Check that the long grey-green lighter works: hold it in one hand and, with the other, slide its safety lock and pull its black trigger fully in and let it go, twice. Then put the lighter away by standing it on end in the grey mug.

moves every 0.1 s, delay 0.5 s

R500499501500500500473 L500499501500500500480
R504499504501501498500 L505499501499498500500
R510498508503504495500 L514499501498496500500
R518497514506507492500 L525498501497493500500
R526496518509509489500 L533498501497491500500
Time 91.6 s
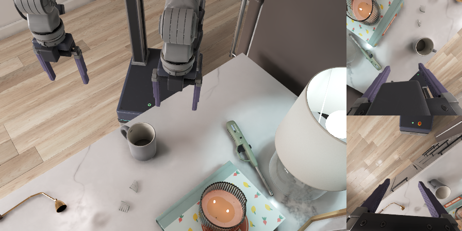C556 R434653381500600500599500487080e435590406 L505653360500600500401500513080e508590385

R530493519510510487500 L539498501496489499500
R531491518510511486500 L539498501496488499500
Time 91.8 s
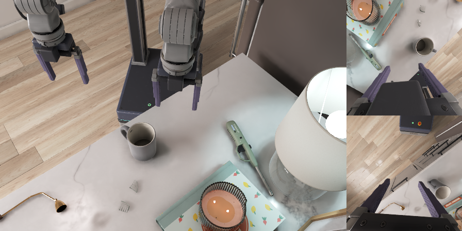C556 R434653381501600501599499486080e435590406 L505653360500600500401500512080e508590385

R531489517510511486500 L540498501496488499500
R532487516511511486500 L540498501496489499500
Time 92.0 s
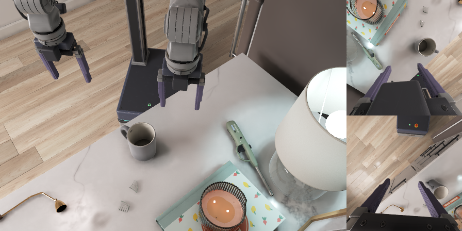C556 R437652384506600504598495482070e435590406 L510653360500600498400500508064e512590386

R531485514511510487500 L539498501495489499500
R530483512510510486500 L539498501495489500500
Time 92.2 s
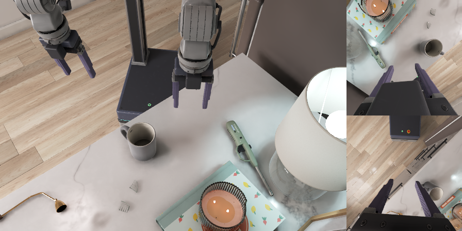C556 R445651388518598512595486472053e436590406 L519652360501600495400501498060e519590388

R530481511510511486500 L540497502496489500500
R530479509510511486500 L540497502496489499500
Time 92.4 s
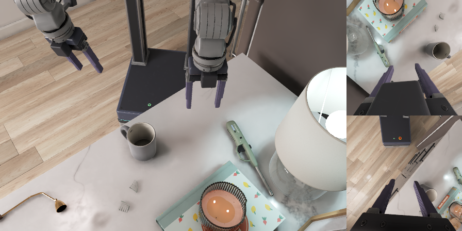C556 R451649391528594517591479464053e435590406 L528652360502600492401501490060e525590390

R530477507511511486500 L534498502496490499500
R529476505511511486500 L525498502497493499500
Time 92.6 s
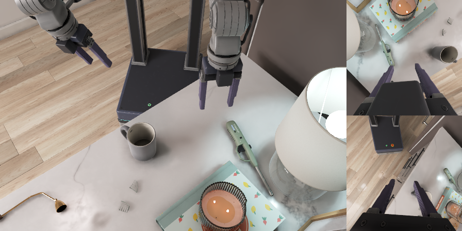C556 R456647393535591520587476457053e436590406 L533652360503599490401501484060e531590392

R523478503509509488500 L515498501
R516482502506506491500
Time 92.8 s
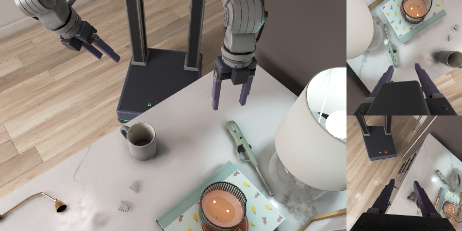C556 R462644396546586523581471449053e435590406 L542652360503599487403500476060e538590393

R509488501504504494500 L501498501500499500500
R504494501
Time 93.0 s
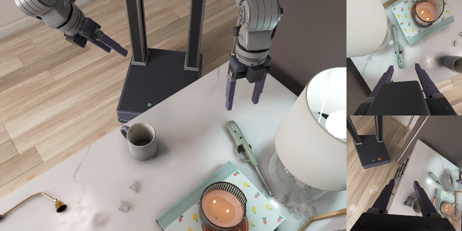C556 R469639397556579526574467441053e435590406 L549652360505599485405500469060e544590395

hold
hold
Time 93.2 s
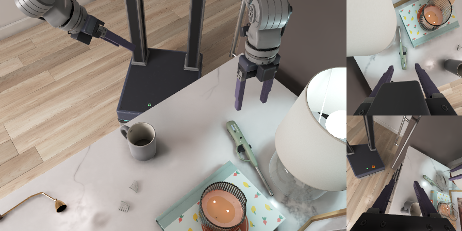C556 R474635397564572527567466434053e435590406 L553652361506598484406500467060e546590396

hold
hold
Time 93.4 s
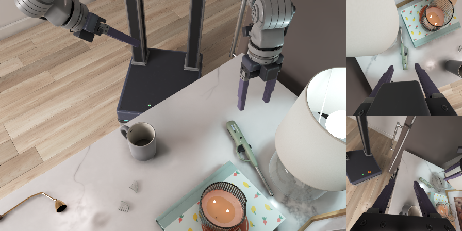C556 R476633397568568527563465431053e435590406 L553652360506598484406500466060e546590396

hold
hold
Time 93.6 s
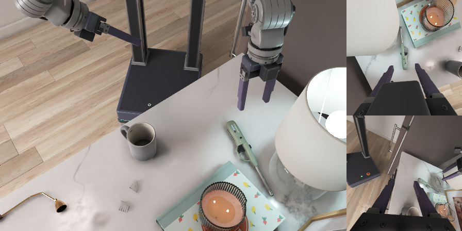C556 R476632398568568527562465430053e435590406 L553652361506598484406500466060e546590396

hold
L500499501
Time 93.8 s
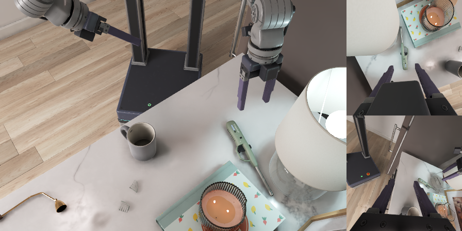C556 R476632398568568527562465430053e435590406 L553652361506598484406500466060e546590396

R500503501e500504501 L500503501e500504501
R500509501e500510501 L500509501e500510501
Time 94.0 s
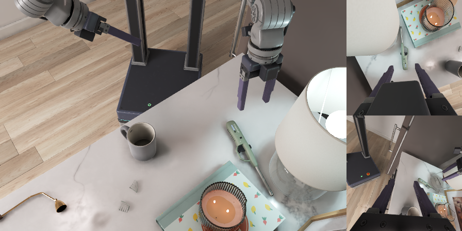C556 R476632398568568527562465430053e435590406 L553652361506598484406500466060e546590396

R500517501e500518501 L499516501e500518501
R500523501e501521502 L499522501e500521500
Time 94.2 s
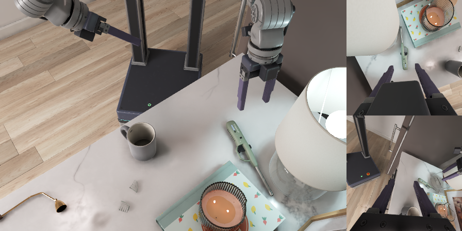C556 R476632398568568527562465430053e435590406 L553652361506598484406500466060e546590396

R500528501e502524502 L499528501e500524498
R499529501e502524502 L500529501e501524498
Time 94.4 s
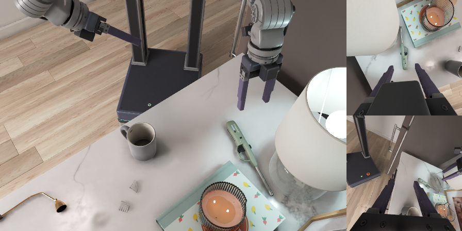C556 R476633398568568527562465430053e435590406 L553652361506598484406500466060e546590396

R499528501e501524502 L500529501e501524498
R500525501e500523501 L500528501e500523500
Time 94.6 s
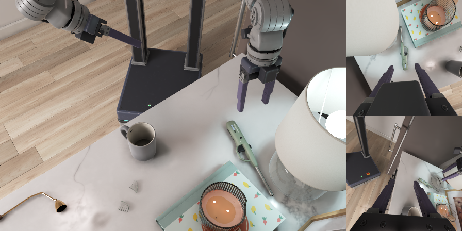C556 R476637398568568527562465430053e435593406 L553656361506598484406500466060e546593396

R500525501e500523501 L500528501e500523500
R500526501e500523501 L500529500e500523500
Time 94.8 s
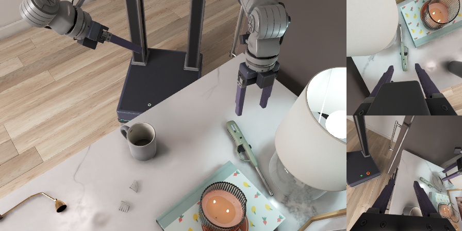C556 R477641398568569527563465430053e436598406 L553660361506599484406500466060e546598396

R499526501e500524501 L500529500e500524499
R500526501e500523501 L500529501e500523500
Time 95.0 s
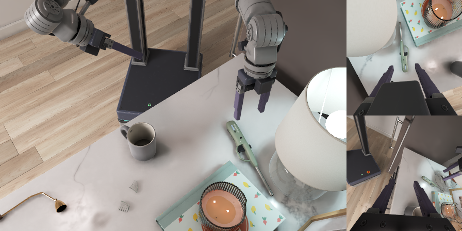C556 R476648398567569526563466430053e436603406 L553667361506599485406500466060e546603395

R499525501e500524501 L500528501e500524501
R500525501e500523501 L500527501e500523501
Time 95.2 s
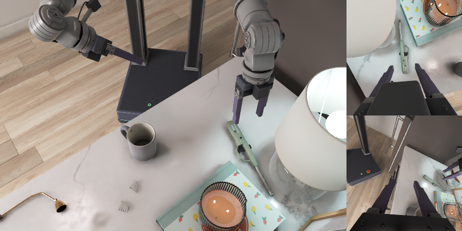C556 R477652398567569527563465430053e436608406 L553670361506599485406500466060e546608395

R500522501e498524500 L499524501e499524501
R500516501e498520500 L499518501e499520502
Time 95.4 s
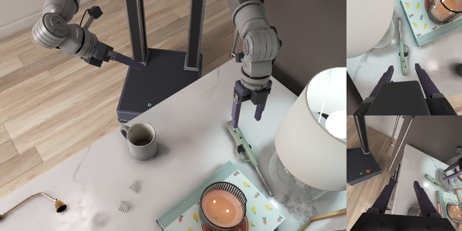C556 R476657398567569526563466430053e436613406 L553675361506599485406500466060e546613395

R499508501e498511500 L500510501e499511501
hold
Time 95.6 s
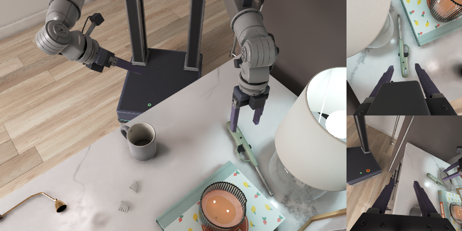C556 R476662398567569527563465430053e436618406 L553680361506599485406500466060e547618395

L500498501
hold
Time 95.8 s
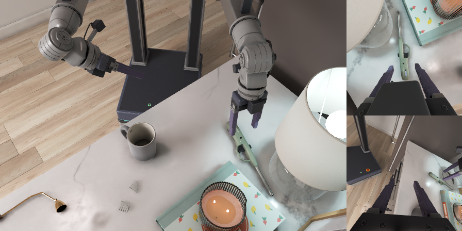C556 R477668398568568527563465430053e436623406 L553686361506599484406500466060e546623396

hold
hold
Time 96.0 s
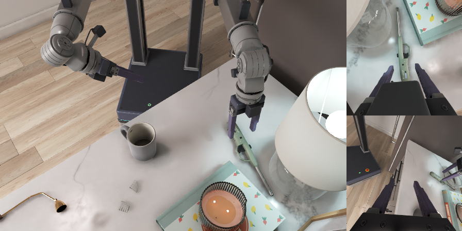C556 R476669398568568527562465430053e435626406 L553688361506598484406500466060e546626396

R500502500e500503500 L500502501e500503500
R500510500e500511500 L500509501e500511500
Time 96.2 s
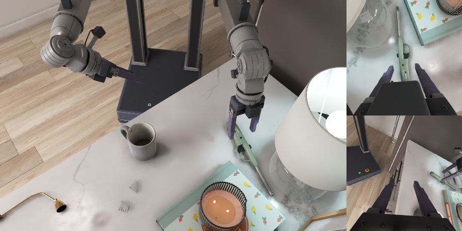C556 R476669398568568527562465430053e435626406 L553688361506598484406500466060e546626396

R500518501e500519501 L500518501e500519500
R500524501e501523502 L500523500e500523499
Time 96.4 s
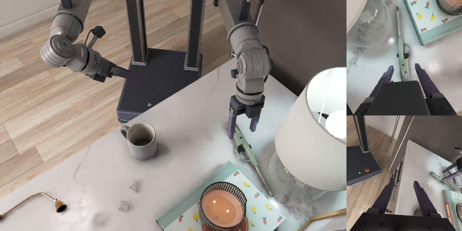C556 R476669398568568527562465430053e435626406 L553688361506598484406500466060e546626396

R500523501e500524501 L500523500e500524500
R500518501e500520501 L500518501e500520500
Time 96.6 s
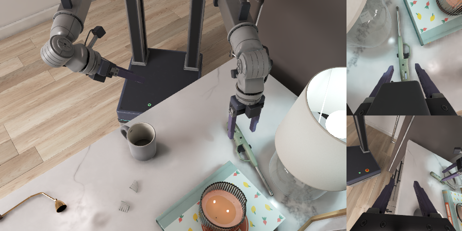C556 R476669398568568527562465430053e435626406 L553688361506598484406500466060e546626396

R499510501e499511501 L500509501e500511501
R499502501
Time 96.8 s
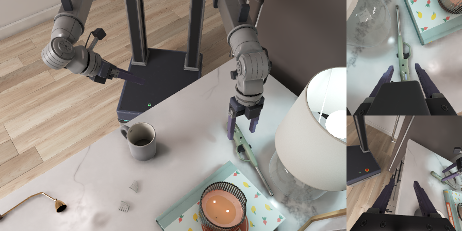C556 R476673398568568527562465430053e435630406 L553692361506598484406500466060e546630396

hold
L499498501
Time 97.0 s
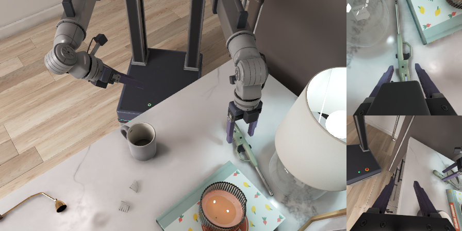C556 R476678398568568527562465430053e435635406 L553697361506598484406500466060e546635396

hold
hold
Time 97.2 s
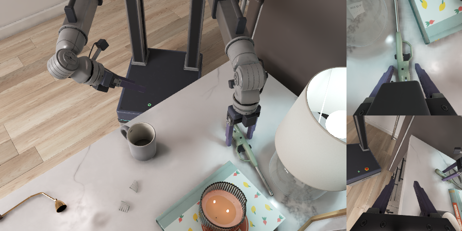C556 R476681398568568527562465430053e435638406 L553700361506598484406500466060e546638396

L500499501500500500460
L500499501500500500460
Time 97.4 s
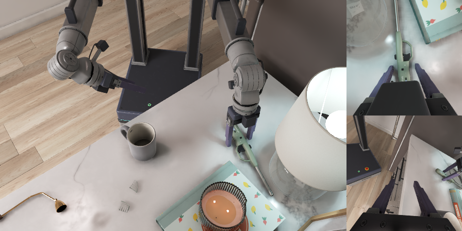C556 R476680398568568527562465430053e435638406 L553700361506598484406500466060e546638396

L500499501500500500460
L500499500500500500460
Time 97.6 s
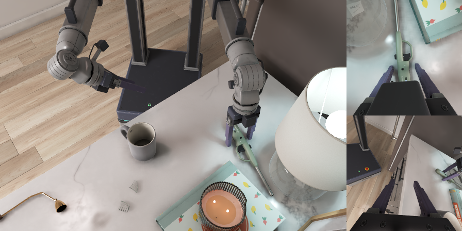C556 R476680398568568527562465430053e435638406 L553700361506598484406500466060e546638396

L500499500500500500460
L500499501500500500460
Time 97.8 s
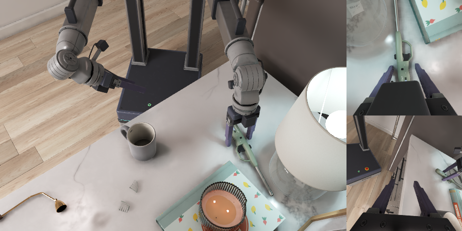C556 R476680398568568527562465430053e435638406 L553700361506598484406500466060e546638396

hold
hold
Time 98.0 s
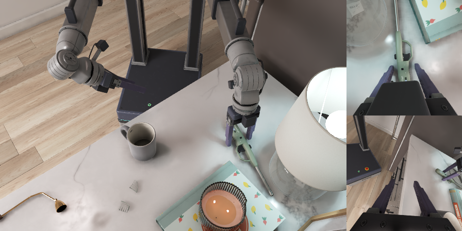C556 R476680398568568527562465430053e435638406 L553700361506599484406500466049e546638396

hold
hold
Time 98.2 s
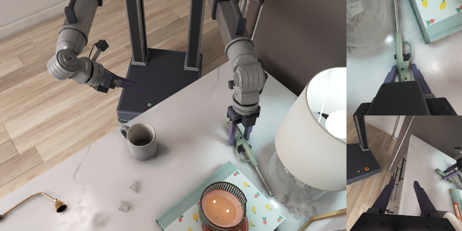C556 R476680398568568527562465430053e435638406 L553700361506599484406500466032e546638396

R500498500 L500497500
R500493501e500495500 L500493500e500495501
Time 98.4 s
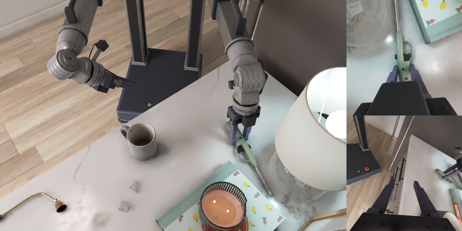C556 R476680398568568527562465430053e435638406 L553700361506599484406500466032e546638396

R500486501e500487501 L500486501e500487501
R500478501e499481501 L499478501e499481502
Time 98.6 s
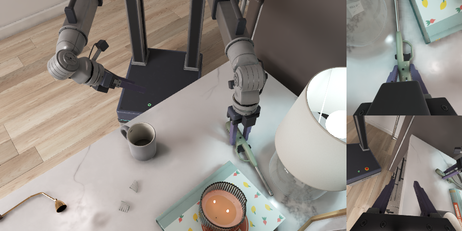C556 R476680398568568527562465430053e435638406 L553700361506599484406500466032e546638396

R500472501e498477500 L499471501e499477503
R500469501e497476499 L500468501e499476504
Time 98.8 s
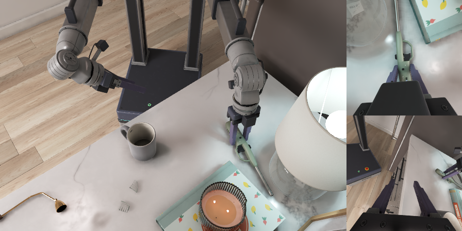C556 R476680398568568527562465430053e435638406 L553700361506599484406500466032e546638396

R499470501e497476500 L500468501e499476504
R499471501e498477500 L500469501e499477502
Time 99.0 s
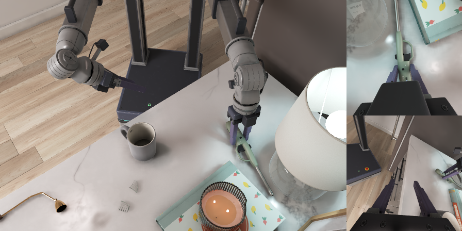C556 R476678398568568527562465430053e435636406 L553698361506599484406500466032e546636396

R500472501e499477500 L500469501e499477501
R500472501e500477500 L500469501e500477502
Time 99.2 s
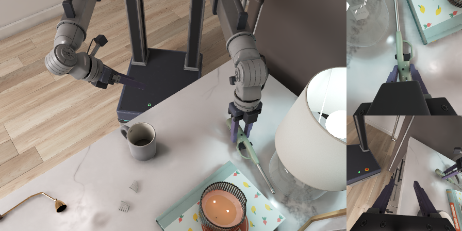C556 R476673398569567527562465430053e435631406 L553693361506598484406500466032e546631396

R500472501e500477500 L500469501e500477501
R500472501e500477500 L500469500e500477501
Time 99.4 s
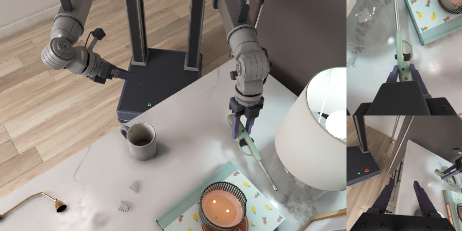C556 R476668398569567527562464430053e435626406 L553687361506598483406500466032e546626396

R500476501e501477501 L500472501e500477500
R500482501e503480502 L499478501e500480499
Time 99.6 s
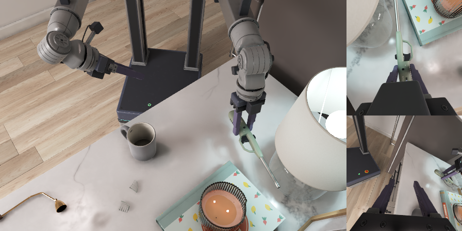C556 R476661398570566527562464430053e434621406 L553681361506598483406500466032e546621396

R500490501
hold
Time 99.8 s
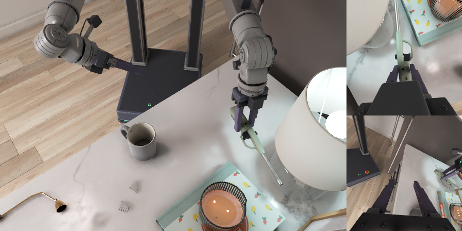C556 R476656398570566527562464430053e435616406 L553676361506598483406500466032e546616396

hold
hold
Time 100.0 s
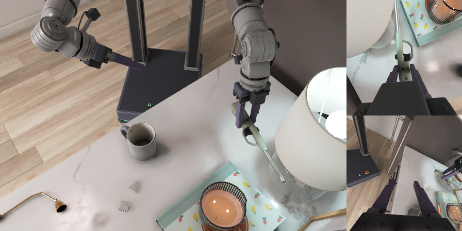C556 R476653398569567527562465430053e435611406 L553672361506598483406500466032e546611396

L500498501
hold
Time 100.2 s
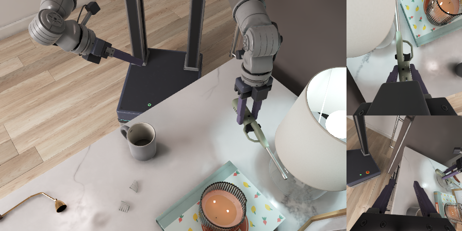C556 R476650398568568527562465430053e435608406 L553669361506599484406500466032e546608396

R500497500500501499500 L499497498498502500500
R501494498502501498500 L495497493496504502500
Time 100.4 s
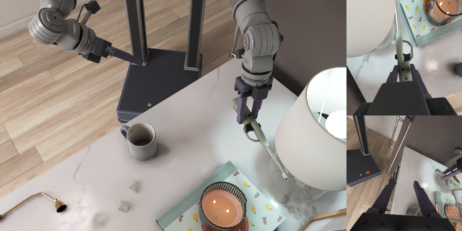C556 R476651398568568527562465430053e435608406 L553670361506599484406500466032e546608396

R502491497504502496500 L490495487493507504500
R504487495506502495500 L485494482489510506500
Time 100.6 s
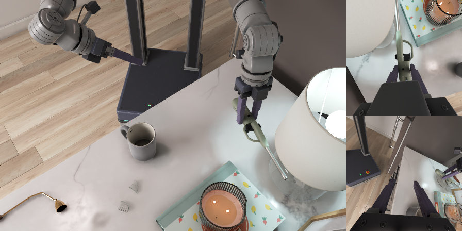C556 R476651398568568527562465430053e435608406 L553670361506599484406500466032e546608396

R504485493506503493500 L482491479487512507500
R505483490506504493500 L480489479487513507500
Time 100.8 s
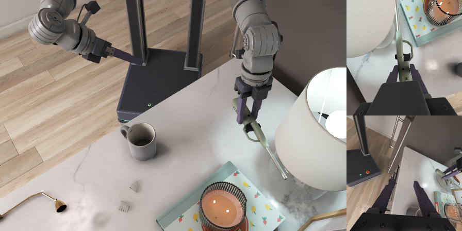C556 R476650398569568527562465430053e435608406 L553670360506598483406500467032e546608396

R505483488506505493500 L479487480487514507500
R505483487506505493500 L478485482487513507500
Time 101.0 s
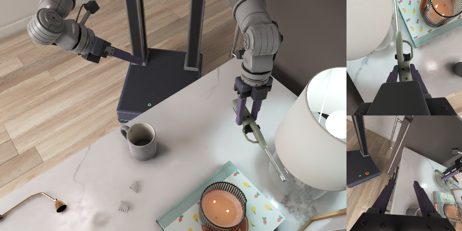C556 R477648397571564528560465428053e434608405 L550669357501597477404494473032e546608396

R504483487506505493500 L478483484487513508500
R503482487506505493500 L477482486487513508500
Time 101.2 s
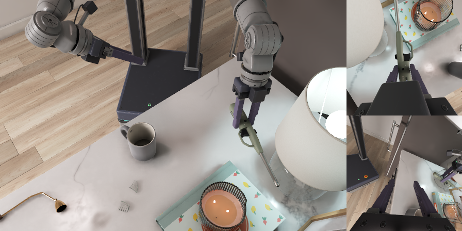C556 R478645395575560529556466425053e433608402 L546667352494595468402488482032e547608397

R503482487506505493500 L477481489487513507500
R503482486506505493500 L476479490486513507500
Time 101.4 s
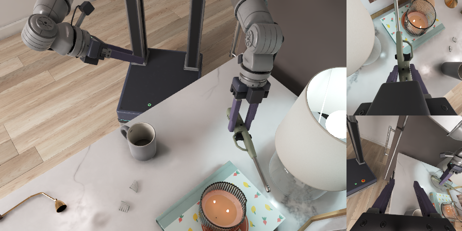C556 R479643393578556529553466422053e432608400 L543666349488592463402483490032e548608397

R502482486506505493500 L477478493486513508500
R501481486507504493500 L477477495487513508500
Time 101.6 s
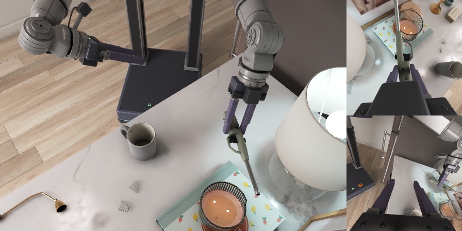C556 R480639389582550528548468418053e431608397 L538662345477586455403476504032e548608398

R500481485507504493500 L477476497487514508500
R499480484506504493500 L477474498487514507500
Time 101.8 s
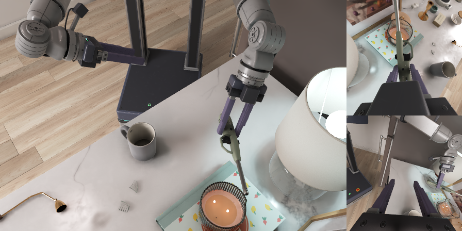C556 R481636386585544527543469415053e430608395 L533658342469581450405473515032e549608398

R499480484506504493500 L478474501487513507500
R500480484507503493500 L478473504487513507500
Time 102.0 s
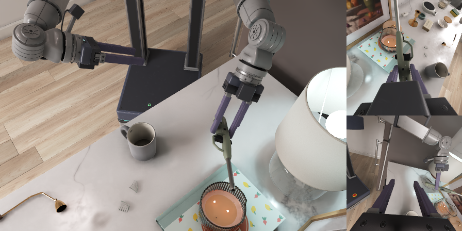C556 R481633384588540527540470413053e429608392 L529655341462576447407470524032e549608399

R500479486507503493500 L478472506487513508500
R500479488507502493500 L479471508487513508500
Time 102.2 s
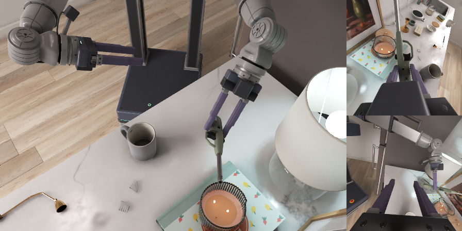C556 R481630381590535526536473411053e427608389 L524651340453568444412468535032e550608400

R501479490507502493500 L480471511487513508500
R502479492507501493500 L482471513487513507500
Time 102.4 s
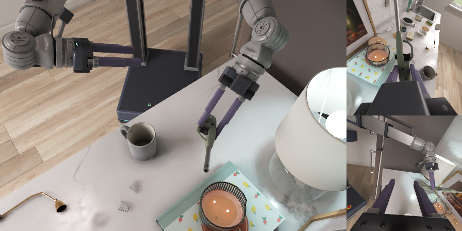C556 R481626377592529525532475409053e426608387 L520646340445561443417468546032e551608400

R503479494507501493500 L483471515487514507500
R504478496508501493500 L483471517487514507500
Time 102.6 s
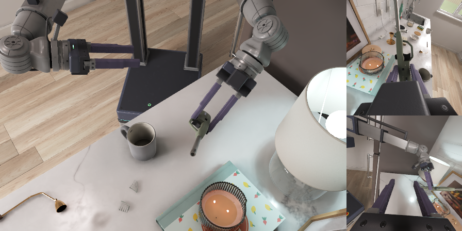C556 R481622373595521524529479407053e425608384 L515640341435550444425468559032e551608401

R505478498508501493500 L485471519487514508500
R506479500507500493500 L487472521487513508500
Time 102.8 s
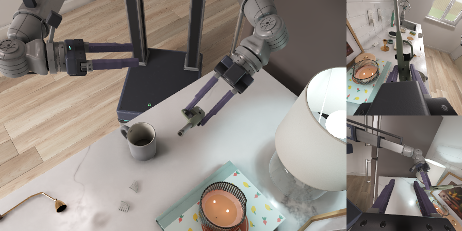C556 R481618371596516524527483405053e424608381 L511634343427542446433470568032e552608402

R507479500507501493500 L488472523487513507500
R507479498507502493500 L489473525487513507500
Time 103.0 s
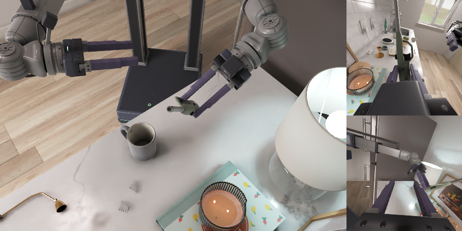C556 R482615370596511525526485405053e424608380 L508630345422536449439473574032e553608402

R508480497507502493500 L491473527488513507500
R511483497506502494500 L493474529488514508500
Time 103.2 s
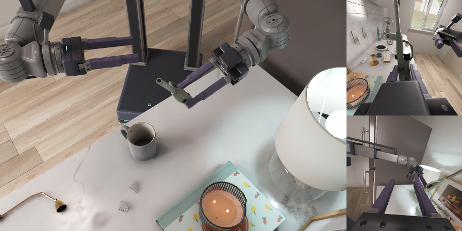C556 R483610369597503524525491404053e425608379 L504624350414525455450479584032e553608403

R514487499504502496500 L495477527488513507500
R513493502 L497483521491509505500
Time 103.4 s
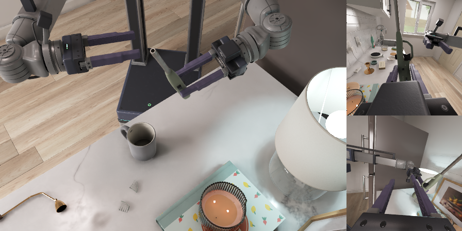C556 R484607369597499524524493403053e426608379 L503620353410518459456483588032e554608404

R510497503 L498488514494506504500
R505498502 L499493507
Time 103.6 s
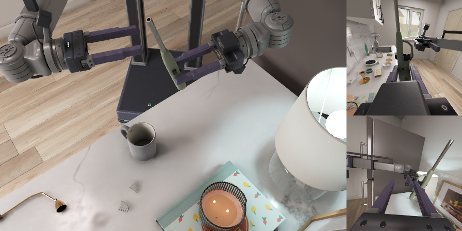C556 R486604368597493523522497403053e427608379 L501615358406511466465489593032e555608404

hold
R500498501500500500500
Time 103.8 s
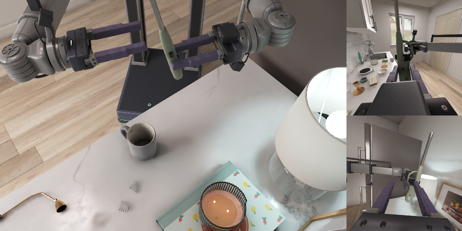C556 R489601367597489521521500402053e430608380 L500610364403504475474495597032e555608405

hold
hold
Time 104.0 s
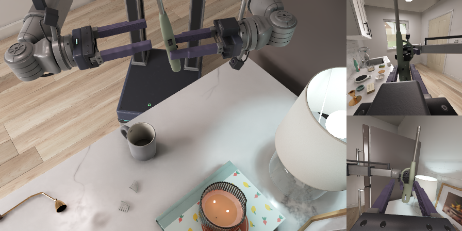C556 R491601368597489521521500402053e432608380 L499608367402500479479499598032e556608405

hold
hold
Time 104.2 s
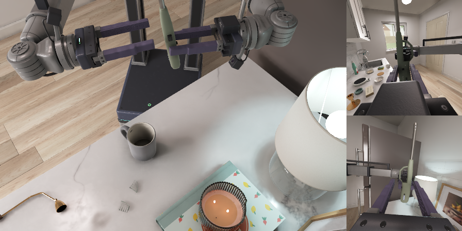C556 R491601368597489521521500402053e432608380 L499608367402499480480500598032e556608405

hold
hold
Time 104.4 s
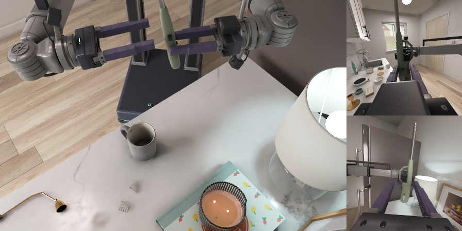C556 R491601368597488521521500402053e432608380 L499608367402499480480500598032e556608405

R504498502500500499500
R508497503
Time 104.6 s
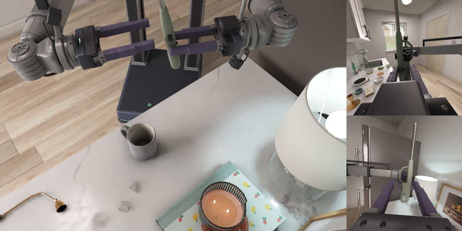C556 R491601368597488521521500402053e432608380 L499608367402499480480500598032e556608405

R512497503
R512497503500500499500
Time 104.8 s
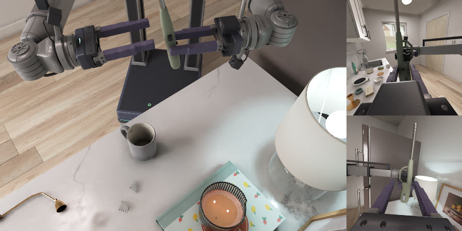C556 R491601368597488521521500402053e432608380 L499608367402499480480500598032e556608405

R511497504
R510496504500500499500
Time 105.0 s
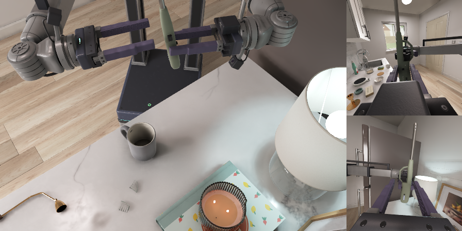C556 R492601368597488521521500402053e433608380 L499608367402499480480500598032e556608405

R509497503
R508497503500500499500
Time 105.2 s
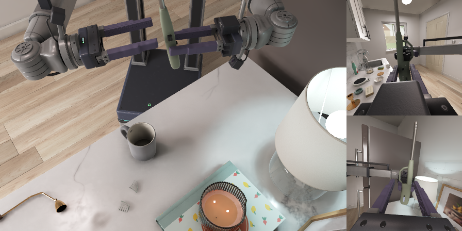C556 R495600368597488521521500402053e435608381 L499608367402499480480500598032e556608405

R507498503
R506498503
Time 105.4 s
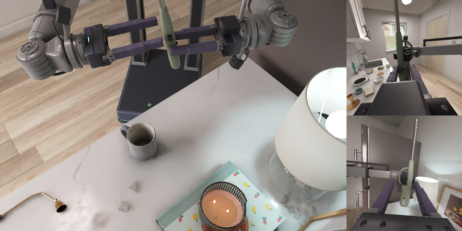C556 R497600369597487521521500402053e437608381 L499608367402499480480500598032e556608405

hold
hold
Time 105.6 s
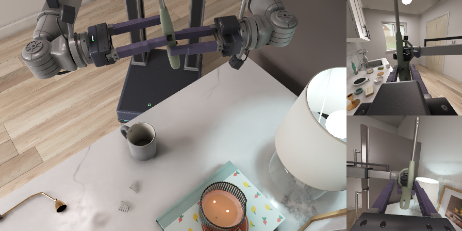C556 R499599369597486521521500402053e439608382 L500608367402499479479500598032e556608405

hold
R497500501
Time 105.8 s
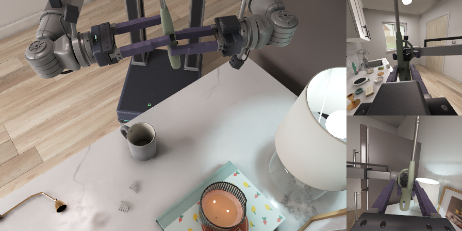C556 R500599369597486520521500402053e440608382 L500607367402499479479500598032e556608405

R492501500
R488501499500500501500
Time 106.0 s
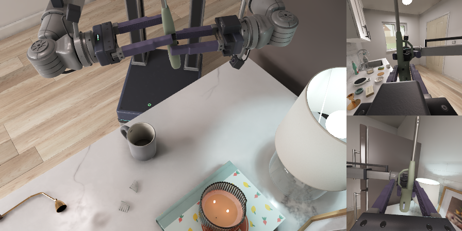C556 R500599370597486520520500402053e440608382 L500607367402499479479500598032e556608405

R487500497
R490497493500500499500
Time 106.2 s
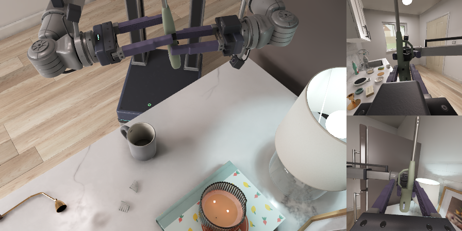C556 R500599370597486520520500402053e440608382 L500607367402499479479500598032e556608405

R494493487500499497500
R499489484501499495500
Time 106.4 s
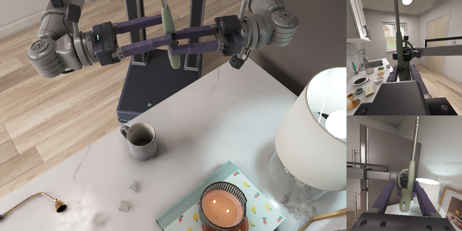C556 R499599369597486520521500402053e439608382 L499608367402499480480500598032e556608405

R502488484501500495500
R505491490501501496500
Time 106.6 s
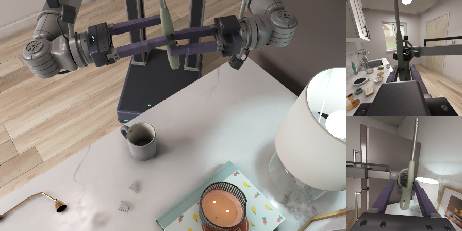C556 R497600369597487520520500402053e437608382 L499608367402499480480500598032e556608405

R506494497
R509496502500500498500
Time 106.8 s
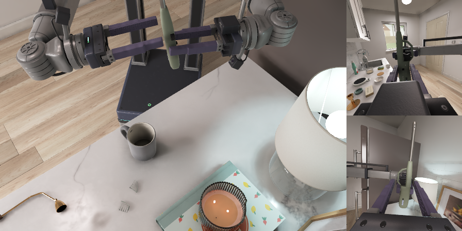C556 R495599366597485521521500402053e436608379 L499608367402499480480500598032e556608405

R511496504
R512496504
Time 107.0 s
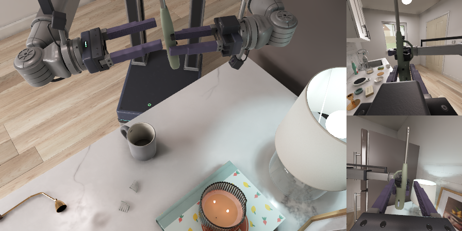C556 R496597362596482521521500402053e437608375 L499608367402499480480500598032e556608405

R510498504
R506502503500500502500
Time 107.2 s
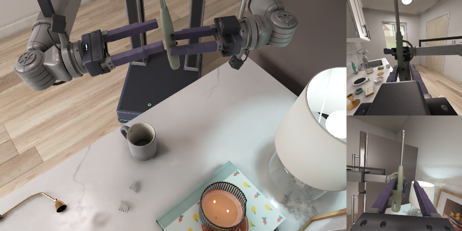C556 R497596361596480520520500402053e438608374 L499608367402499480480500598032e556608405

R503507502499500504500
R501510501499500505500
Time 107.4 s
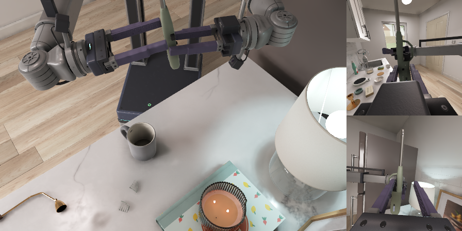C556 R499595362596479520521500402053e440608374 L499608367402499480480500598032e556608405

R501511501499500505500
R501510501499500505500
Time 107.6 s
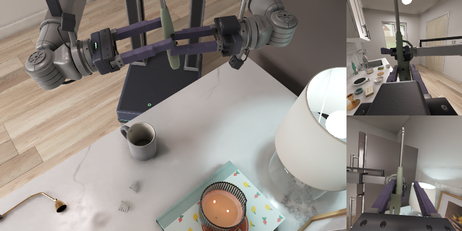C556 R501595362596479520521500402053e442608375 L499608367402499480480500598032e556608405

R501510502498500505500 L499496502
hold
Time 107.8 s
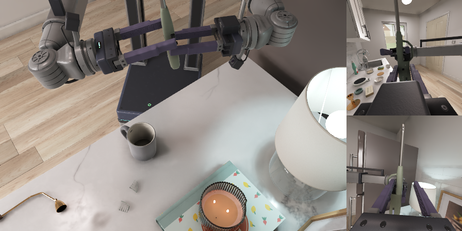C556 R502596362596481520521500402053e442608375 L499608367402500480480500598032e556608405

hold
R501505501
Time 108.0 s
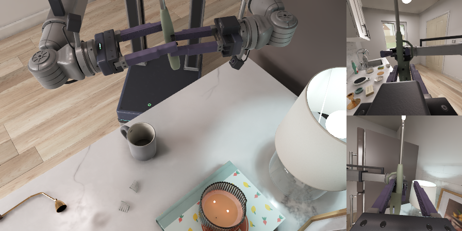C556 R502598362597484520521500402053e442608375 L499608367402501480480500598032e556608405

hold
hold
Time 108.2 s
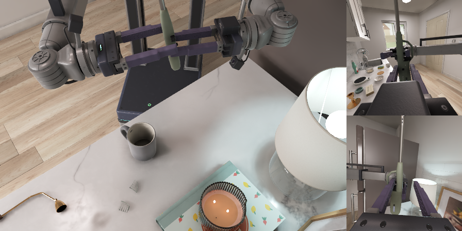C556 R502599363597486521521501402053e442608375 L499609367402501480480500598032e556608405

R500500500498501500500
R500494500498501497500
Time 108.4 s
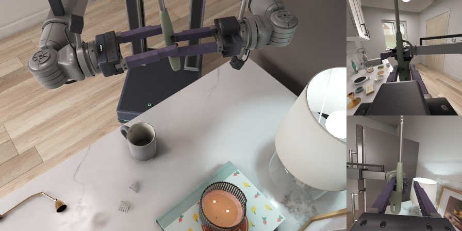C556 R502599363597486521521501402053e442608375 L499609367402501480480500598032e556608405

R499490500499501496500
R499489500499500495500
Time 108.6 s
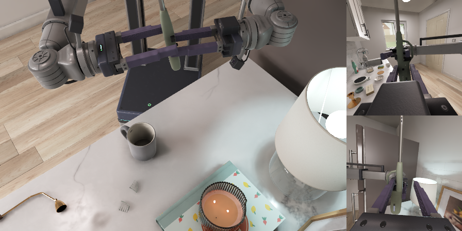C556 R503599363597486521521502402053e442608375 L500609367402501480480500598032e556608405

R499491501499500496500
R499494501
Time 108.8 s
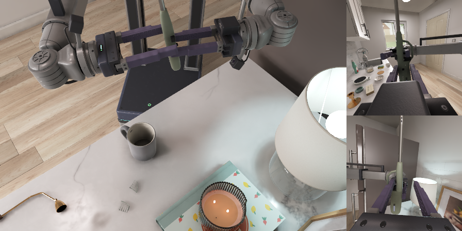C556 R502599363597485521521502402053e442608375 L500609367402501480480500598032e556608405

R499497501500500499500
R499498501
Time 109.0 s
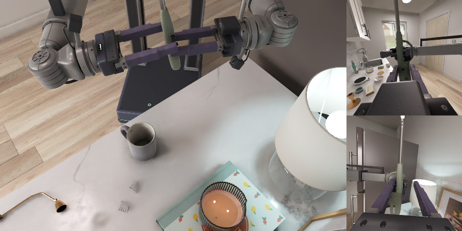C556 R502597362596482520521501402053e442608375 L500608367402500479479500598032e556608405

hold
R500500502
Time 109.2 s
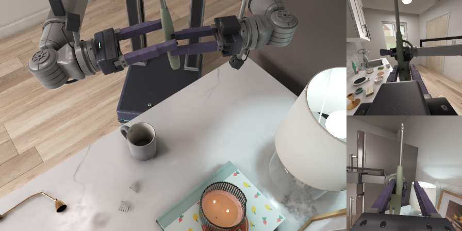C556 R502595362596479520521500402053e443608375 L499608367402499480480500598032e556608405

R500504502499500502500
R501508501499500504500
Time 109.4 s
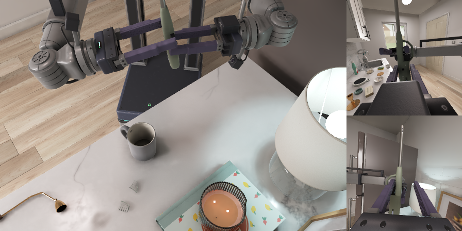C556 R502594362596478520521500402053e443608375 L499608367402499480480500598032e556608405

R501510501499500505500
R502511501499500505500
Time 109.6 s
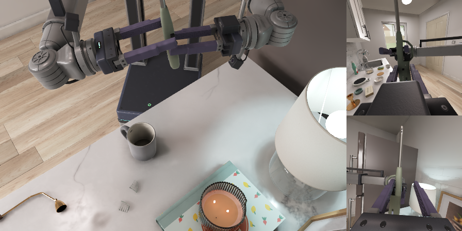C556 R502594362595478520521500402053e443608375 L499608367402499480480500598032e556608405

R501510502498500505500
R501510502498500505500
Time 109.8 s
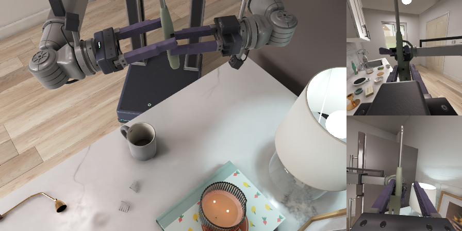C556 R502596362596480520521500402053e443608375 L499608367402500480480500598032e556608405

hold
hold
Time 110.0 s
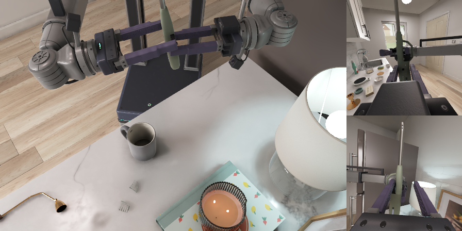C556 R502597362596482520521500402053e442608375 L499608367402500480480500598032e556608405

hold
R500500501498501500500
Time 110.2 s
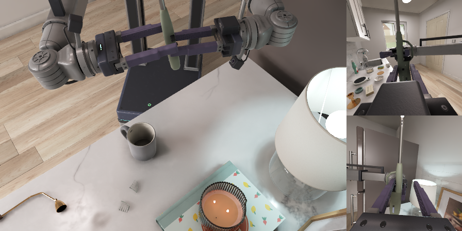C556 R503599362597485521521501402053e442608375 L499609367402501480480500598032e556608405

R499494501499501497500
R498490501499501495500
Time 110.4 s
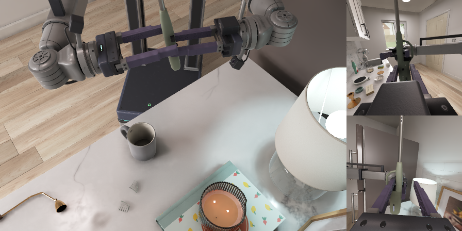C556 R503599362597486521521501402053e442608375 L499609367402502480480500598032e556608405

R498489501499500495500
R497492501499500496500
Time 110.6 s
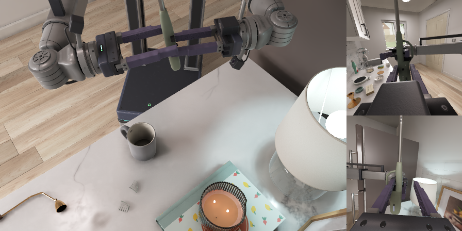C556 R503599362597486521521502402053e442608375 L499609367402501480480500598032e556608405

R496495500
R491498499
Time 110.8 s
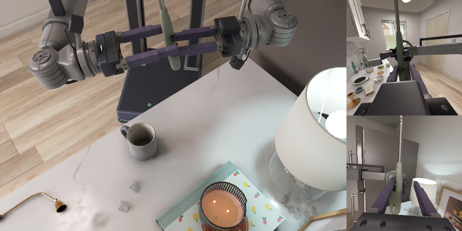C556 R502598362597484520520501402053e442608375 L499608367402501480480500598032e556608405

R488500499
R485501499500500501500 L499500501
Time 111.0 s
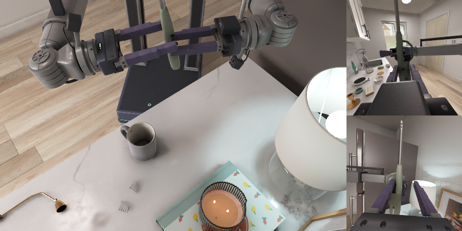C556 R502596362596480520520501402053e442608375 L499608367402500480480500598032e556608405

R486502500500500501485 L499502501500500498500
R485501502499500502500 L500508501501500495500
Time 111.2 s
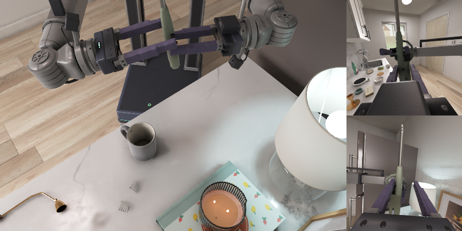C556 R501595362596479520520500402053e442608375 L499608367402499480480500598032e556608405

R486501504 L501514501501500493500
R487501506 L501518502502500491500
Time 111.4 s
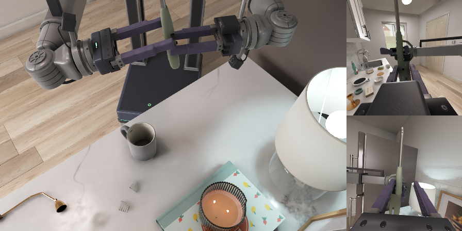C556 R499595362596479520520500402053e440608375 L499608367402499480480500598032e556608405

R489502507500500501500 L501520502502500491500
R496504507500500503500 L502518502502500491500
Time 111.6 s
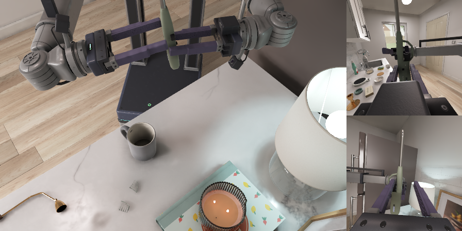C556 R496596361596480520520500402053e437608374 L499608367402500480480500598032e556608405

R503507506499500504500 L502516502501500492500
R512506505499500503500 L502511501501500494500
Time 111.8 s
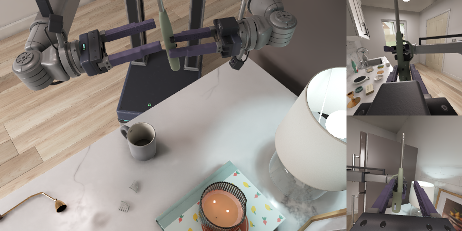C556 R493596362596481520520500402044e435608375 L499611367402505480480500598032e556608405

R516502505 L501505501
R517499505 L500501501
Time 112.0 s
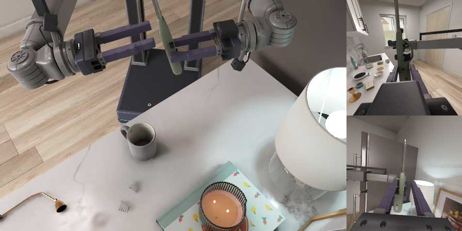C556 R491597363596481520520500402038e433608376 L500615368403511480480500598032e556608405

R513498504
R508498503
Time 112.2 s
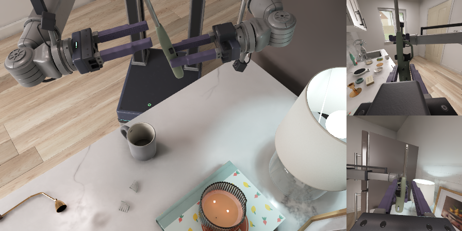C556 R491598364597484520520500402038e433608377 L500619368403517480480500598032e556608405

hold
R500498501
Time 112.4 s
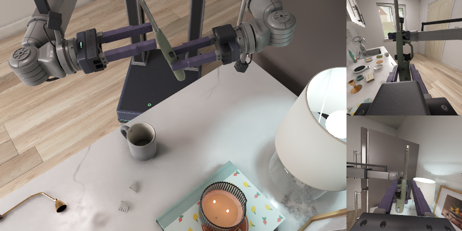C556 R495599365597485520520500402038e436608378 L500620368404519480480500598032e556608405

R499498501500500500462
hold
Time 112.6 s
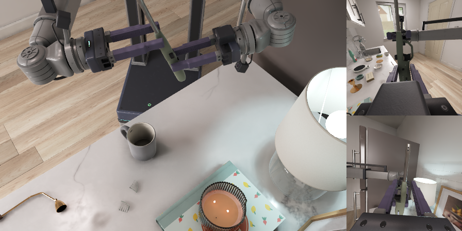C556 R498599365597485520520500402038e438608378 L500620368404519480480500598032e556608405

hold
hold
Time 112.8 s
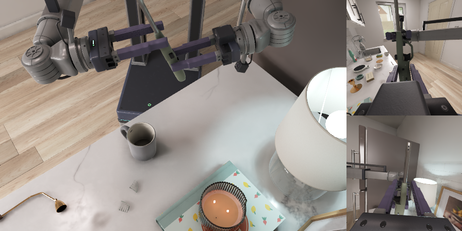C556 R499599366597485520520500402038e439608378 L500620368404519480480500598032e556608405

hold
hold
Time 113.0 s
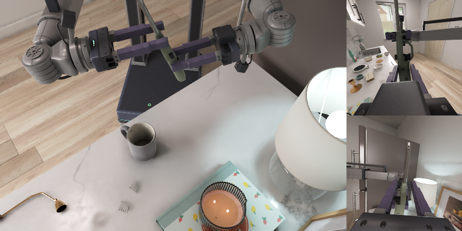C556 R499599365597485520520500402038e439608378 L500620368404519480480500598032e556608405

hold
hold
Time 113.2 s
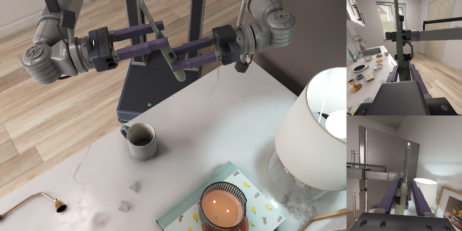C556 R499599365597485520520500402038e439608378 L500620368404519480480500598032e556608405

hold
hold
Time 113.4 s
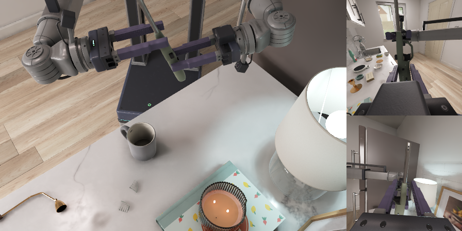C556 R499599365597485520520500402037e439608378 L500620368404519480480500598032e556608405

hold
hold
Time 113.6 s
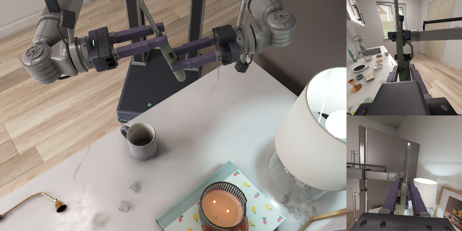C556 R498599365597485520520500402015e439608378 L500620368404519480480500598032e556608405

L500499501500500500518
hold
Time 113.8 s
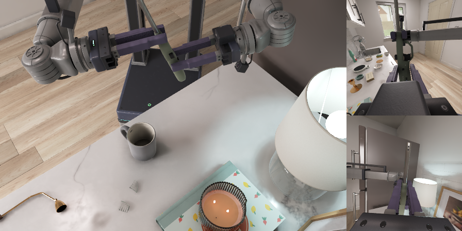C556 R499599365597485520520500402014e439608378 L500620368404519480479500598032e556608405

hold
hold
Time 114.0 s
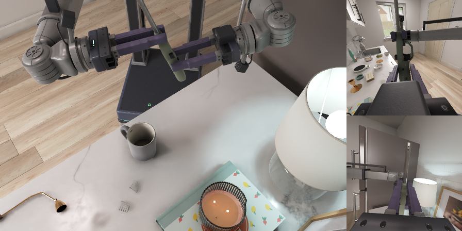C556 R498599365597485520520500402014e439608378 L500620368404519480479500598032e556608405

hold
hold
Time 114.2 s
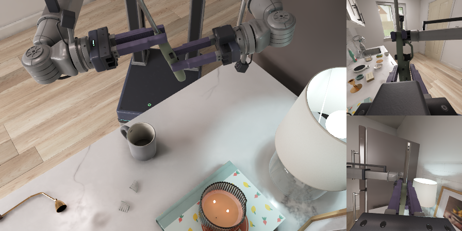C556 R499599365597485520520500402014e439608378 L500620368404519480479500598032e556608405

hold
hold
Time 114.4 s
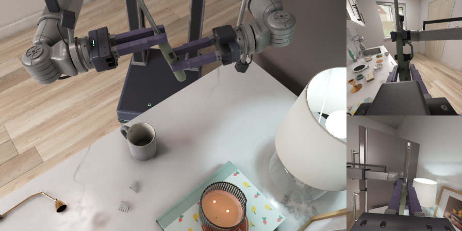C556 R499599365597485520520500402014e439608378 L500620368404519480480500598039e556608405

L509498504500500500530
L527498507
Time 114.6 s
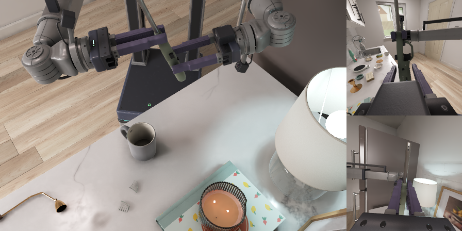C556 R499599365597485520520500402014e439608378 L501620368404519480479500598050e556608405

R501502500500501502500 L533499508
R502509497499502505500 L521499505
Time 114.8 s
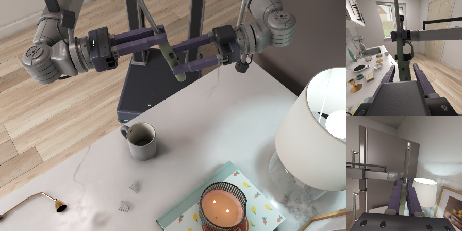C556 R499599365597485520520500402014e439608378 L501620368404520480479500598050e556608405

R501518494499503509500
R499527491499505513500
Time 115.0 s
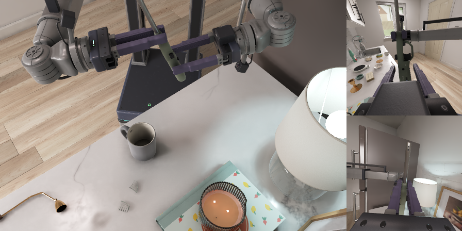C556 R498599365597485520520500402014e439608378 L501620368404519480480499598050e557608405

R498532489498506515500
R498533489498506516500
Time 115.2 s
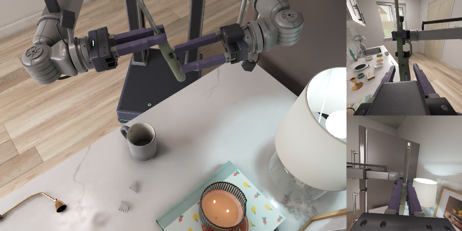C556 R499599365597486520520500402014e439608378 L509620369404519480479500598054e563608406

R496534488498506516500
R493534488498506517500
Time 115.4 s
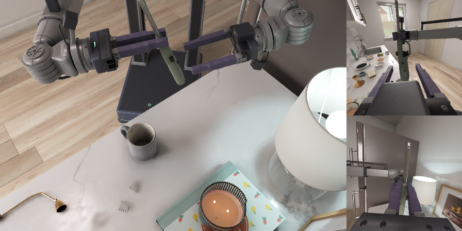C556 R499603364598491518518500402014e439608378 L510620370404519480479500598072e564608407

R491534488498506516500
R489532488499506516500
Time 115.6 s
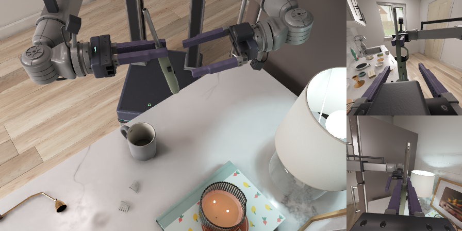C556 R499609362599502514514501401014e438608378 L510620370404520480479499598080e564608407

R489528490499505514500
R490521493499504511500
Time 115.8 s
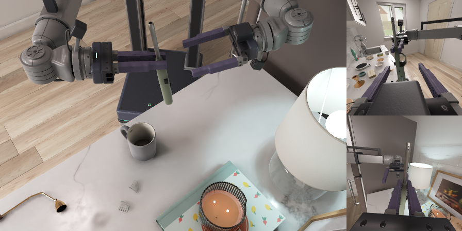C556 R498616359599513510510501400014e438608378 L510620370404520480479499598080e564608407

R493513496499502507500
hold
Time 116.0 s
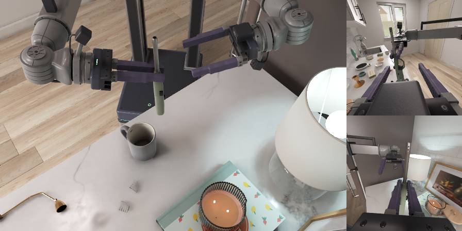C556 R496625356596527504504500400014e437608378 L510620370404520480479499598080e564608407

hold
R500499501
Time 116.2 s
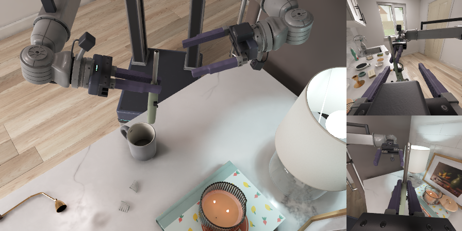C556 R494629354594534502502500400014e437608378 L510620370404520480479499598080e564608407

hold
hold
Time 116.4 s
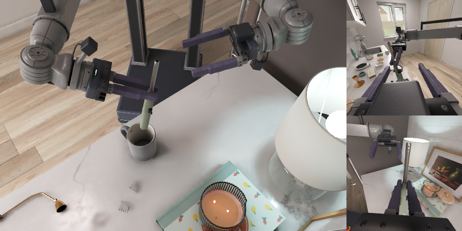C556 R493633353592539500500500400014e436608378 L510620370404520480479499598080e564608407

R500502501500501500500e500504501 L500502501e500504499
R500509501e500510501 L500509501e500510499
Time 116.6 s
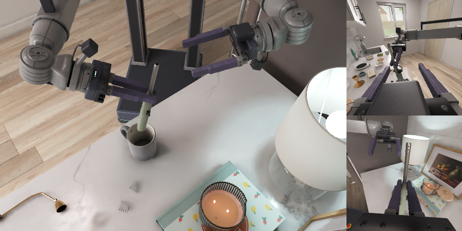C556 R493633352592540500500500400014e436608378 L510620370404520480479499598080e564608407

R500517501500500500500e500518500 L500518501e500518500
R499524501e501523499 L500525501e500523500
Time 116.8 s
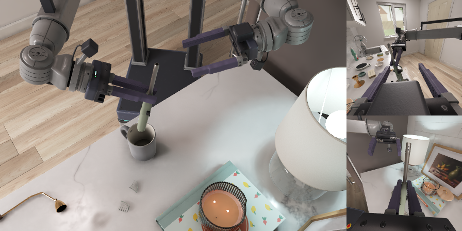C556 R493633352592540500500500400014e436608378 L510620370404520480479499598080e564608407

R499530501e502524500 L499530501e499524499
R500528501e502524500 L499528501e499524499
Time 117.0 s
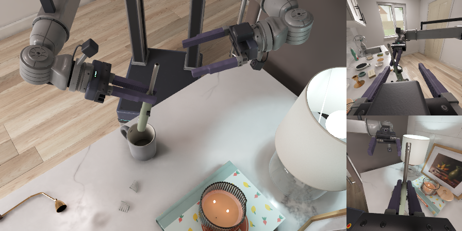C556 R493633352592540499499500400014e436608378 L510621370404520480479499598080e564608407

R500526501e501523500 L499525502e500523500
R499524501e500523500 L500524501e500523500
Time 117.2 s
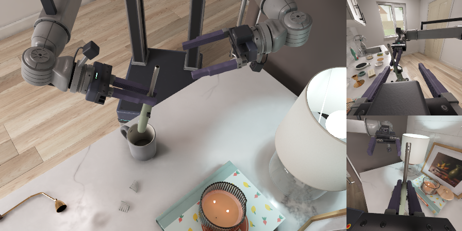C556 R493637352592540499499500400014e436612378 L510624370404520480479499598080e564612407

R499525501e500523501 L500525501e500523499
R500524501e500523501 L500524501e500523499
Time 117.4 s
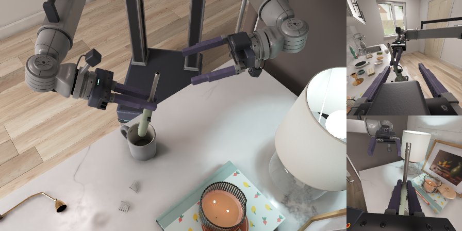C556 R492643352591541499499500400014e437617378 L510630370404521480479499598080e564617407

R500524501e500523501 L500523501e500523500
R500520501e499523501 L500520501e501523500
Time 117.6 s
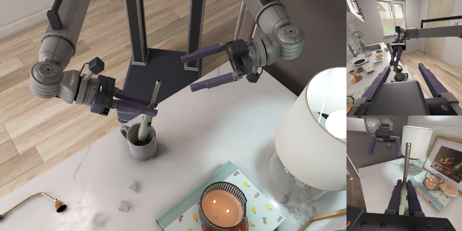C556 R493648352591541499499500400014e437622378 L510635370404521480479499598080e564622407

R499514501e498519501 L499514501e501519500
hold
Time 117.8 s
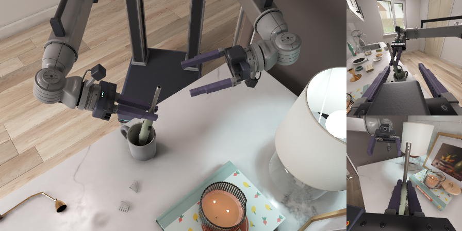C556 R493654352591541499499500400014e437627378 L510642370404521480479499598080e564627407

hold
L500498501
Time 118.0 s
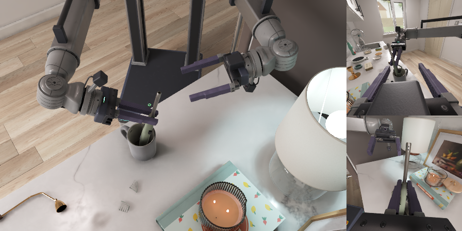C556 R493659352591541499499500400014e437632378 L510646370404521480479499598080e564632407

L500499501
hold
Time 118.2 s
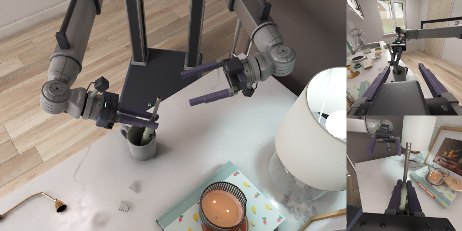C556 R493662352592540499499500400014e436636378 L510649370404519480479499598080e564636407

R500499501500500500526
hold
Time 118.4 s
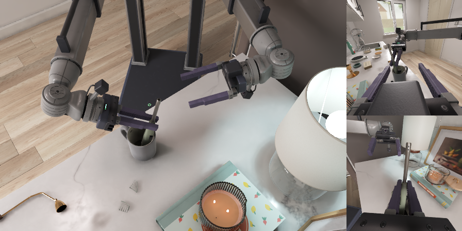C556 R493662352592540499499500400014e436637378 L510649370404519480479499598080e564637407

hold
hold
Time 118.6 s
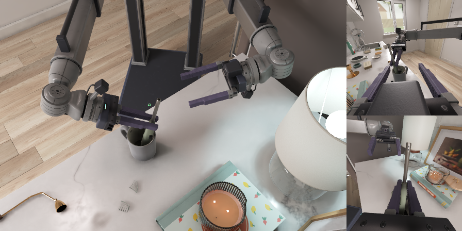C556 R492662352592540499499500400014e436637378 L510649370404520480479499598080e564637407

hold
hold
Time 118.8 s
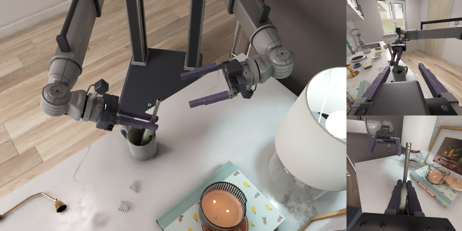C556 R493662352592540499499500400014e436637378 L510649370404520480479499598080e564637407

hold
hold
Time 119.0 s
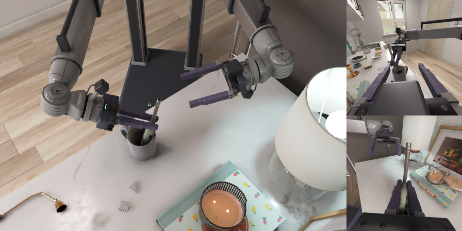C556 R493662352592540499499500400020e436637378 L510649370404520480479499598080e564637407

R500498501500500500540
R493498501
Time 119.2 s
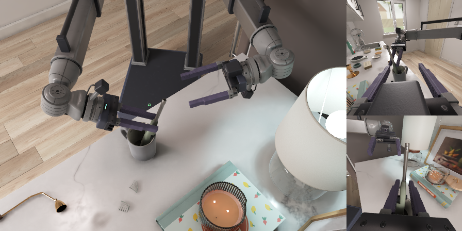C556 R493662352592540499499500400038e436637378 L510649370404520480479499598080e564637407

R483498501
R469499501
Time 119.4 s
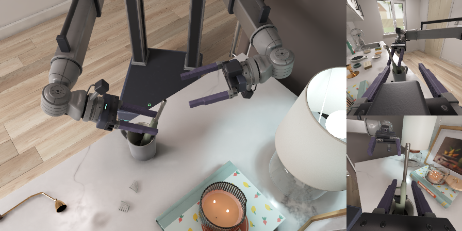C556 R493662352592540499499500400040e436637378 L510649370404520480479499598080e564637407

R458499502
R452499502
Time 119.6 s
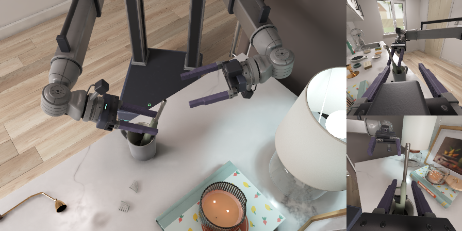C556 R493662352592540499499500400040e436637378 L510649370404520480479499598080e564637407

R450498501
R457498501
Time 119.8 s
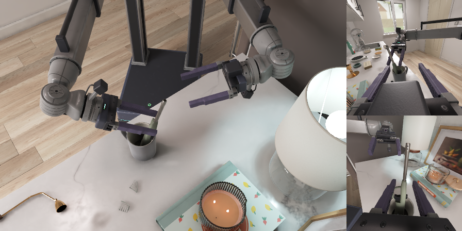C556 R490662352592540499499500400055e434637378 L510649370404520480479499598080e564637407

R468499501
R481499502
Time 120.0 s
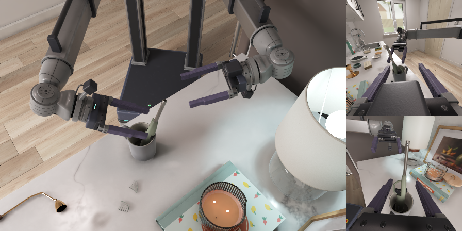C556 R479662353592540499499500400078e427637378 L510649370404520480479499598080e564637407

hold
hold
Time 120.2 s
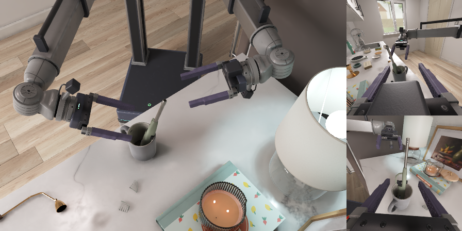C556 R472662353592540499499500400080e418637378 L510649370404520480479499598080e564637407

hold
hold
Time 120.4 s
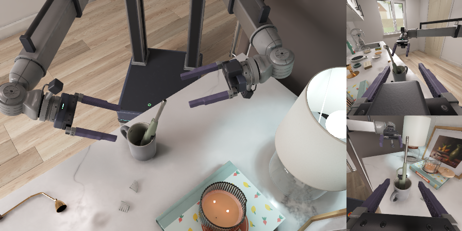C556 R464662353592540499499500400080e412637378 L510649370404520480479499598080e564637407

hold
hold
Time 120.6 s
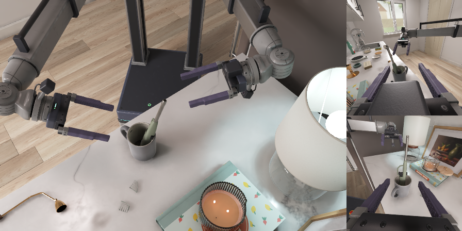C556 R462662353592540499499500400080e410637378 L510649370404520480479499598080e564637407

hold
hold
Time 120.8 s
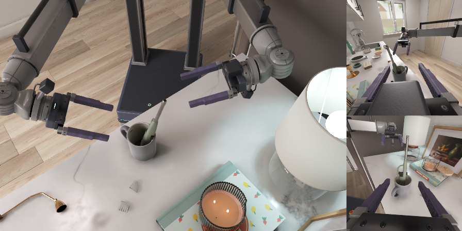C556 R463662353592540499499500400080e410637378 L510649370404520480479499598080e564637407

hold
hold
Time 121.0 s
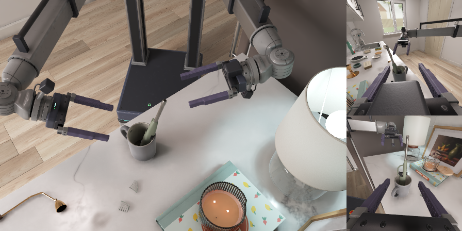C556 R463662353592540499499500400080e410637378 L510649370404520480480499598080e564637407

hold
hold
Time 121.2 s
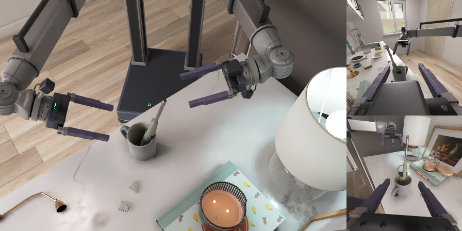C556 R463662353592540499499500400080e410637378 L510649370404520480480499598080e564637407

hold
hold
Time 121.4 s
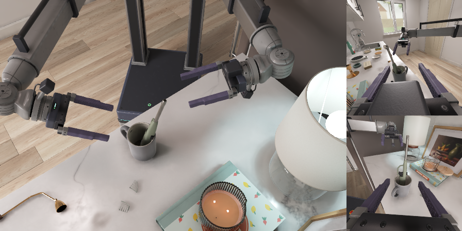C556 R463662353592540499499500400080e410637378 L510649370404520480479499598080e564637407

hold
hold
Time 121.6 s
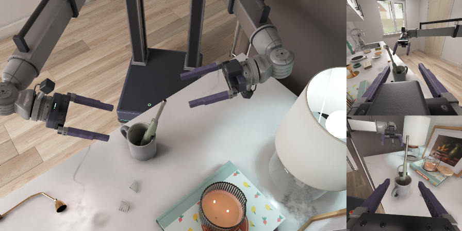C556 R463662353592540499499500400080e410637378 L510649370404520480479499598080e564637407

hold
hold
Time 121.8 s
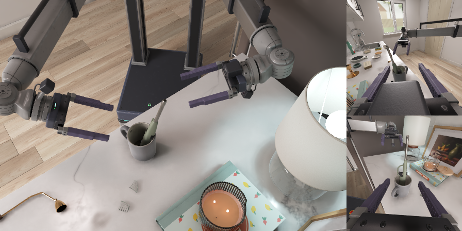C556 R463662353592540499499500400080e410637378 L510649370404520480479499598080e564637407

hold
hold
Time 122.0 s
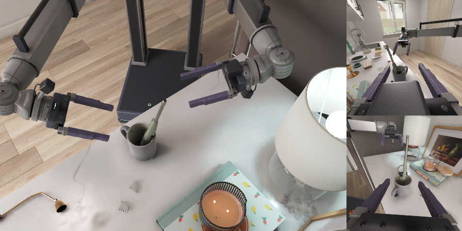C556 R463662353592540499499500400080e410637378 L510649370404520480479499598080e564637407

hold
hold
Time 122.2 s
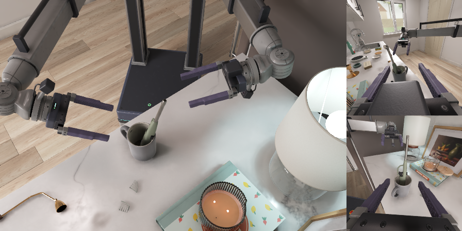C556 R463662353592540499499500400080e410637378 L510649370404520480479499598080e564637407

done
